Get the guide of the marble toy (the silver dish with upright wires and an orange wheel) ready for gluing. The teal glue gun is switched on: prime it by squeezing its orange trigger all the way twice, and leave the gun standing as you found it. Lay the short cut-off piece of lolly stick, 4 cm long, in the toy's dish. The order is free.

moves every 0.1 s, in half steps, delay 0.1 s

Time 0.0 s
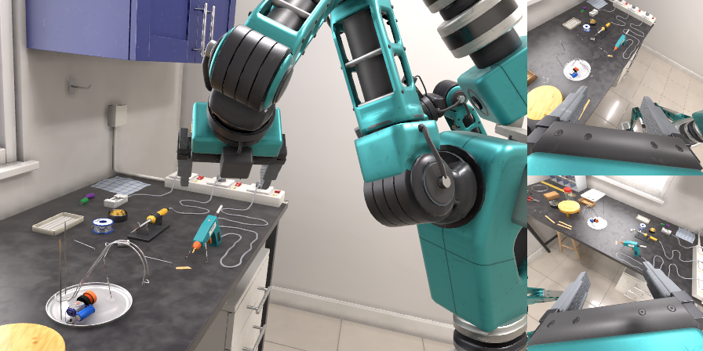C515 R567542505420559490467471590094e660563523 L495541396489568573599498517094e528469416

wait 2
L503502499499500497500
L504506500498500495500
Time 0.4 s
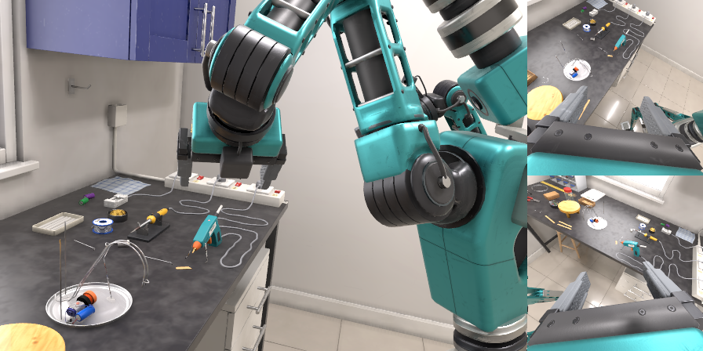C515 R567542505420559490467471590094e660563523 L495541396490568573599497517094e528469416

L509510500496500491500
L513512498494502486500
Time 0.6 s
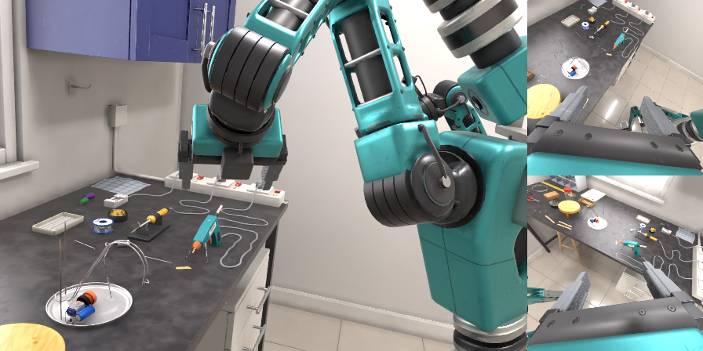C515 R567542505420559490467471590094e660563523 L495541396491569572599495517094e528470416

L517514498493502483500
L520518497492502477500
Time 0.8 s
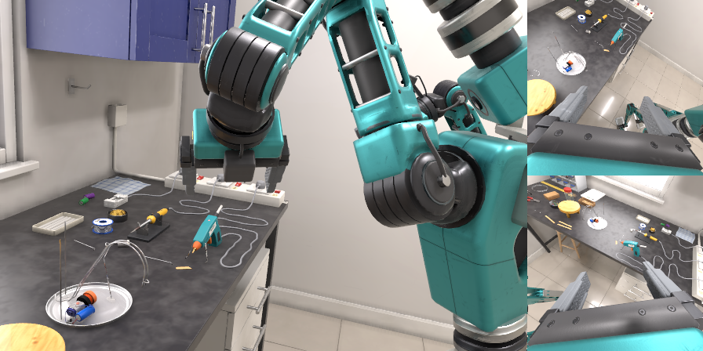C515 R567542505420559490467471590094e660563523 L497543396496571570598490516094e527470417

L525520495491502475500
L526522493488502471500
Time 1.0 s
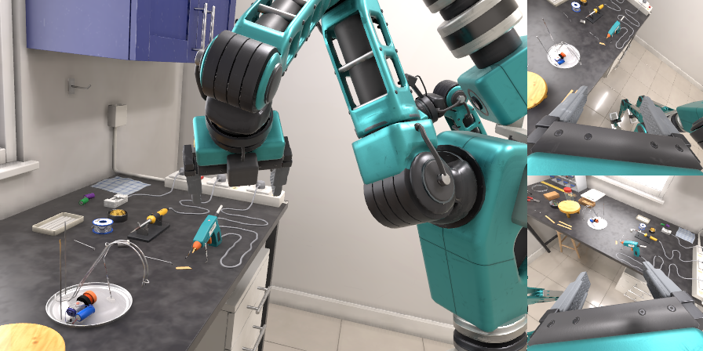C515 R567542505420559490467471590094e660563523 L499545396503573568597482516094e525472418

L532522492486502467500e481516515
L536522487483500464500e480518517
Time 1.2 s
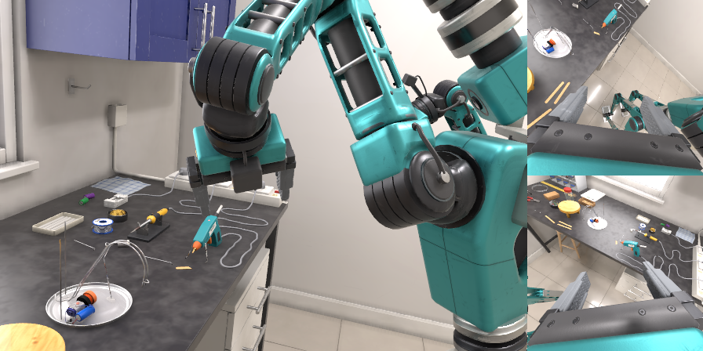C515 R567542505420559490467471590094e660563523 L503547395512576564594471516094e523473420

L540520485480500460500e475524518
L543518482478500457500e473528522
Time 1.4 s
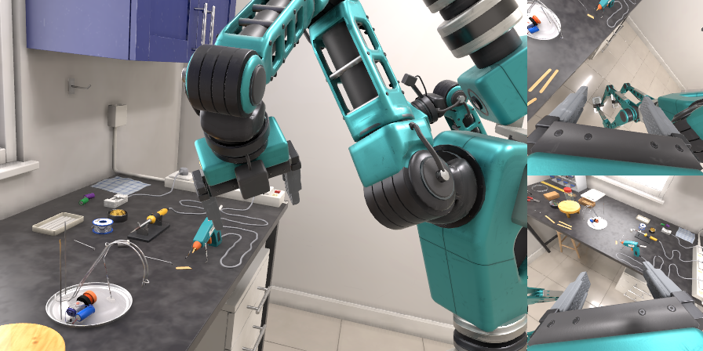C515 R567542505420559490467471590094e660563523 L508550393526577558588456520094e519477423

L545514479475500453500e470532523
L550510474474500450500e468536522
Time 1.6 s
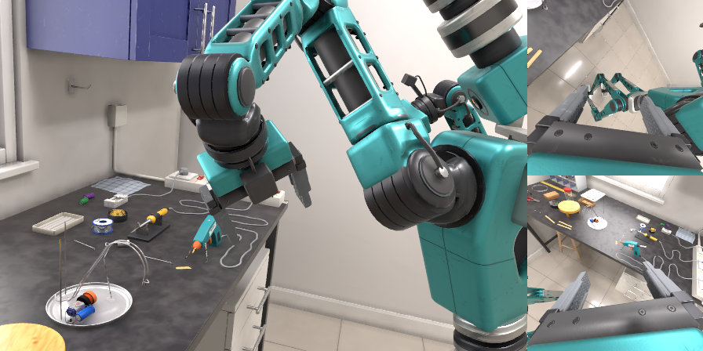C515 R567542505420559490467471590094e660563523 L512552391536577552581447523094e518478424

L552504471471500448500e468538522
L551496468465500446500e467542523
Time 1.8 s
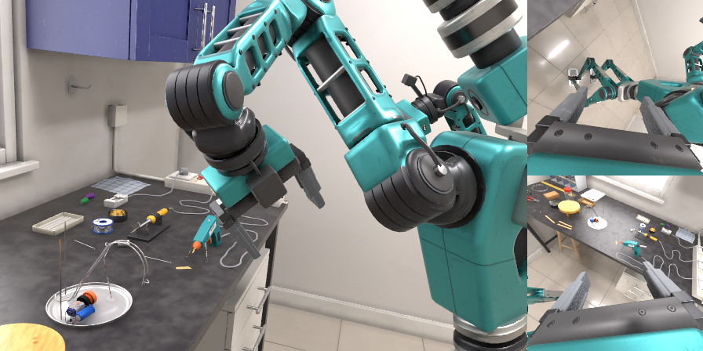C515 R567542505420559490467471590094e660563523 L517553388551574545570434529094e514482427

L550488465463500442500e465548522
L548480464459500440500e465554520
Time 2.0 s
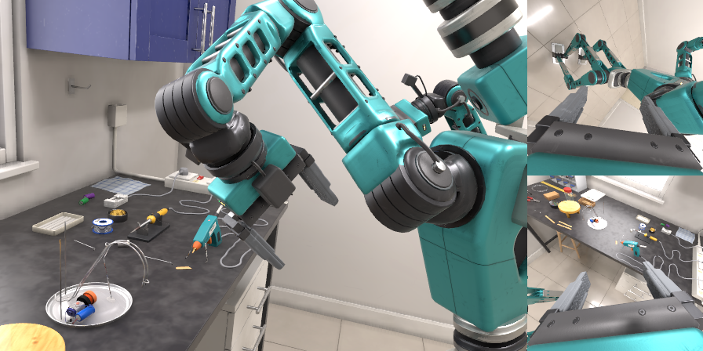C515 R567542505420559490467471590094e660563523 L523552385566567535555426539094e510487429

L545470463456500438500e466556521
L540460462454502437500e466558518
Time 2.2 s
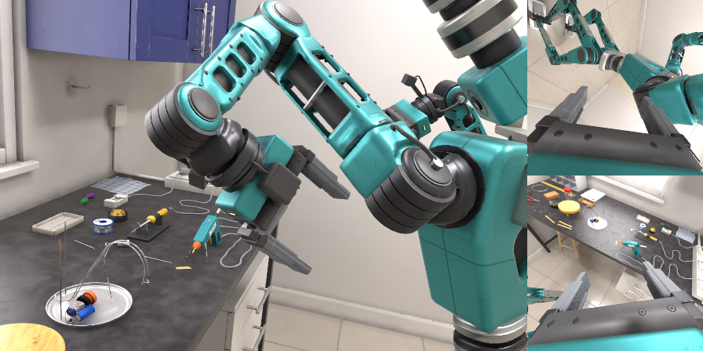C515 R567542505420559490467471590094e660563523 L529548379583551523532423555094e505495433

L532452460451502435500e465564515
L522442462447504433500e467568512
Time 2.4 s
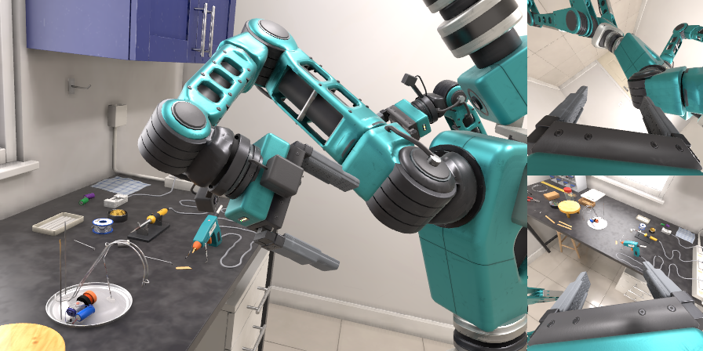C515 R567542505420559490467471590094e660563523 L532544376591537517518426565094e503499434

L513434466445508433500e471572512
L500428470443510432500e473572508
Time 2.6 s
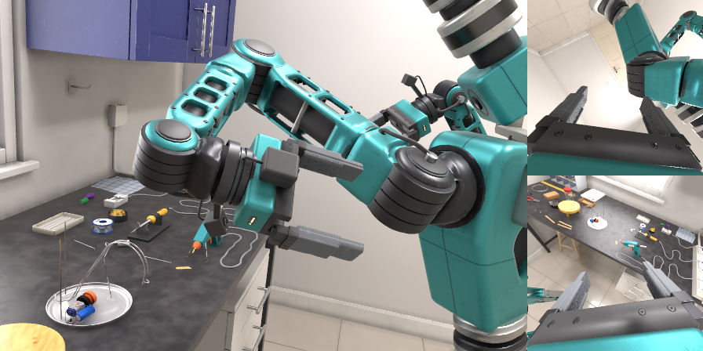C515 R567542505420559490467471590094e660563522 L535538372598515509502439579094e499506435

L486426475443512429500e472578501
L475428478445514433500e475580496
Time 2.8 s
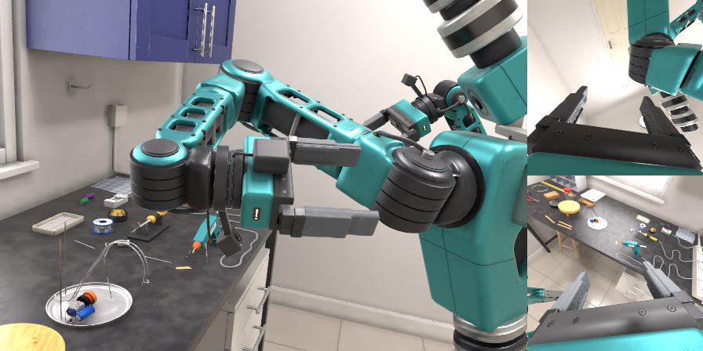C515 R567542505420559490467471590094e660563523 L534530369599491505492459591094e496514436

L473436483450512440500e477584492
L476448490457510448500e481584488
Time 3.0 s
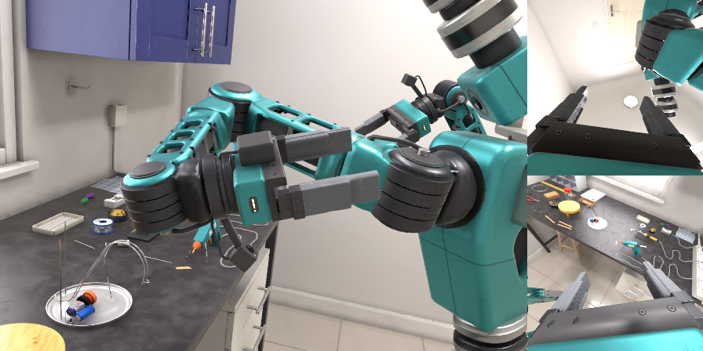C515 R567542505420559490467471590094e660563523 L530520366593463505489486598094e492528435

Re498502499 L483462493462506460500e485586485
L495470497469504470500e489584478
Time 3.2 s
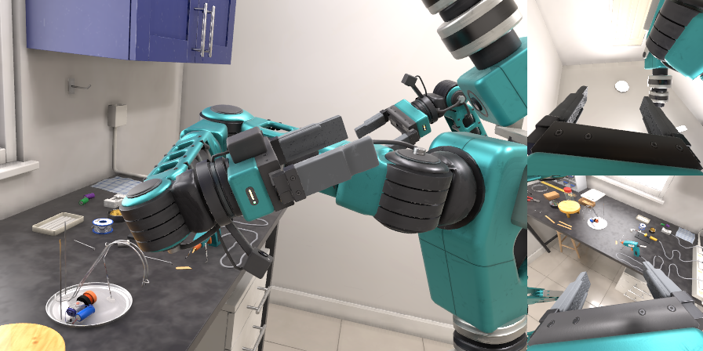C515 R567542505420559490467471590094e660564523 L528516366586449510490503600094e490537433

L503472499471500478500e492582473
L506474501474498481500e494584468
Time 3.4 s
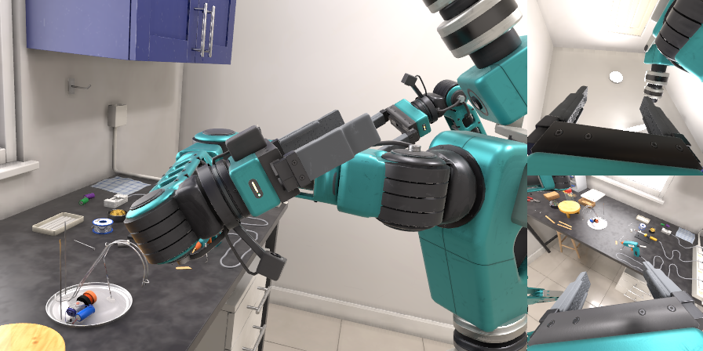C515 R567542505420559490467471590094e660564522 L529513365581443516491515599094e489546430

L504472505474500481500e499582463
L504468509472500481500e503580461
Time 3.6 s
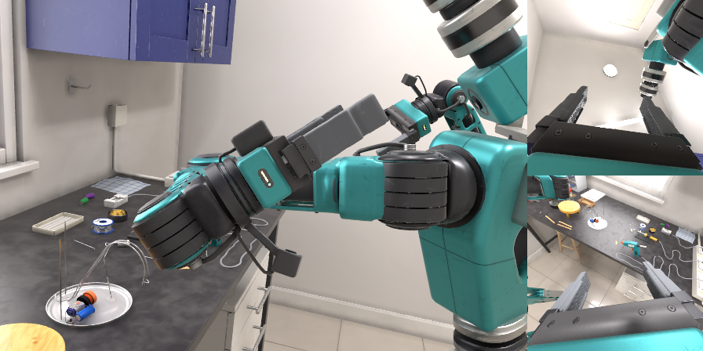C515 R567542505420559490467471590094e660564522 L529510366578440521492523597094e489551428

L503466515471500482500e506576451
L501466519471498482500e508572446
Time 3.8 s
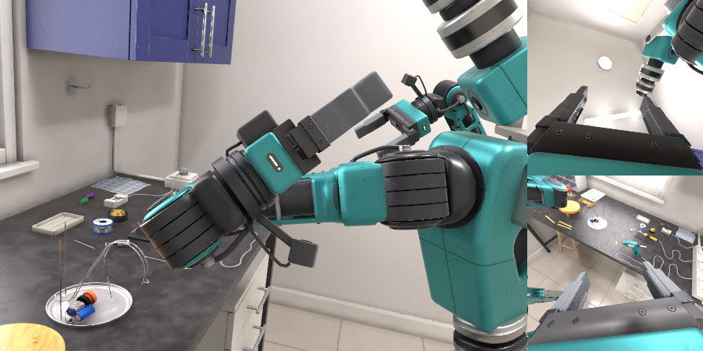C515 R567542505420559490467471590094e660564522 L530506367572437529494537593094e489564421

L499466524470498480500e511568440
L497464528470500480500e515564438
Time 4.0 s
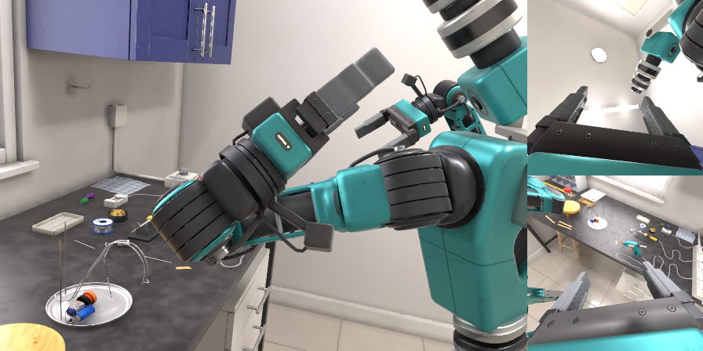C515 R567542505420559490467471590094e660564522 L530503369569436535496545589094e490568418

L494464533469500481500e518558432
L493468539469498481500e520550427
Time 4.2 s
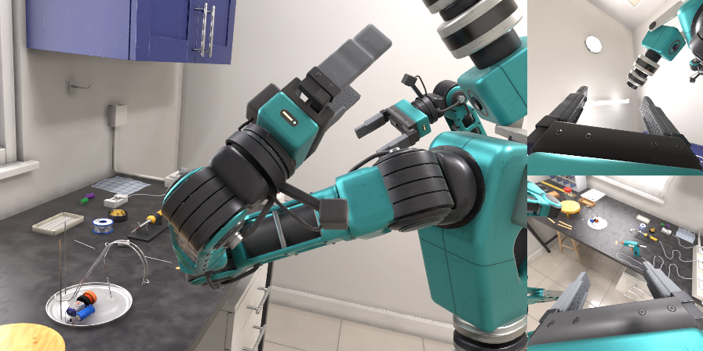C515 R567542505420559490467471590094e660564522 L529499372564436543500556583094e491575411

L493470544469498481500e521544425
L490472549469500481500e523538422
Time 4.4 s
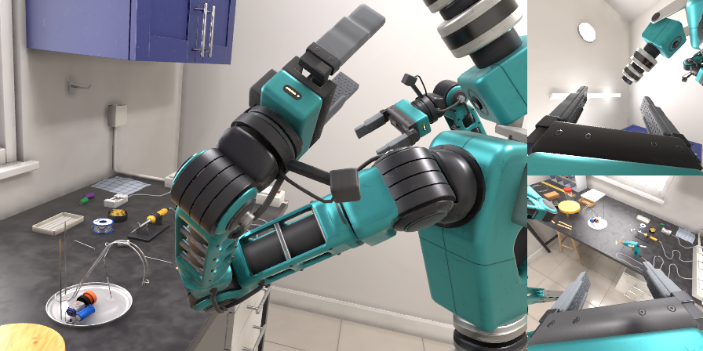C515 R567542505420559490467471590094e660563522 L528495377559438551503565576094e493581403

L487476554467500480500e526530421
L485480558467498480500e526522421
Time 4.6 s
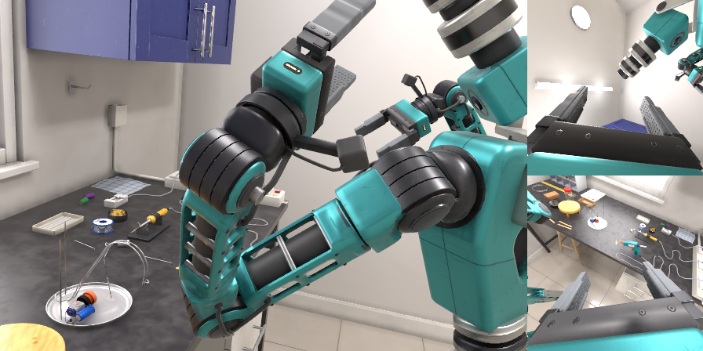C515 R567542505420559490467471590094e660564522 L527492383555440559508574567094e496585394

L485484562467498480500e526514421
L483490566467500480500e526508421
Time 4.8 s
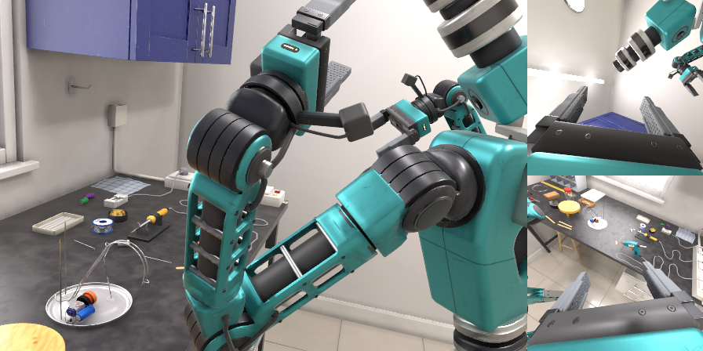C515 R567542505420559490467471590094e660563522 L526490389550445566514581557094e499587385

L481496569467500480500e526500421
L482502572469500481500e525494423
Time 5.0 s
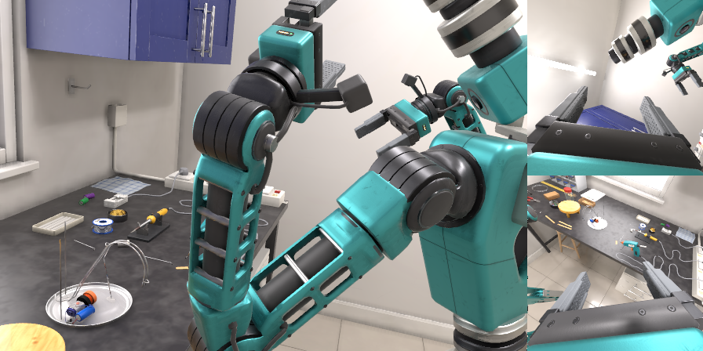C515 R567542505420559490467471590094e660563522 L524489397546450573520586546094e501588377

L483510575469500481500e524486425
L482518577467500480500e523478426
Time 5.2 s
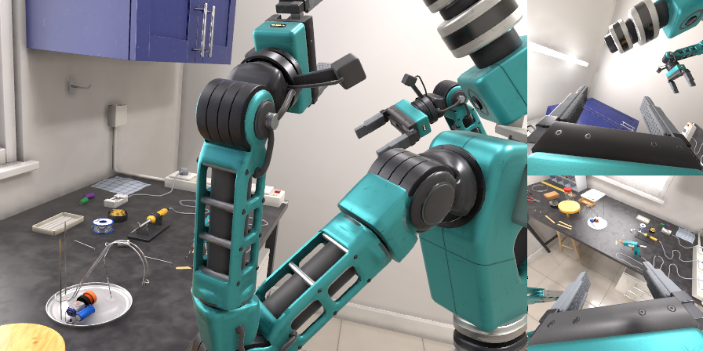C515 R567542505420559490467471590094e660564522 L521490407543458580528590533094e505586364

L481524574467500480500e522472433
L484532573466500482500e519466438
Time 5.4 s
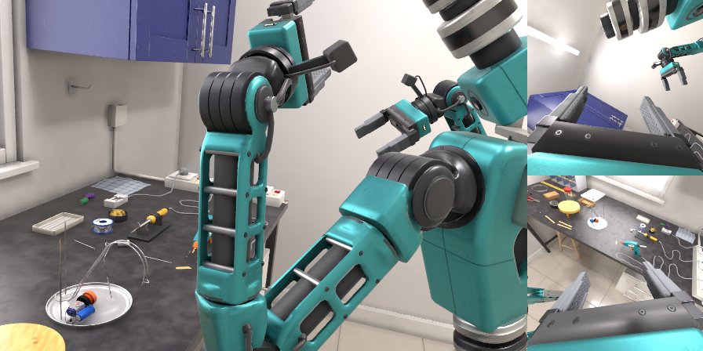C515 R567542505420559490467471590094e660564522 L520492414541463584533591524094e507585360

L485540571466500482500e517462441
L486546569469500481500e516460445
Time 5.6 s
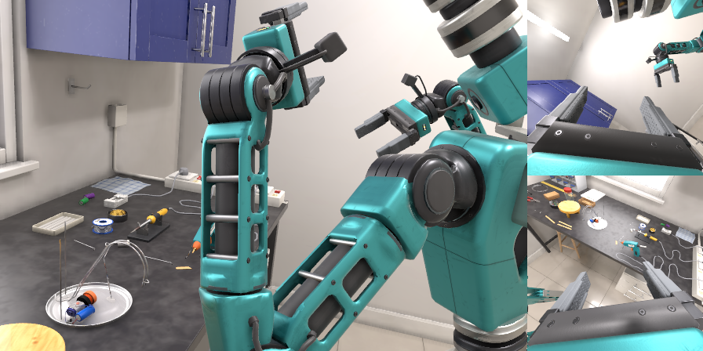C515 R567542505420559490467471590094e660563522 L518495422539472588539591512094e509581353

L489550569470504475500e513456450
L489544567473514452500e512458456
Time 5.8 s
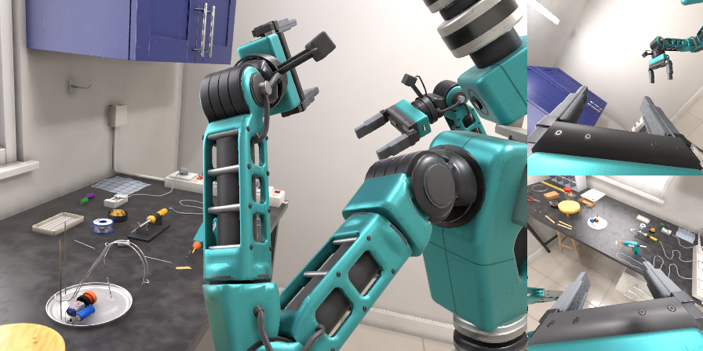C515 R567542505420559490467471590094e660564522 L517502431538481591549587498094e511574344

L480526559486524411500e517474468
L457508547498526379500e519494481
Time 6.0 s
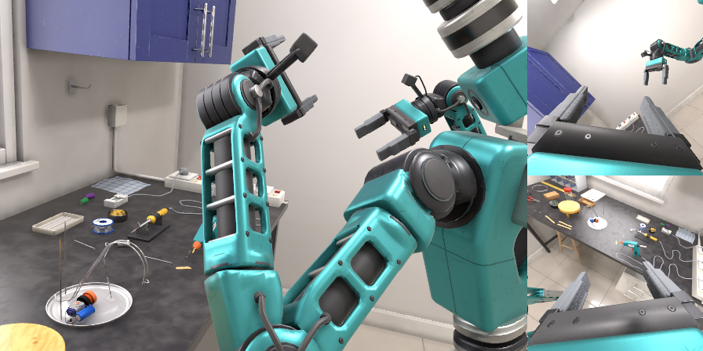C515 R567542505420559490467471590094e660564522 L516505437539478590565575490094e511572342

L427508536503522366500e521510491
L404528540499514366500e516510495
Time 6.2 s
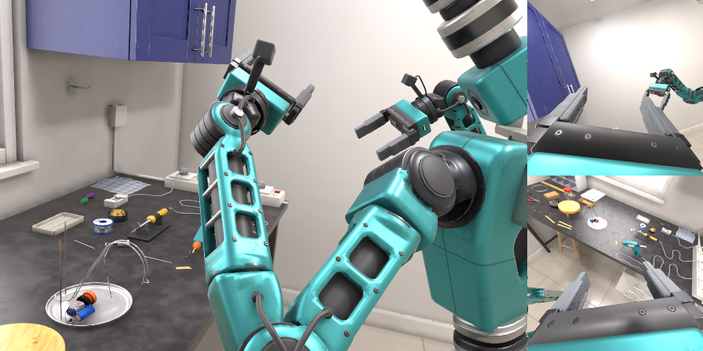C515 R567542505420559490467471590094e660564522 L510506442532461586592536482094e513571340

L399554555490508375500e499496497
L411570575477504393500e472476506
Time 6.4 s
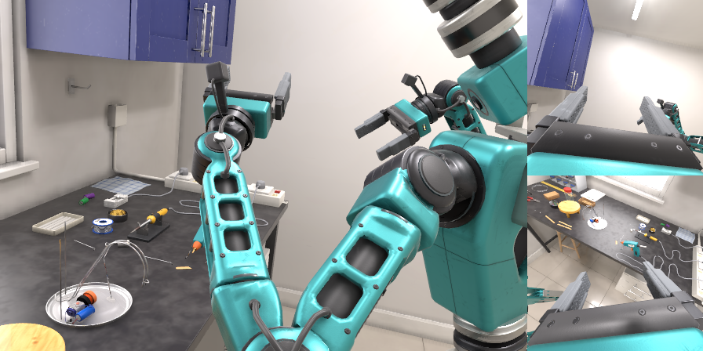C515 R567542505420559490467471590094e660563522 L499510447514451586596487477094e515572339

L431570588469500422500e447452515
L451560585465496450500
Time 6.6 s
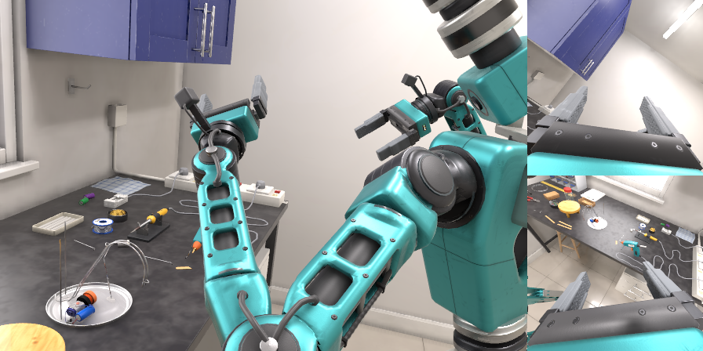C515 R567542505420559490467471590094e660564522 L490518456498457590585451479094e512570340

L465560579464494465500
L472564574463492471500e441434534
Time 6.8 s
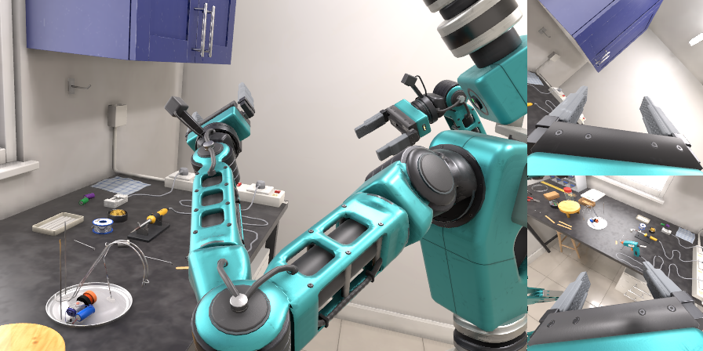C515 R567542505420559490467471590094e660563522 L485525465491471595576436487094e505563342

L479566566463490476500e447436535
L481570558461490479500e453436538
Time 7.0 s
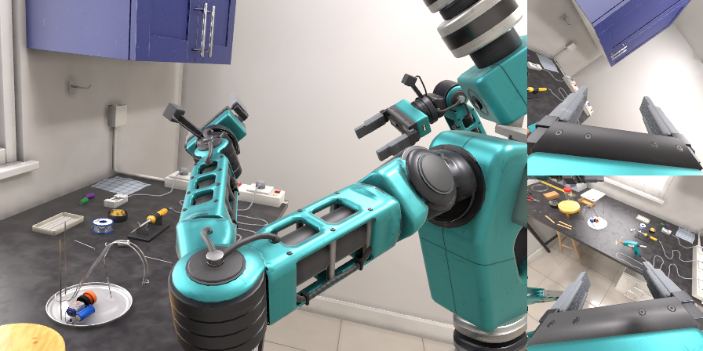C515 R567542505420559490467471590094e660563522 L483532473486486598569427499094e499556346

L484576548459488483500
L486578540458486485500
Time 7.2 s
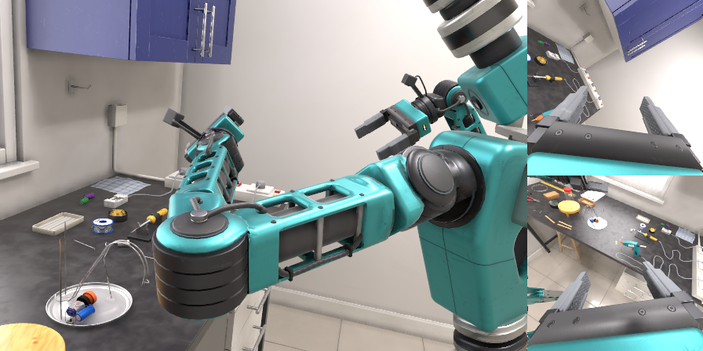C515 R567542505420559490467471590094e660563522 L480543480480506598561423517094e491545353

L487578529459486487500
L487578520460486490500
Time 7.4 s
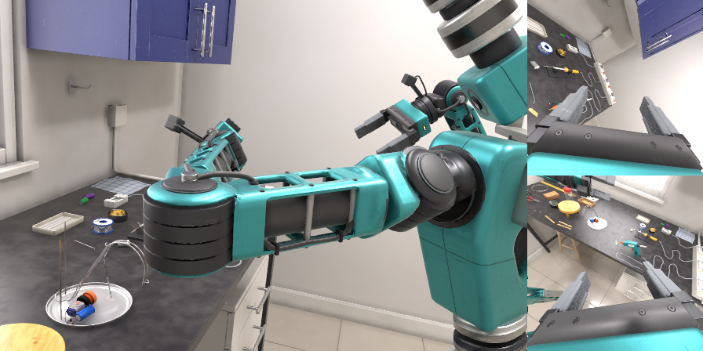C515 R567542505420559490467471590094e660563522 L479549483477518596557423529094e489542355

L487574511461484493500
L487570502460484495500
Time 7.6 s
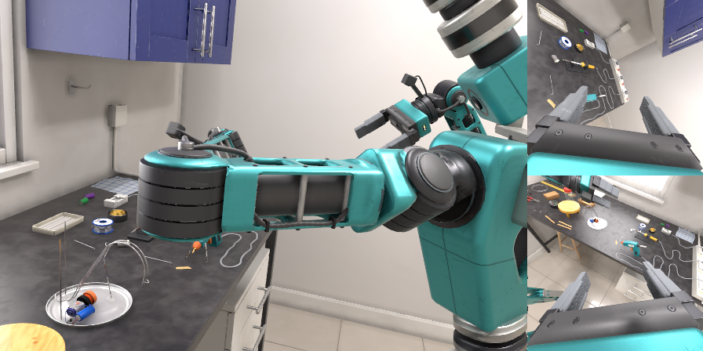C515 R567542505420559490467471590094e660563522 L478558485473533590553427543094e487536360

L487564495462484498500
L488558489463484501500
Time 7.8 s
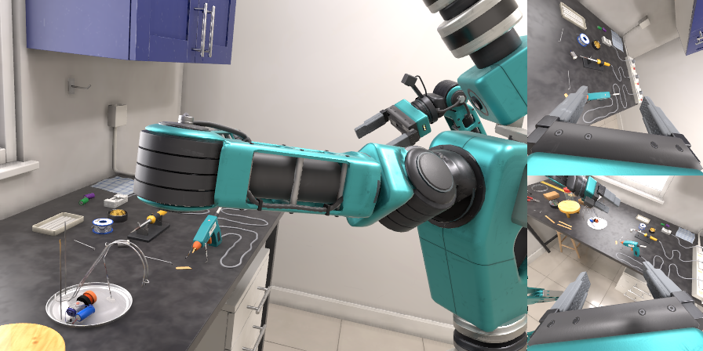C515 R567542505420559490467471590094e660563522 L476566484468547582549433557094e485530366

L488552485465484502500
L485546481467484503500e497452548
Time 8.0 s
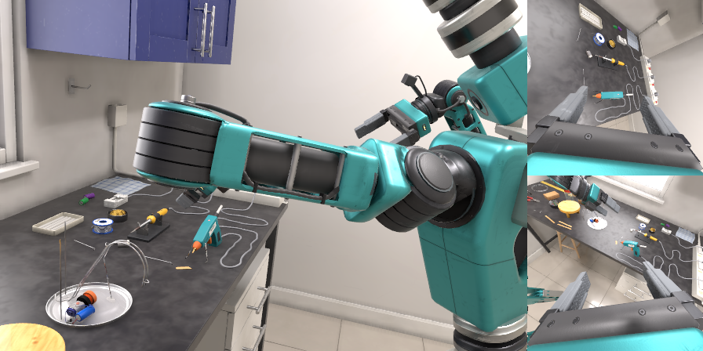C515 R567542505420559490467471590094e660563522 L475572483463557573545442568094e483525371

L486540479468484506500e499454549
L487532477469484506500e500464543
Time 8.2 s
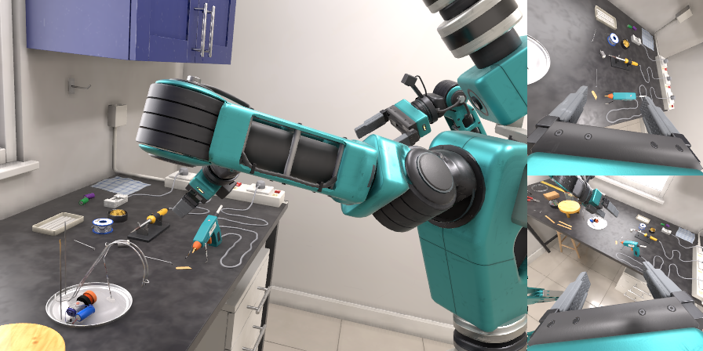C515 R567542505420559490467471590094e660563522 L473577481458565563541452577094e483520376

L486528475472486506500e502468539
L486524475476486507500e503470538
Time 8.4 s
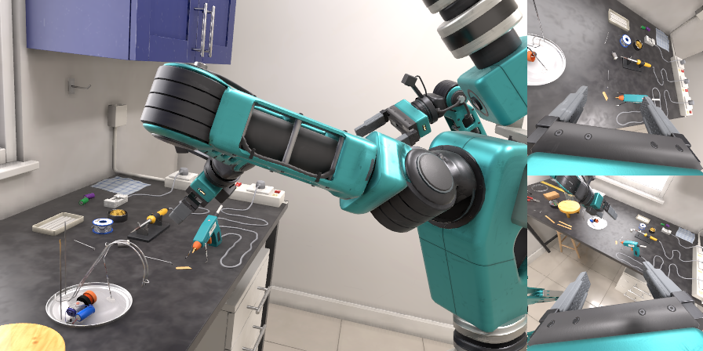C515 R567542505420559490467471590094e660564522 L472580478453571553538462584094e483516381

L488518476477488508500e505472537
L490516476478488507500
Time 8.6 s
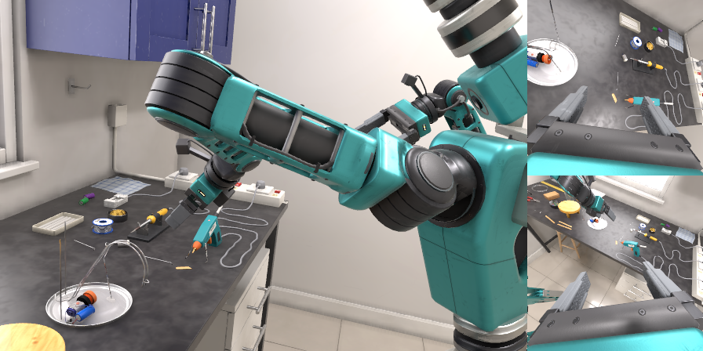C515 R567542505420559490467471590094e660563522 L470583475448573544535471589094e483513385

L489510478480490508500
L491508479482490509500
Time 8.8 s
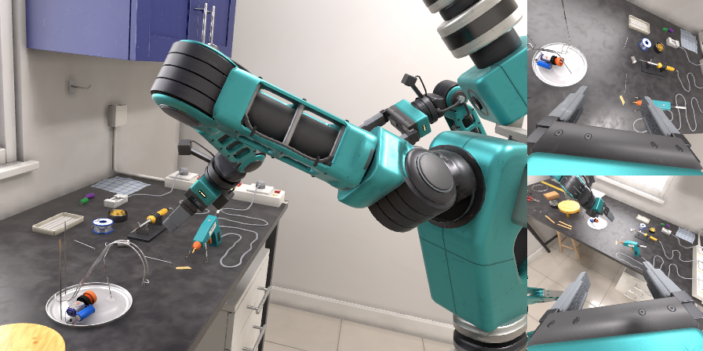C515 R567542505420559490467471590094e660564522 L469584473445575536531479593094e484510388

L491506482485490508500
L493504483486492506500
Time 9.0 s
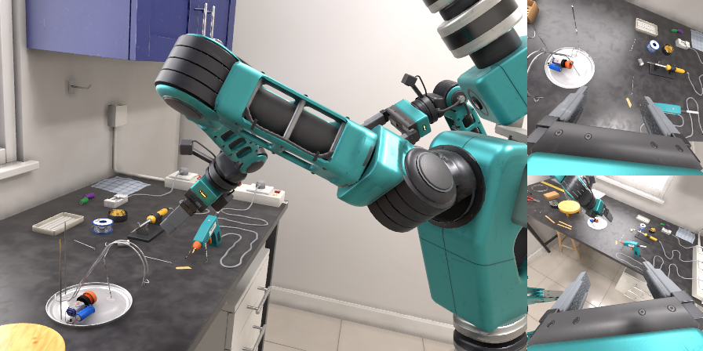C515 R567542505420559490467471590094e660563522 L468585471441575529529486595094e484509391

L492500485488494505500
L493500487491494504500e507486517
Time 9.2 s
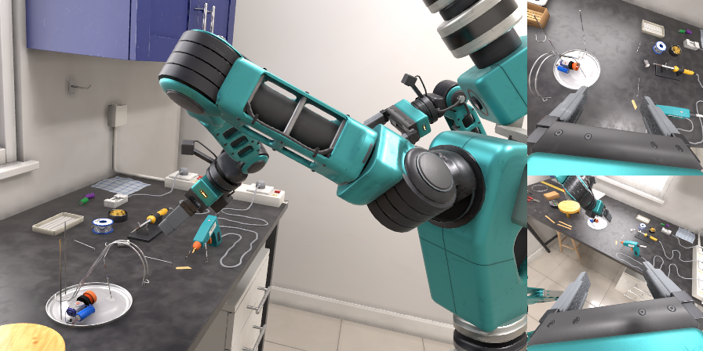C515 R567542505420559490467471590094e660563522 L467585469438575523526492596094e485507394

L496500491493496505500
L498500492494498503500
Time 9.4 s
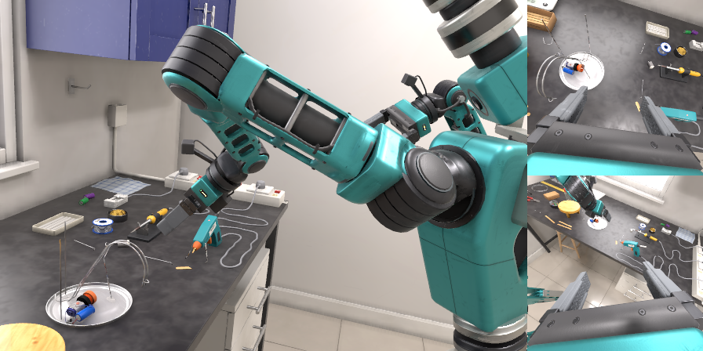C515 R567542505420559490467471590094e660563522 L467585468437575519524495597094e486506396

L498500495496498503500
hold
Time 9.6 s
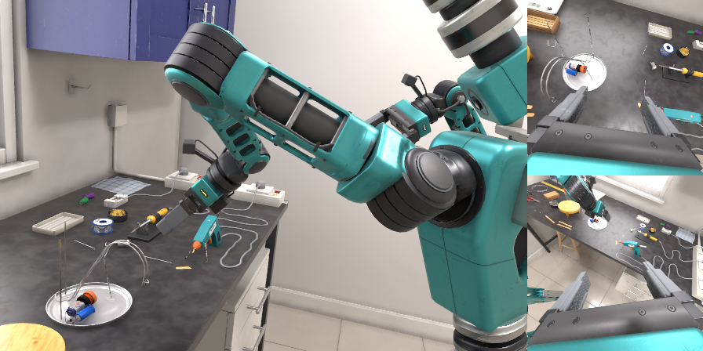C515 R567542505420559490467471590094e660563522 L466585467436575517524498597094e486505397

L500500500
hold
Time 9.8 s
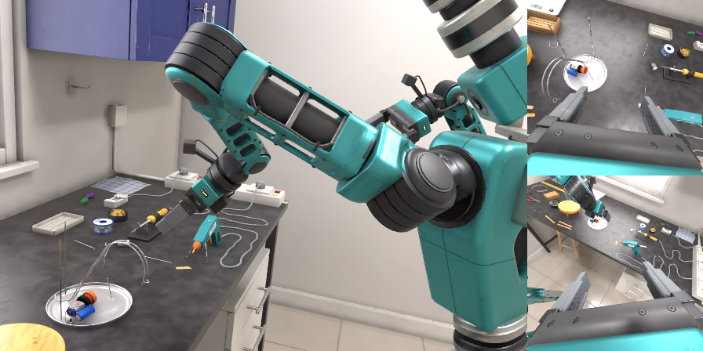C515 R567542505420559490467471590094e660563522 L466585467435574517523498597094e486505397

hold
L501500503498500499460
L501496514498500499460
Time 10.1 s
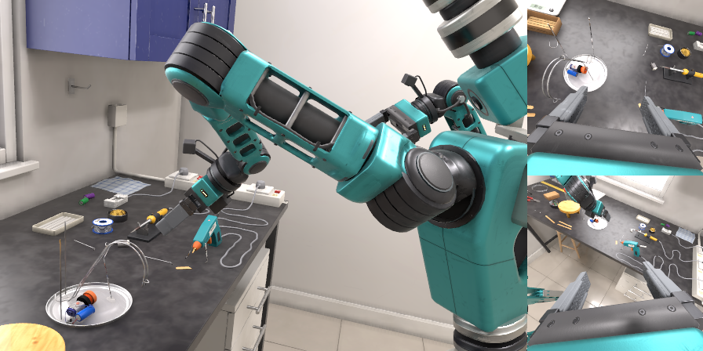C515 R567542505420559490467471590094e660564522 L466585467435574517523498597094e486505397

L505492530499500497460
L507488547499500497460
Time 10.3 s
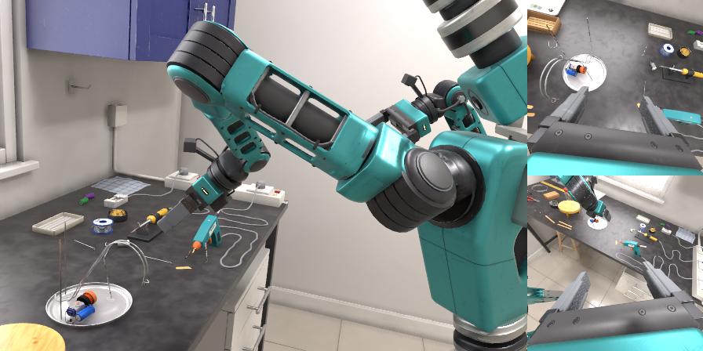C515 R567542505420559490467471590094e660564522 L467585469436575516523499597087e486504399

L509486559497500496460
L510484566497502496460
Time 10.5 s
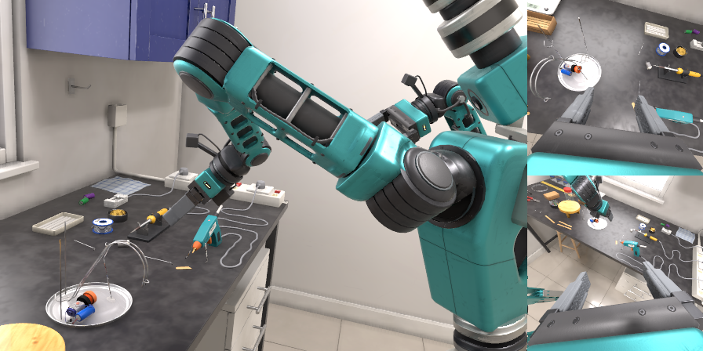C515 R567542505420559490467471590094e660563522 L467583474437576516523499597069e488503403

L510484566500502496463
L508484566500502496500e506512544
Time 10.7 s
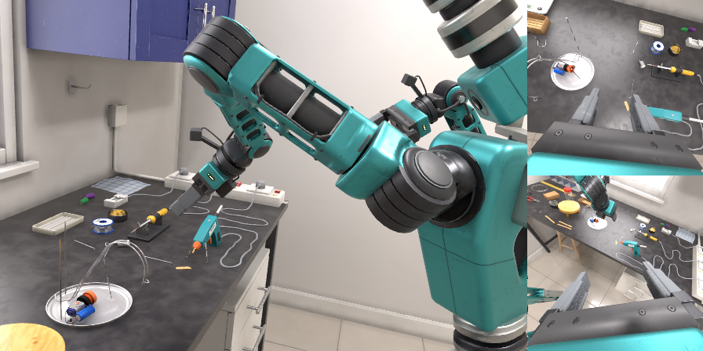C515 R567542505420559490467471590094e660563522 L469582482438577516524500597051e490502410

L507484563497502496500e503520542
L507488551e507512538
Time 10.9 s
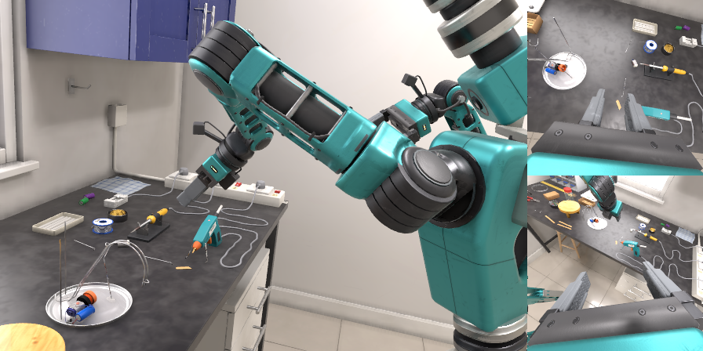C515 R567542505420559490467471590094e660563522 L470580489439578515524500597033e490503415

L505490537499500497500
L502494517
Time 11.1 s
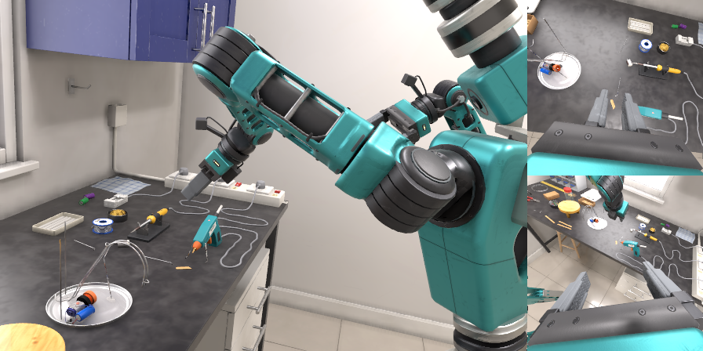C515 R567542505420559490467471590094e660563522 L470579494440579515524500597027e491504419

L500498504
hold
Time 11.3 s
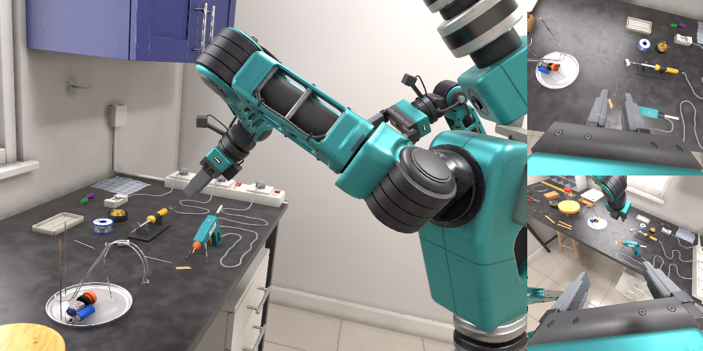C515 R567542505420559490467471590094e660563522 L470578496441579515524500597027e492504421

hold
R500504500 L500504500
R500512500e502510501 L500512500e500512500
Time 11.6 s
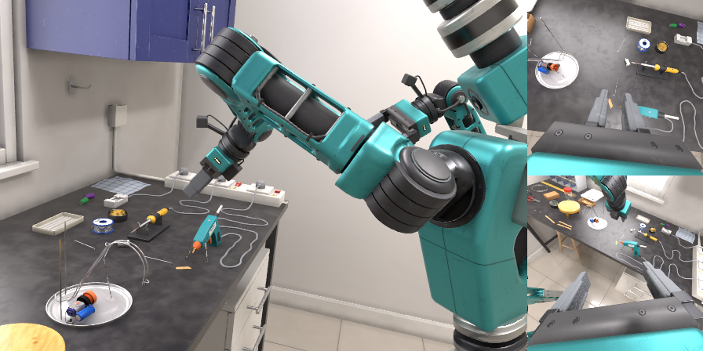C515 R567542505420559490467471590094e660563522 L471578496441579515524500597027e492504421

R500526500e501524503 L500526500e501526498
R500538500e499538502 L500538500e501538498
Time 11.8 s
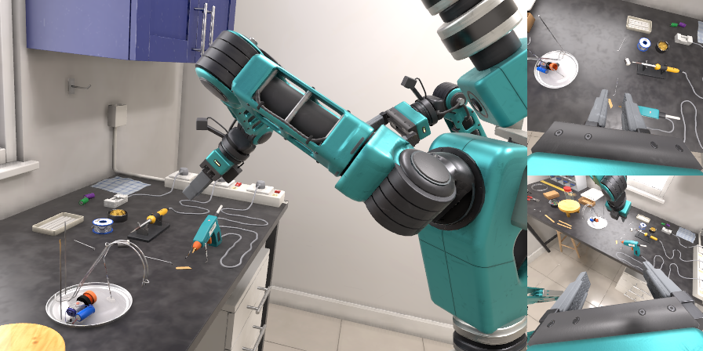C515 R567544505420559490467471590094e661564522 L471580496441579515524500597027e492505421

R500546500e501546498 L500546500e500544500
R500552500e504548497 L500552500e499546502
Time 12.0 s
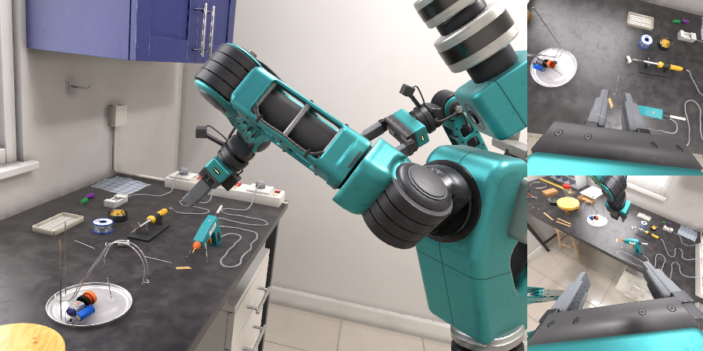C515 R567549505420559490467471590094e661569522 L471585496441579515524500597027e492510421

R500550500e504548497 L500550500e499546502
R500544500e500544500 L500544500e500542500
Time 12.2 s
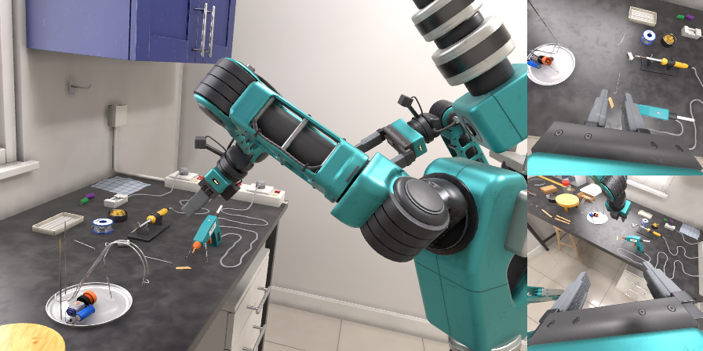C515 R567555505420559490467471590094e661574522 L471591496441579515524500597027e492515422

R500542500e500542500 L500544500e500542500
R500542500e500542500 L500544500e500542500
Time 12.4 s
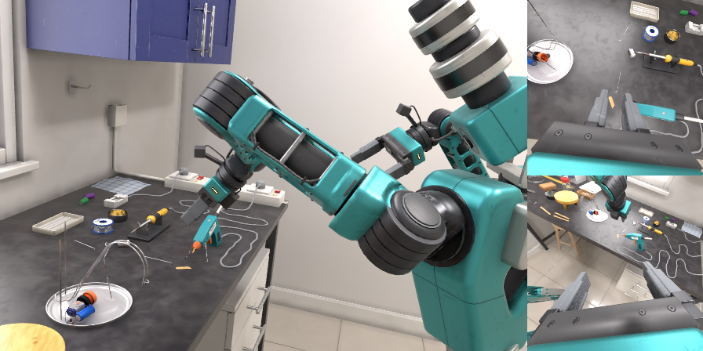C515 R567560505420559490467471590094e661579522 L471596496440579515524500597027e492520422

R500542500e500540500 L500540500e500542500
R500542500e500542500 L500540500e500542500
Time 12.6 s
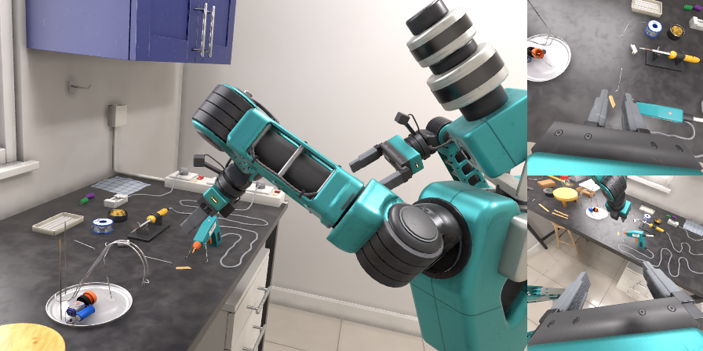C515 R567566505420559490467471590094e661586522 L471602496440579515524500597027e492527422

R500540500e500542500 L500540500e500542500
R500540500e498540499 L500542500e500542500
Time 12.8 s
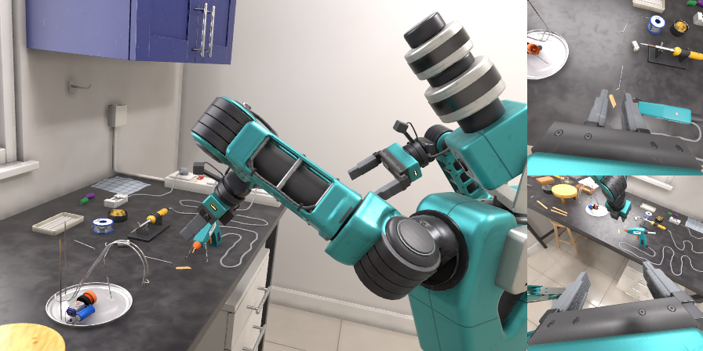C515 R567569505420559490467471590094e661588522 L471605496441579515524500597027e492529422

R500538500e500540500 L500540500e500540500
R500536500e497536501 L500536500e501538498
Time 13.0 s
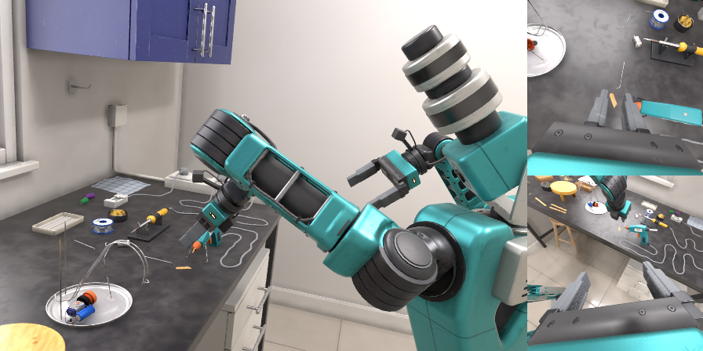C515 R567573505420559490467471590094e661593522 L471610496441579515524500597027e492534422

R500526500e494530503 L500526500e500534496
R500514500e494516503 L500512500e500520496
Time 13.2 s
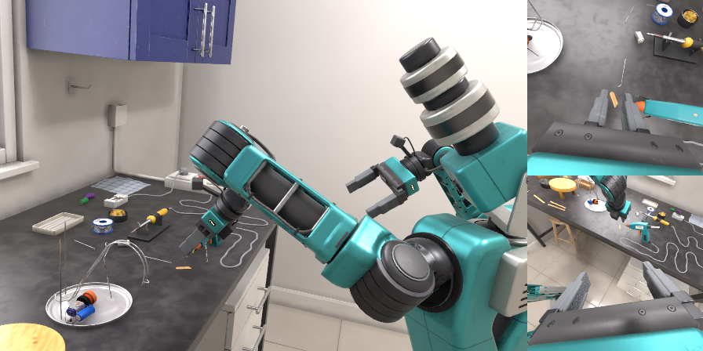C515 R567577505420559490467471590094e661597522 L471613496441579515524500597027e492538422

hold
R500500500
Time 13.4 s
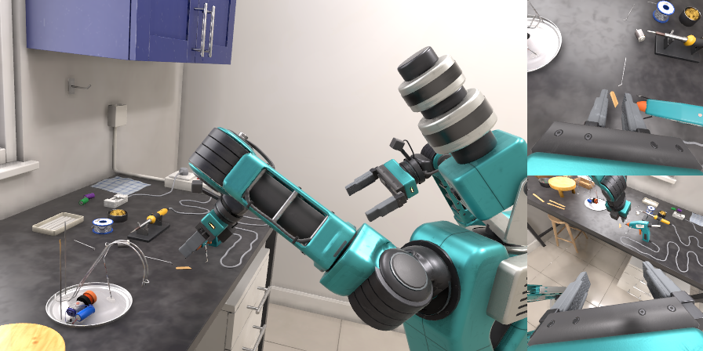C515 R567578505420559490467471590094e660599523 L471614496441579515524500597027e492540421

hold
hold
L486520501500502500492
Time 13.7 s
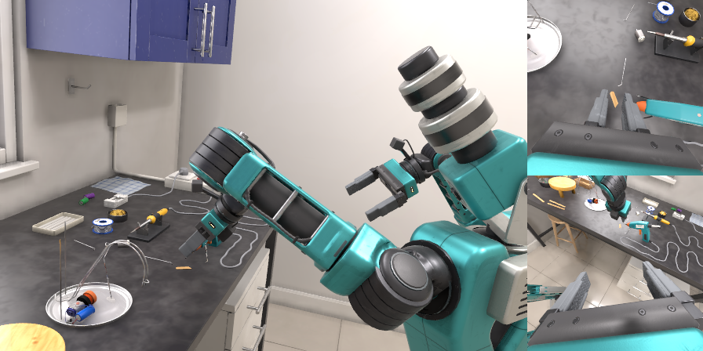C515 R567578505420559490467471590094e660599523 L471614496441579515524500597027e492540421

L473538504
L476542503500502500500
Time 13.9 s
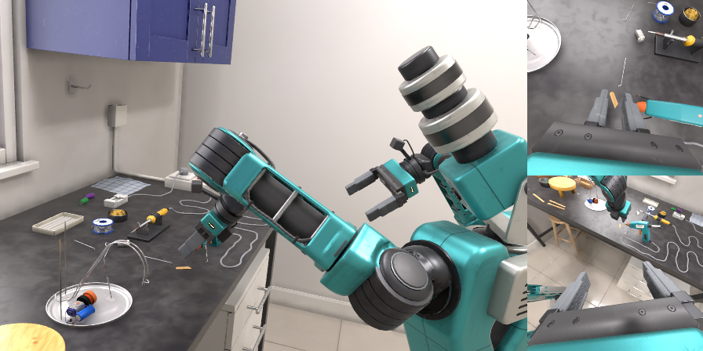C515 R567578505420559490467471590094e660599523 L469615496441579515525500597027e492541421

L485532503501502503500
L490526502
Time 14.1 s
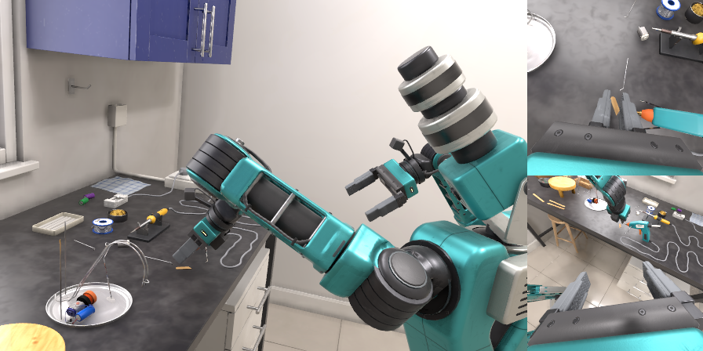C515 R567578505420559490467471590094e660599523 L466620496441579515525500597019e491544422

L492520502
L497512501
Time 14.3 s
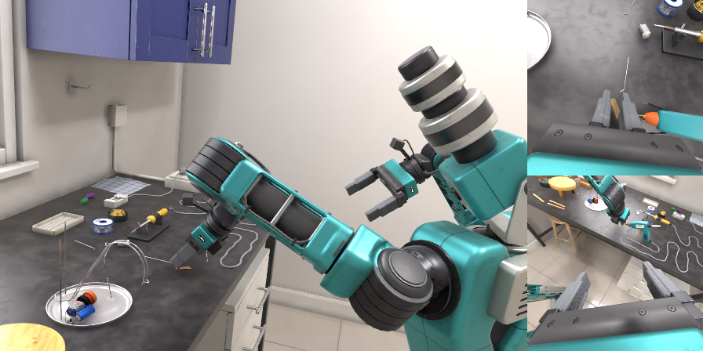C515 R567578505420559490467471590094e660599523 L465623496440578516526500597019e491545423

hold
hold
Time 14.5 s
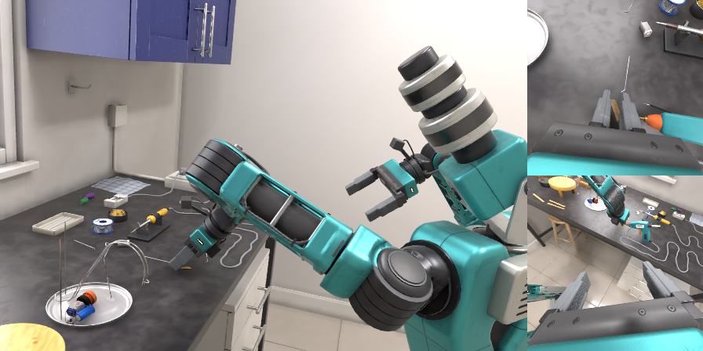C515 R567578505420559490467471590094e660599523 L465624497440578516526500597019e491546424

L500504500
L500506500
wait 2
L500506500499500497481
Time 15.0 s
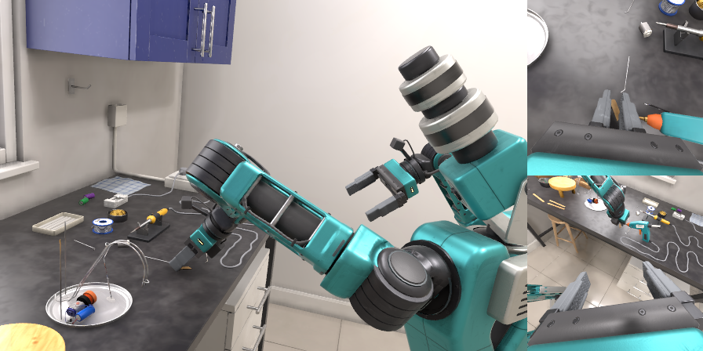C515 R568578505420559490467471590094e660599523 L465624497440578516526500597019e491546424

hold
hold
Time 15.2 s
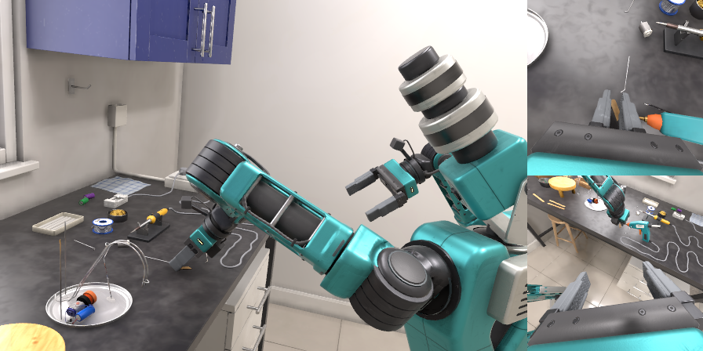C515 R567578505420559490467471590094e660599523 L465624497440579516526500597019e491546424

L500506500500500500500
hold
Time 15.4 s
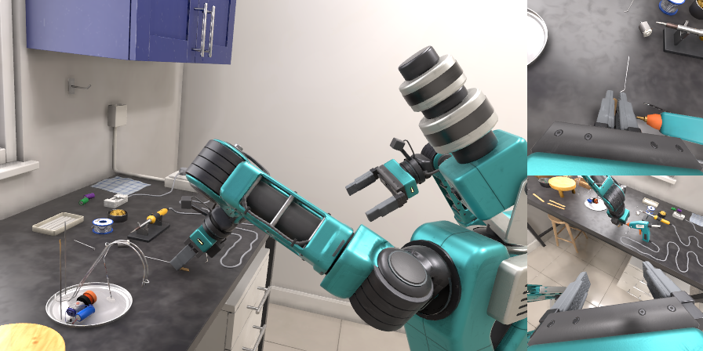C515 R568578505420559490467471590094e660599523 L465624497440579516526500597010e491546424

hold
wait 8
L505494496
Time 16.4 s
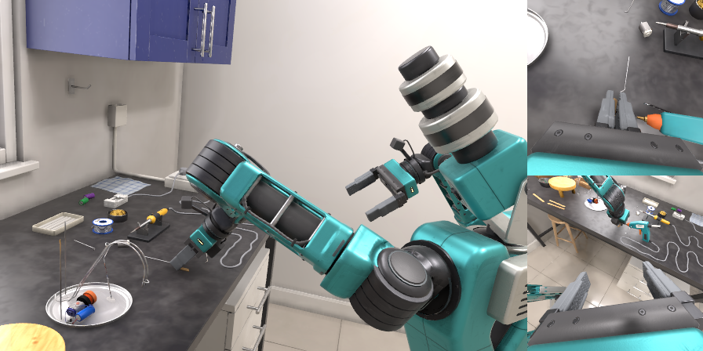C515 R568578505420559490467471590094e660599523 L465624497440578516526500597010e491546424

L507480490
L504464484500496500500
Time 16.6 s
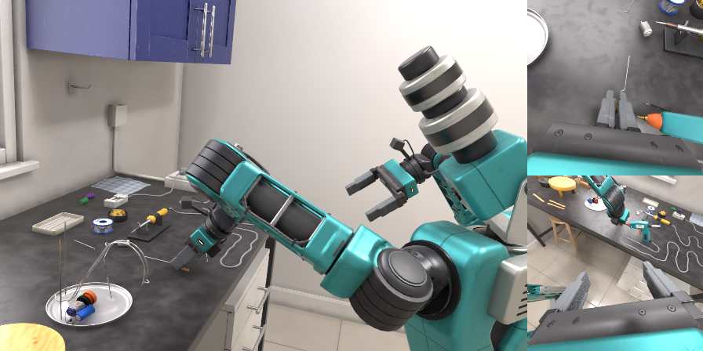C515 R567578505420559490467471590094e660599523 L465624496440579516526500597010e491545423

L498462474500492500500
L478472464500480500500
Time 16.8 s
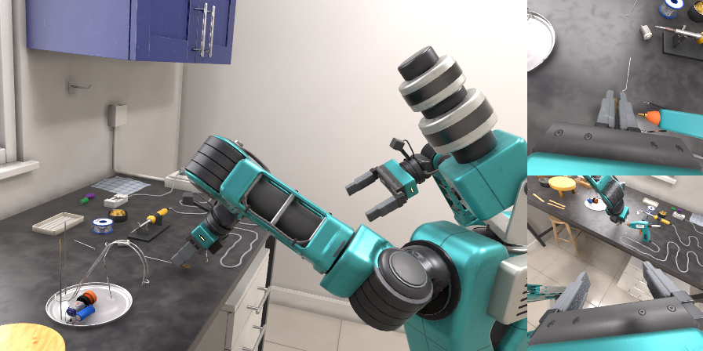C515 R567578505420559490467471590094e660599523 L466620495440579515525500597010e491543421

L459484453500470500500
L449490450499466502500
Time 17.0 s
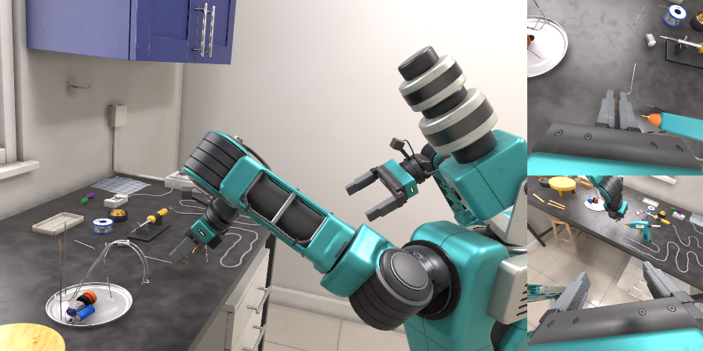C515 R567578505420559490467471590094e660599523 L464617491439579512518500598010e490542418

L448492450499466502500
L448494450500466500500e491510484
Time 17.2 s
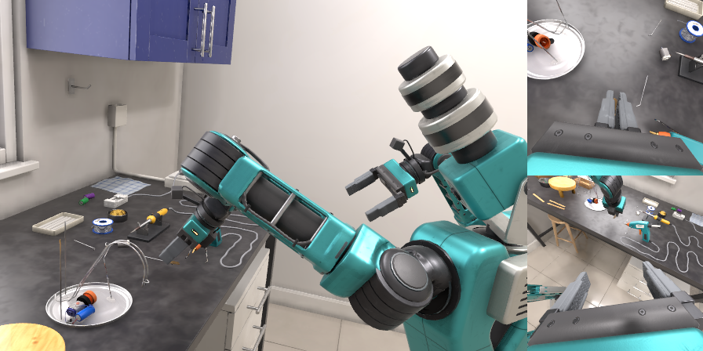C515 R567578505420559490467471590094e660599523 L458616485438578503506500600010e490541417

L448494450500466500500e490512485
L449494450499466502500
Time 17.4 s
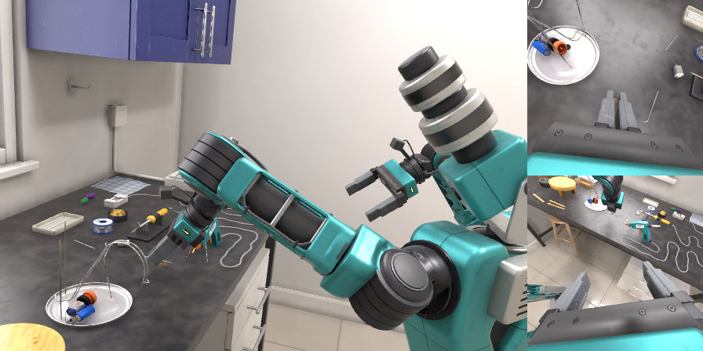C515 R567578505420559490467471590094e660599523 L453615480438578495493500600010e489542415

L449492450499466502500
L449494450499466502500
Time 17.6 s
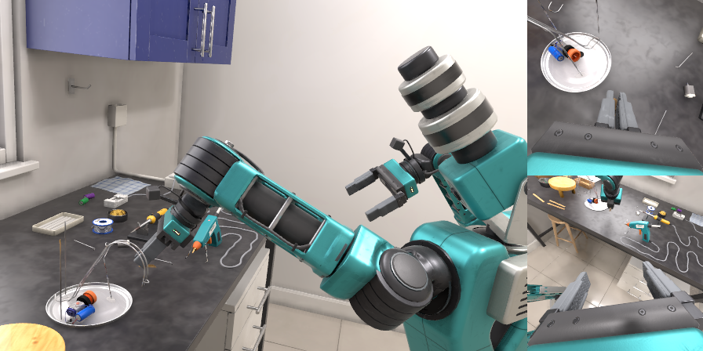C515 R567578505420559490467471590094e660599523 L447614474439578487480500598010e488543414

L451494451501468503500
L462494462502474501500
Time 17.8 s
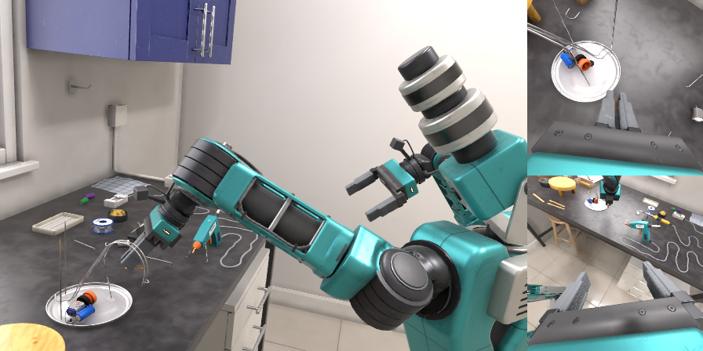C515 R567578505420559490467471590094e660599523 L441614469441578479467500594010e487544413

L472496472500480500500
L485498485
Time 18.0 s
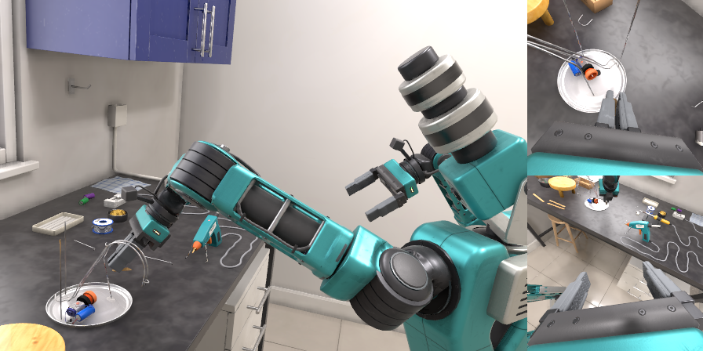C515 R567578505420559490467471590094e660599523 L436613463444578473456499590010e487545412

hold
hold
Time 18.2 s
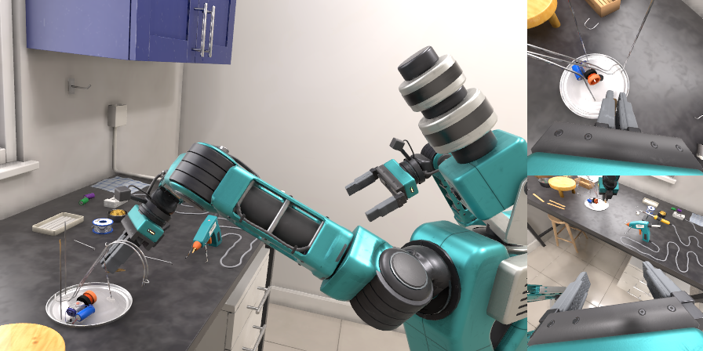C515 R567578505420559490467471590094e660599523 L435613462444578471453500588010e487545412

hold
L489518494
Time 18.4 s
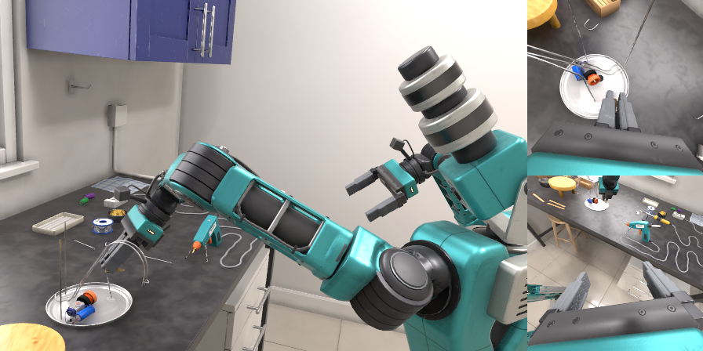C515 R567578505420559490467471590094e660599523 L435613462444578471453500588010e487545412

L479534489
L475540487
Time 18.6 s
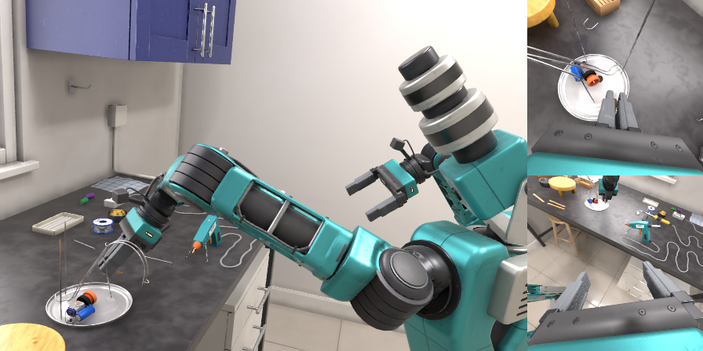C515 R567578505420559490467471590094e660599523 L433615461444578471453500588010e486546412

L479534489
L482524491
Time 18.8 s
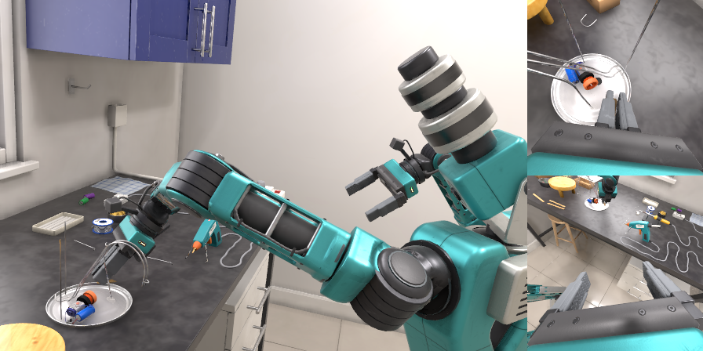C515 R567578505420559490467471590094e660599523 L431619460444578471453500588010e486548412

L488518493
L493510496
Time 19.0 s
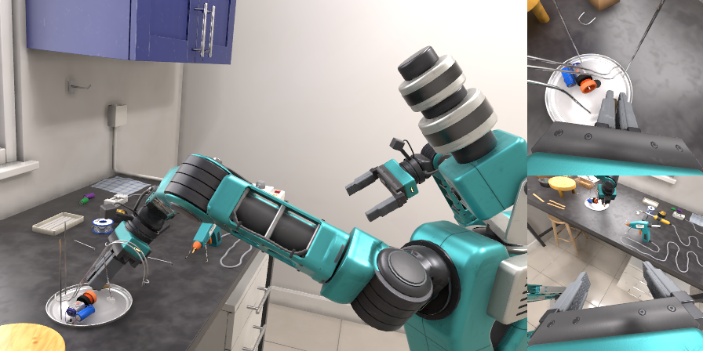C515 R567578505420559490467471590094e660599523 L429622459444578471453500588010e485550412

L498504499500500500510
L500500500500500500509
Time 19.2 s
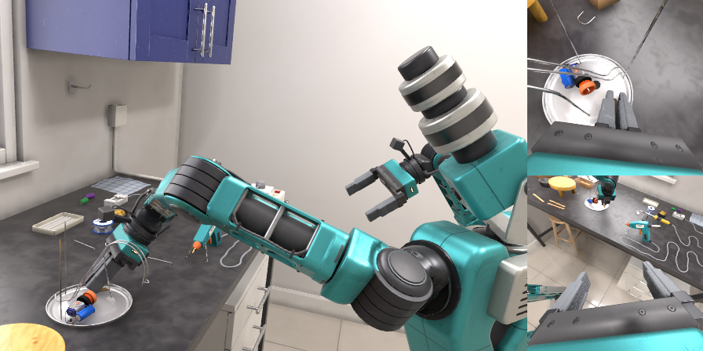C515 R567578505420559490467471590094e660599523 L428623459444578471453500588010e485551412

hold
hold
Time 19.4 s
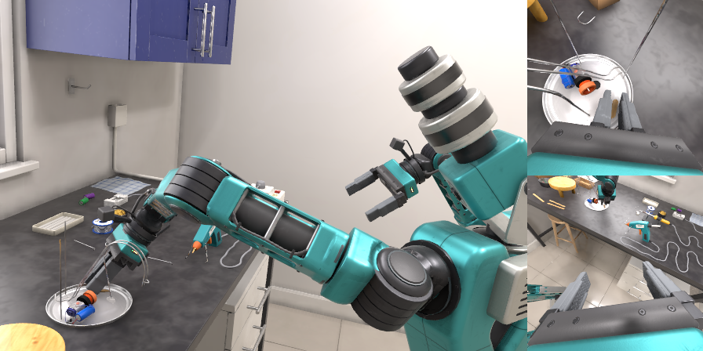C515 R567578505420559490467471590094e660599523 L428623459444578471453500588020e485551412

hold
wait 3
L505490503
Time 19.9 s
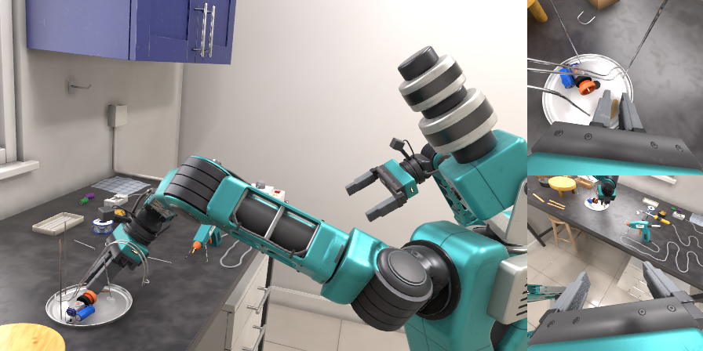C515 R567578505420559490467471590094e660599523 L428623459444578471453500589019e485551412

L514480507
L523468512
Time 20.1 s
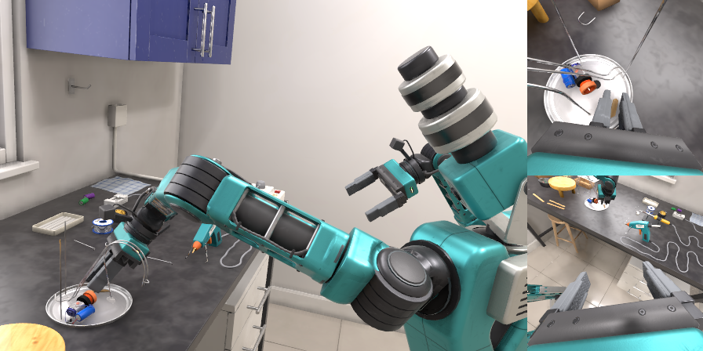C515 R567578505420559490467471590094e660599523 L429621459444578471453500589019e485550412

L527460514
L528456515
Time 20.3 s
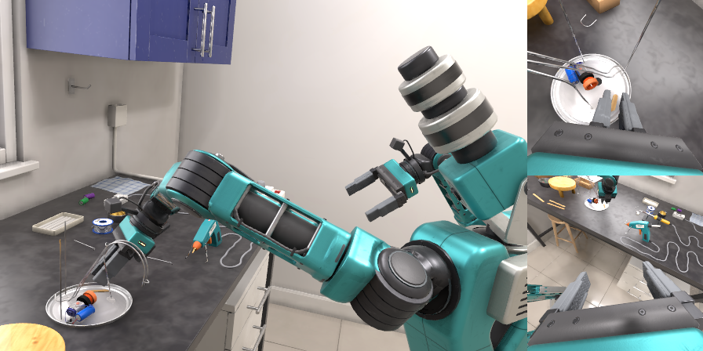C515 R567578505420559490467471590094e660599523 L433616461444578471454500589019e486547412

L527454517500498500532
L527444521
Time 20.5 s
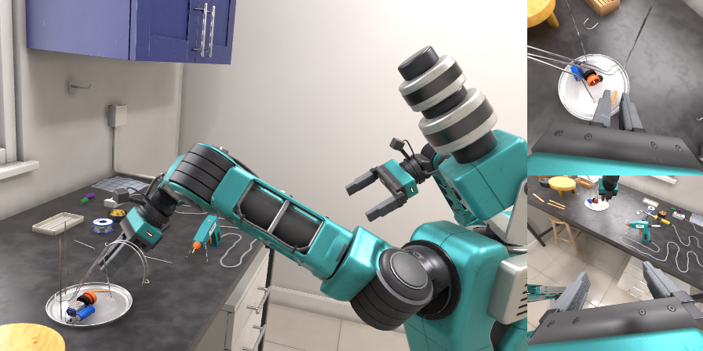C515 R567578505420559490467471590094e660599523 L435613462444578471453500588019e487546412

L528434524
L527426526
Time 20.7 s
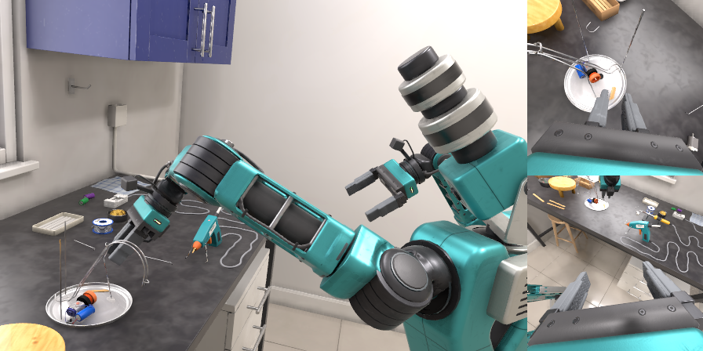C515 R567578505420559490467471590094e660599523 L438606465444578471453499588031e488543413

L526426527
L521440525
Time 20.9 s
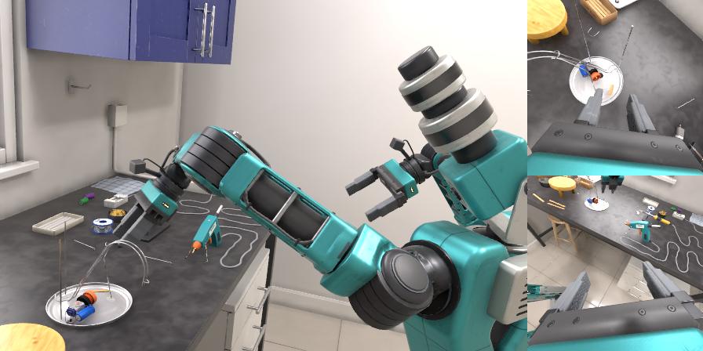C515 R567578505420559490467471590094e660599523 L441598468444578471453499588049e490539414

L514456516
L507478508
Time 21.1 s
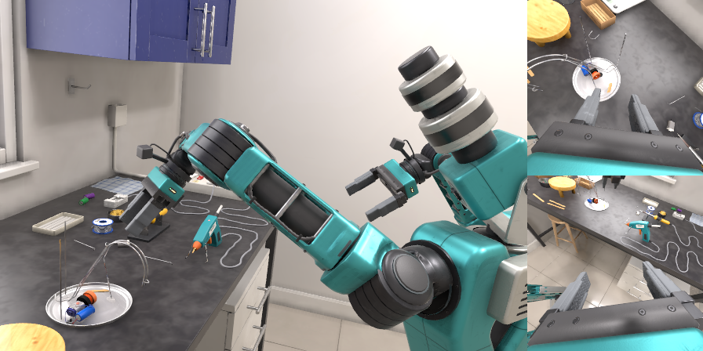C515 R567578505420559490467471590094e660599523 L443591471444578471453500588051e493536416

hold
hold
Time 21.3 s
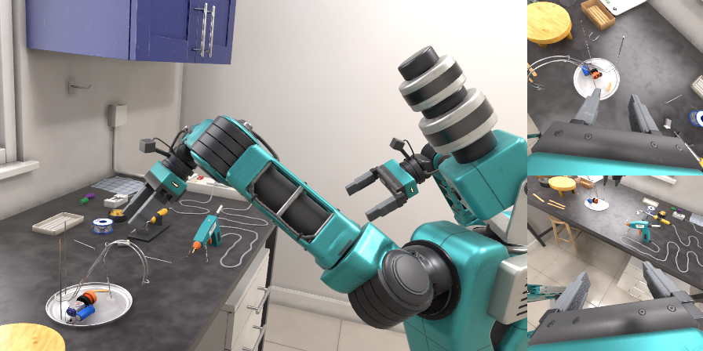C515 R567578505420559490467471590094e660599523 L444590471444578471453500588051e493535417

hold
L500500500
R487506502502502501472
R469514506504508502500
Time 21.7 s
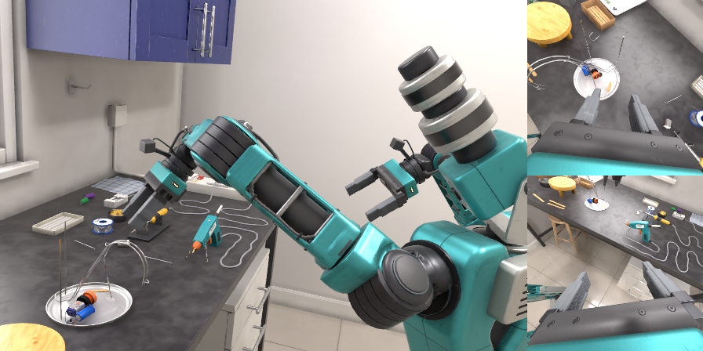C515 R567578505420559490467471590094e660599523 L444590471444578471453500588051e493535417

R443524513506514501500
R420534519508520502500
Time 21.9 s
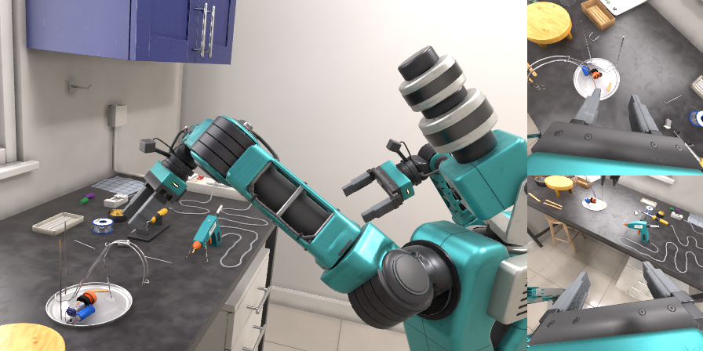C515 R564580506419559493470470591094e659600523 L444590471444578471453500588051e493535417

R406540520510522503500
R403542521512524504500
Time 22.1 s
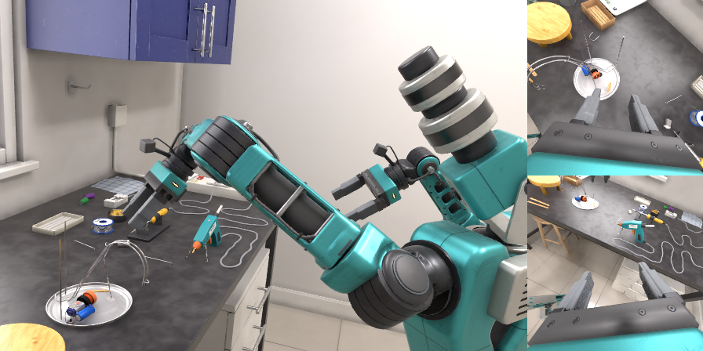C515 R556583508419559500476467592077e653601522 L444590471444578471453500588051e493535417

R402542523512524504500
R402542523512524502500
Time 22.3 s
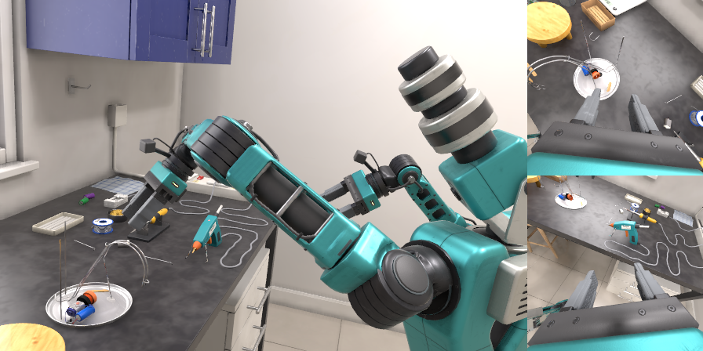C515 R545588510419558509485463592066e645602522 L444590471444578471453500588051e493535417

R403542521512526502500
R405542522512526504500
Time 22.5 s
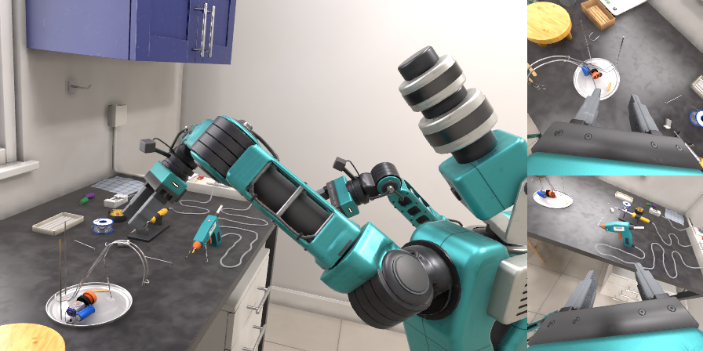C515 R534593513420556519493459591066e636603520 L444590471444578471453500588051e493535417

R405542522512524504500
R405542522512524504500
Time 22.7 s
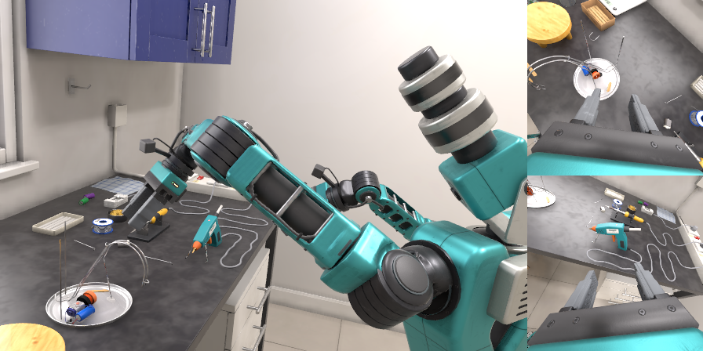C515 R524597515421555529502455589066e628604517 L444590471444578471453500588051e493535417

R404540519512524504500e424482469
R404542519512524504500e425456474
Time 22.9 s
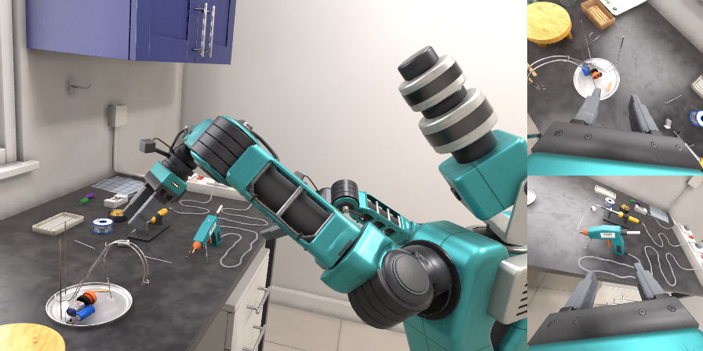C515 R510603518425552540512451586066e615603511 L444590471444578471453500588051e493536417

R416536521510522503500e430450474 Le495504497
R437526516508516502500e443456475
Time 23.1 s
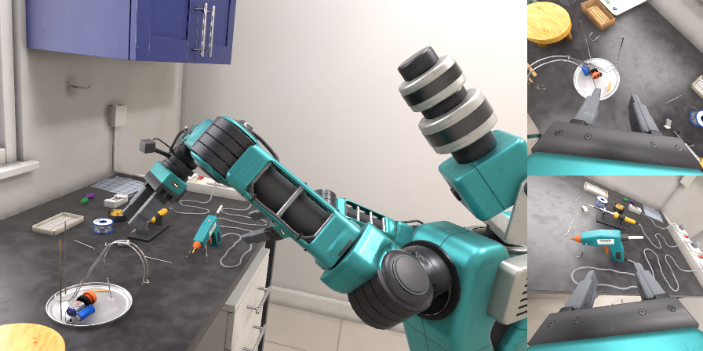C515 R502607519427550547519448583066e611600510 L444590471444578471453500588051e493535417

R460516511505510503500e460470481
R484506505e484488492
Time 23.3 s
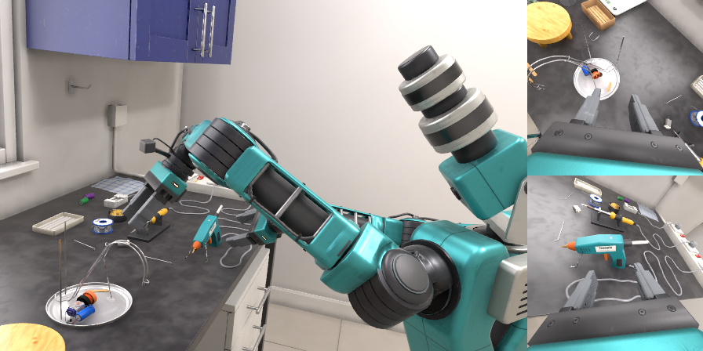C515 R495610521430548553524446580066e605595507 L444590471444578470453500588051e492536416

Re498498499
hold
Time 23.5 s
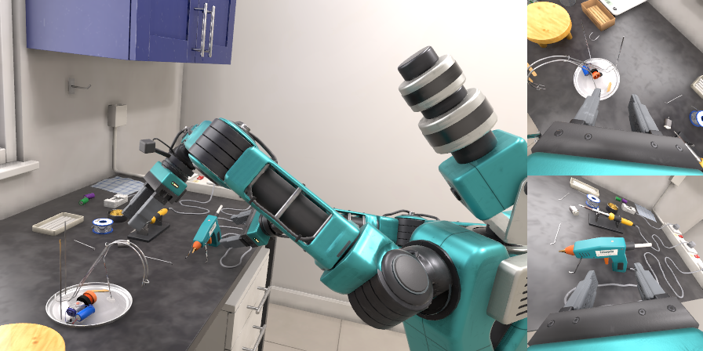C515 R493611522431547555526445579066e603593506 L444590471444578470453500588051e492536416

hold
R492506507
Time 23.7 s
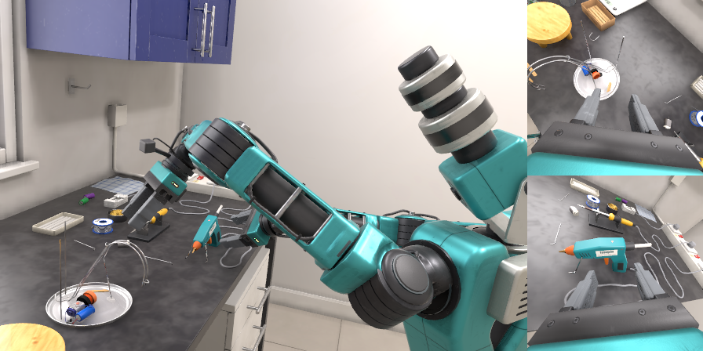C515 R493611522431547555526445579066e603593506 L444590471444578470453500588051e492536416

R484512517e487486495
R474518523e483474493
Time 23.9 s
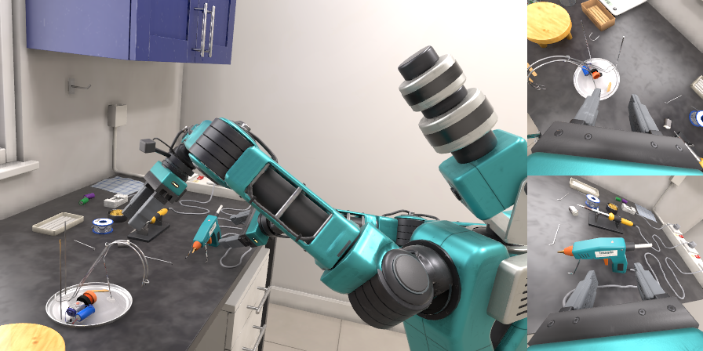C515 R492612523431547555526445580066e602593506 L444590471444578471453500588051e492536416

R469520529e480474487
R471520525500498500500e477480483
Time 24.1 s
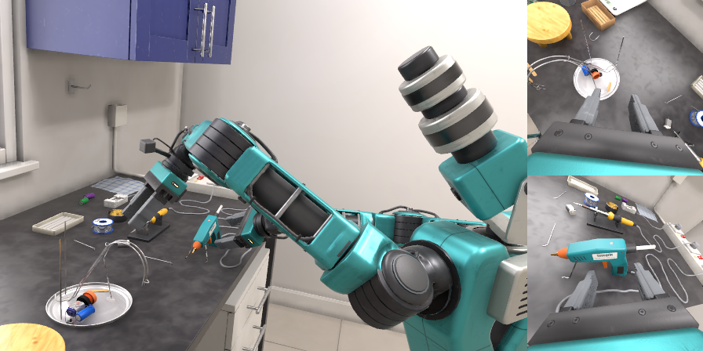C515 R488614527431547555526445579066e599589504 L444590471444578471453500588051e492536416

R475518521e482482483
R480514517e482486483
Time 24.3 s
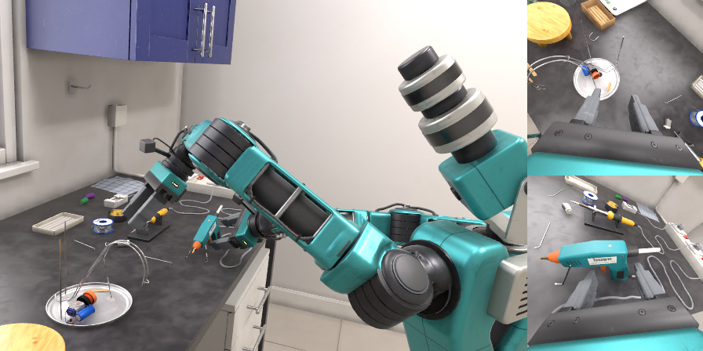C515 R485616528430547555526445580066e598588503 L444590471444578471453500588051e492536416

R484512514e482490483
R489506508
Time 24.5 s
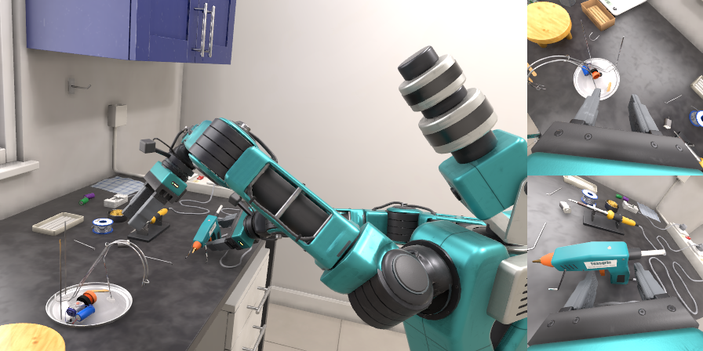C515 R483617530430547554526445580066e596587501 L444590471444578471453500588051e492536416

hold
hold
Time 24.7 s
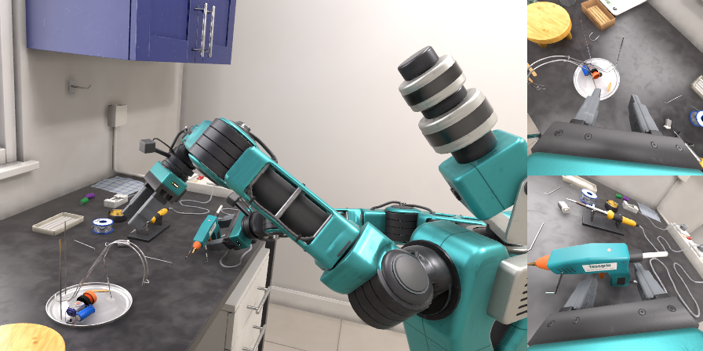C515 R482618531430547554526445580066e594586500 L444590471444578470453500588051e492536416

hold
hold
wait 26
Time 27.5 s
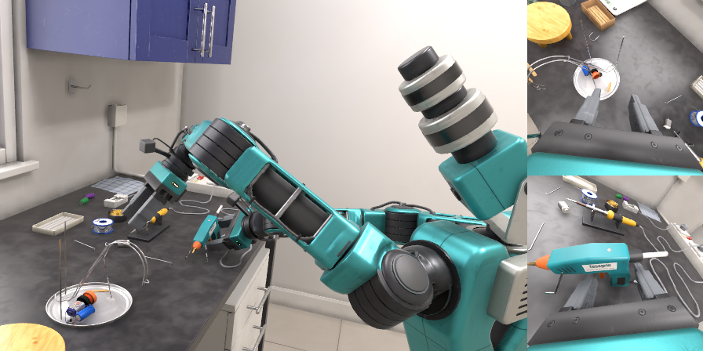C515 R482618531430547554525445580066e594586500 L444590471444578471453500588051e492536416

hold
hold
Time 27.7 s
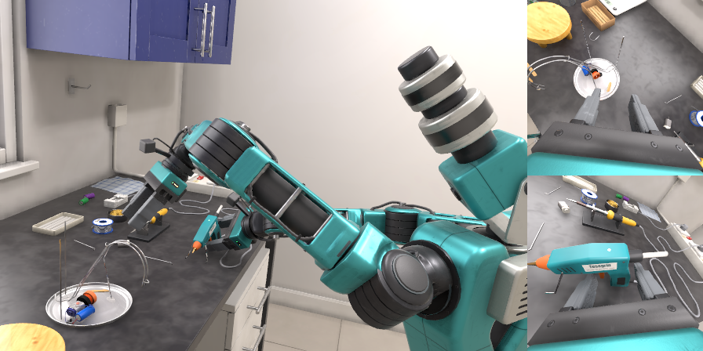C515 R482618531430547554525445580066e594586500 L444590471444578471453500588051e492536416

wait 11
R500500500500500500462
hold
hold
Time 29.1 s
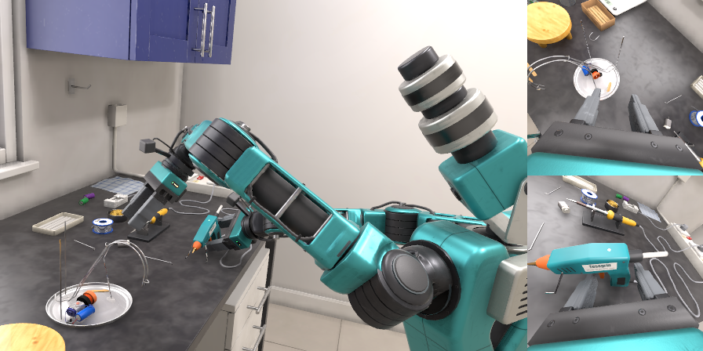C515 R482618531430547554526445580066e594586500 L444590471444578471453500588051e492536416

hold
hold
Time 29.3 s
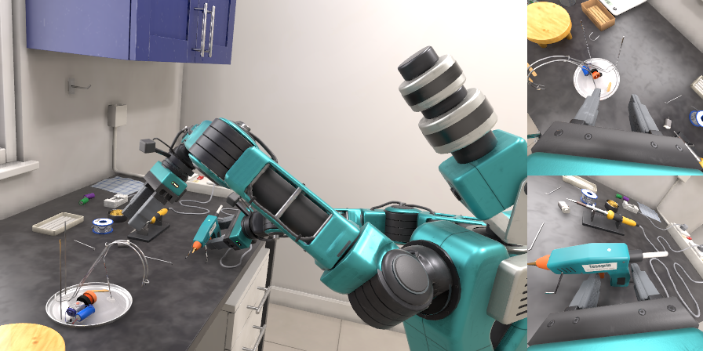C515 R482618531430547554526445580052e594586500 L444590471444578471453500588051e492536416

hold
hold
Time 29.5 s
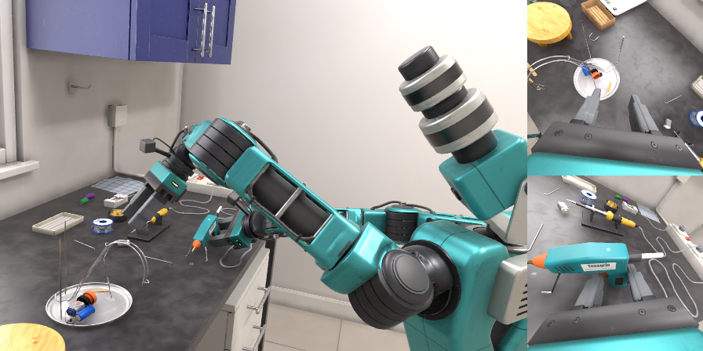C515 R483617531430546555526444579042e594586500 L444590471444578471453500588051e492536416

hold
R501506498496500500518
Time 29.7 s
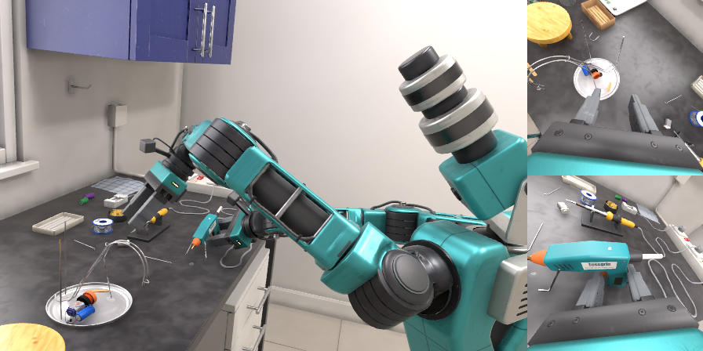C515 R483617531430546555526444579042e594586500 L444590471444578471453500588051e492536416

hold
hold
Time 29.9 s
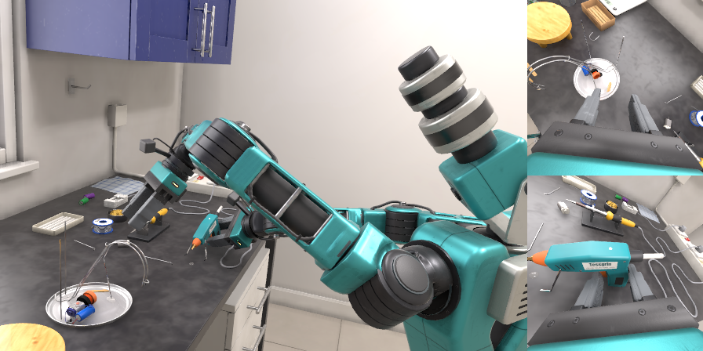C515 R483618531430547555525445579056e594586500 L444590471444578470453500588051e492536416

R500500500
R500500500500500500500
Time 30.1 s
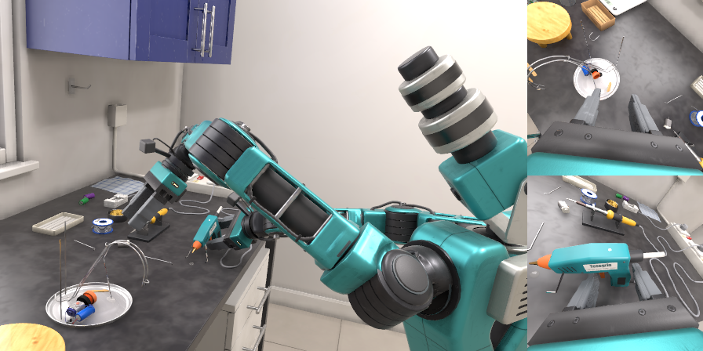C515 R483618531430547554526445580060e594586500 L444590471444578470453500588051e492536416

hold
R498500499500500500468
hold
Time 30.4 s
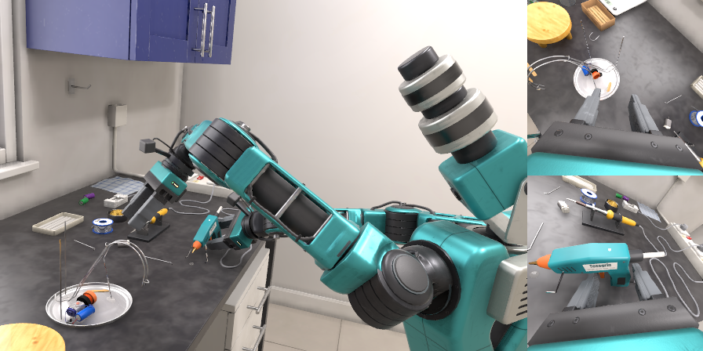C515 R483618531430547555526445580060e594586500 L444590471444578471453500588051e492536416

hold
hold
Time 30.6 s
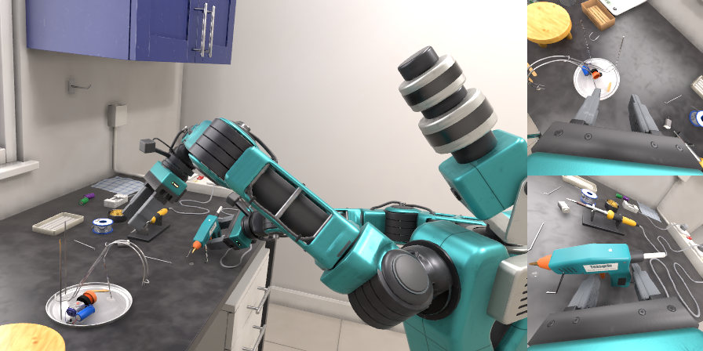C515 R482618531430547555526445580051e594586499 L444590471444578471453500588051e492536416

hold
hold
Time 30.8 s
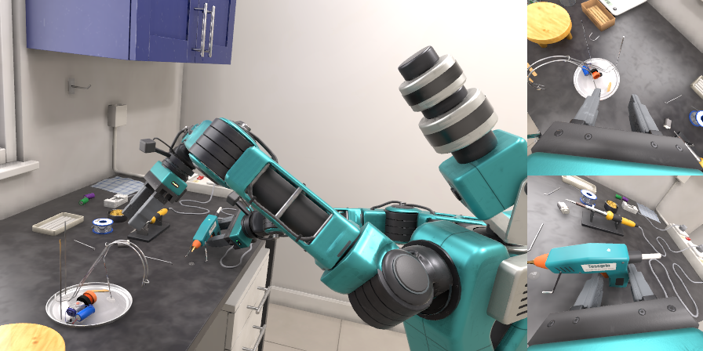C515 R482617531430546555526445579044e594586499 L444590471444578471453500588051e492536416

hold
hold
R501508498497500501524
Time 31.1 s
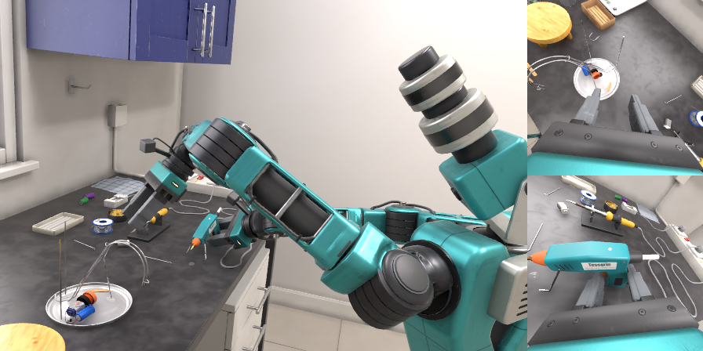C515 R482617531430546555526444579042e594586499 L444590471444578471453500588051e492536416

hold
R501508498496500500500
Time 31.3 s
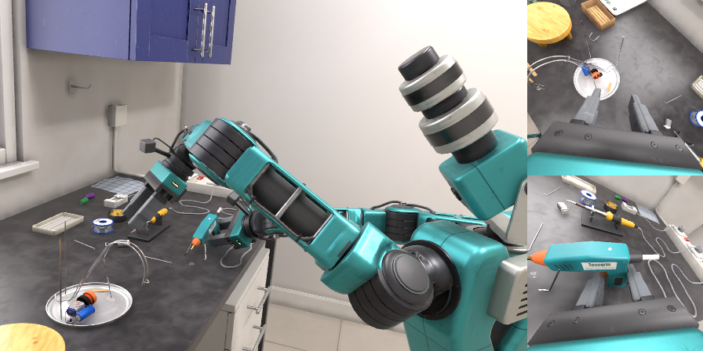C515 R483617531430546555526444579042e594586500 L444590471444578471453500588051e492536416

hold
R500498500
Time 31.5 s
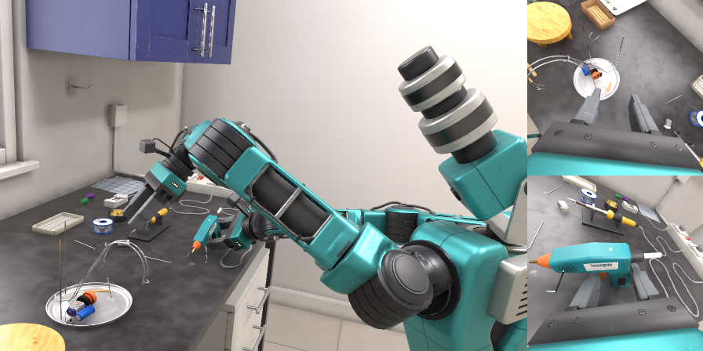C515 R483618531430546555526445579060e594586500 L444590471444578470453500588051e492536416

hold
R505496496
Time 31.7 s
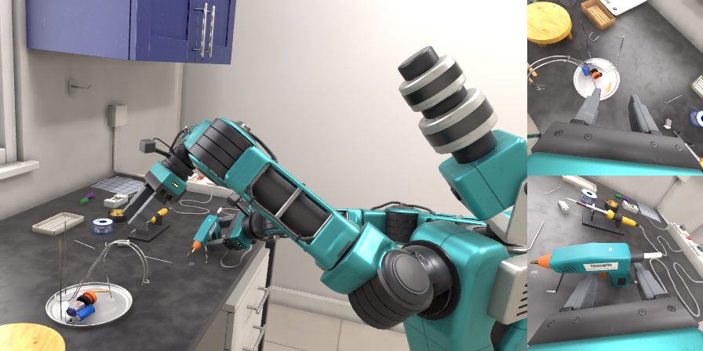C515 R483618531430547555526445580066e594586500 L444590471444578470453500588051e492536416

R513490489e513484518
R523484483e523476528
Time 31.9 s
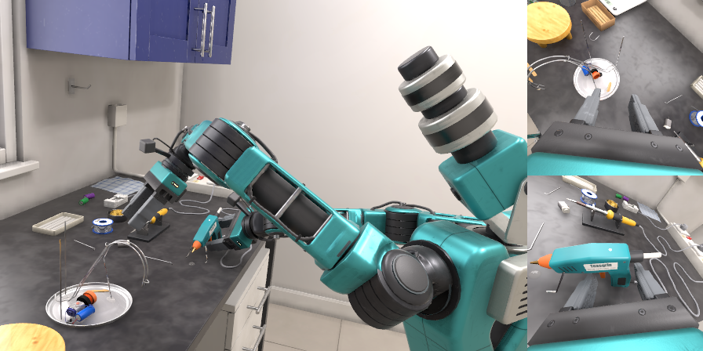C515 R483618531430547554526445580066e595586500 L444590471444578471453500588051e492536416

R534476475
R541468470500500500524
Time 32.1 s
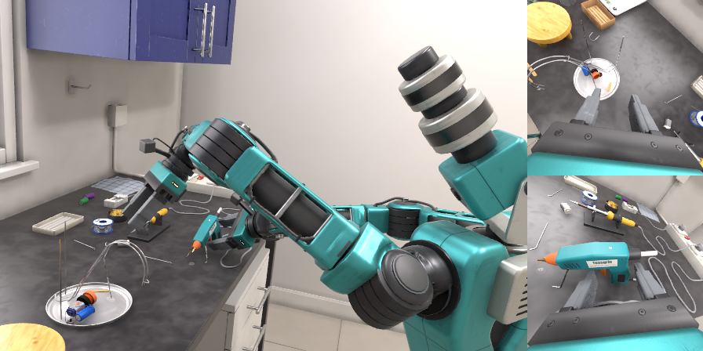C515 R485616529430546554526445580066e597583503 L444590471444578471453500588051e492536416

R542456468
R543440466
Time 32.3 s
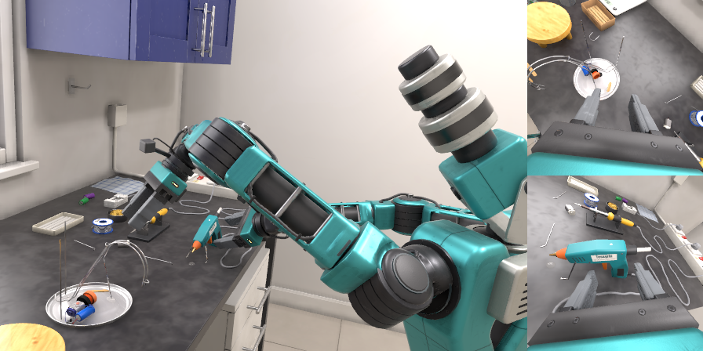C515 R490612525430546554526445580066e601582507 L444590471444578471453500588051e492536416

R543424466
R538426470
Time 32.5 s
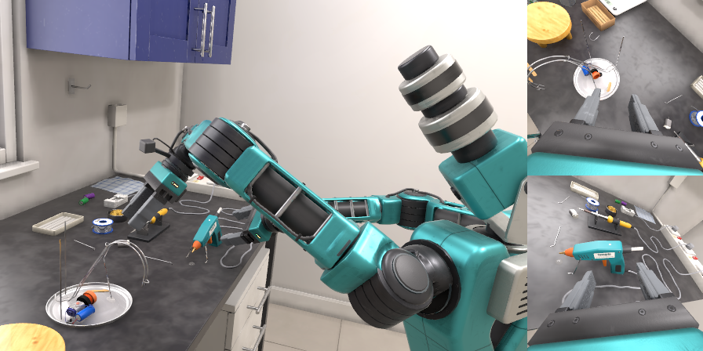C515 R495606522430546554526445580078e604579511 L444590471444578470453500588051e492536416

R527440478
R516462486
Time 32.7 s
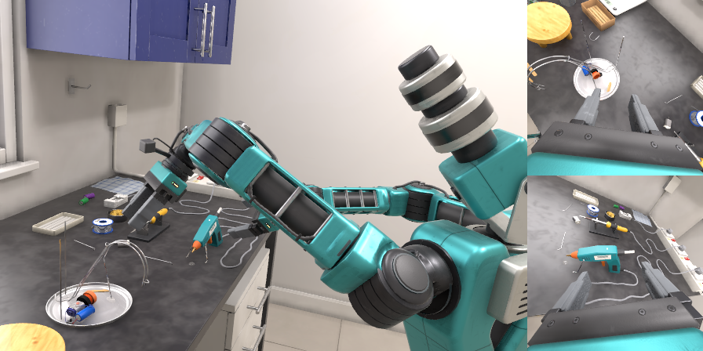C515 R499598518430546554526445580090e607575513 L444590471444578470453500588051e492536416

hold
R500496500
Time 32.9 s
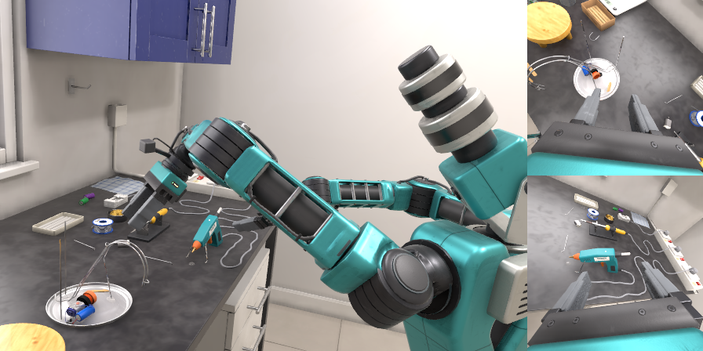C515 R501593516430546554526445580090e608572514 L444590471444578470453500588051e492536416

hold
hold
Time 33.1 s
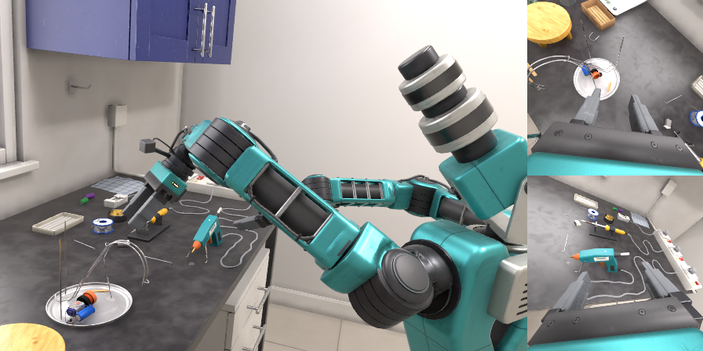C515 R501593516430547554526445580090e608572514 L444590471444578470453500588051e492536416

hold
hold
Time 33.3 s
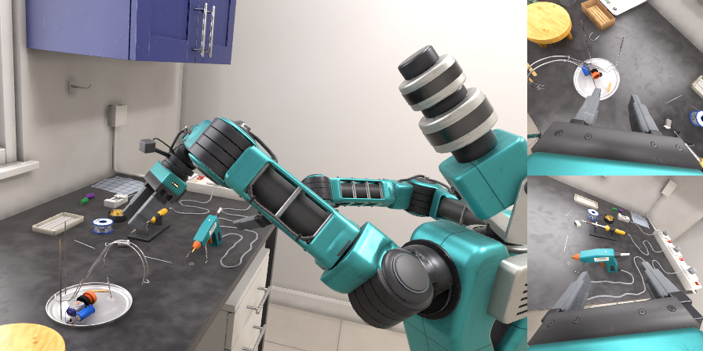C515 R501593516430546554526445580090e608572514 L444590471444578471453500588051e492536416

hold
hold
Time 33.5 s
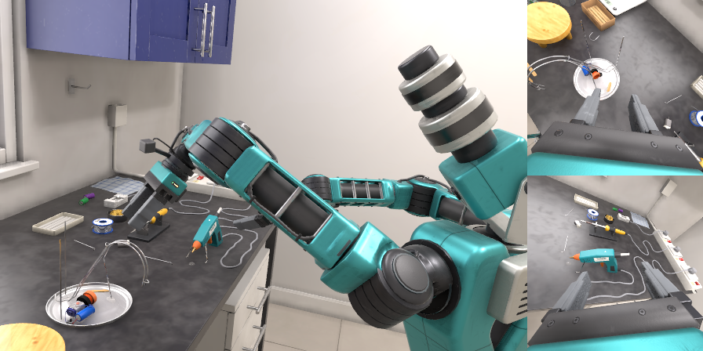C515 R501593516430546554526445580090e608572514 L444590471444578471453500588051e492536416

hold
hold
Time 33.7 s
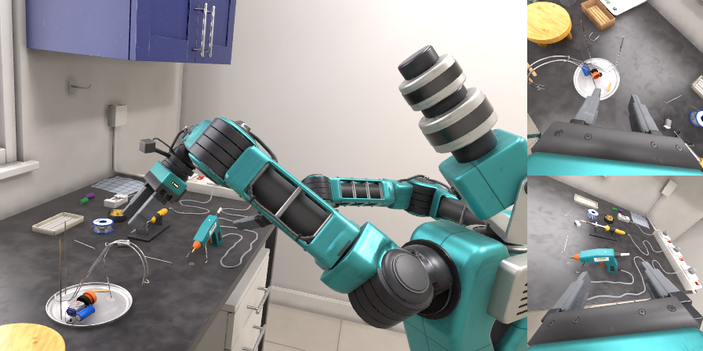C515 R501593516430546554526445580090e608572514 L444590471444578471453500588051e492536416

hold
hold
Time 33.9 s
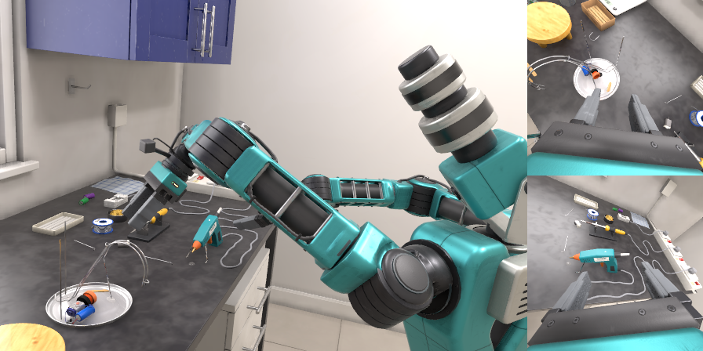C515 R501593516430546554526445580090e608572514 L444590471444578471453500588051e492536416

done
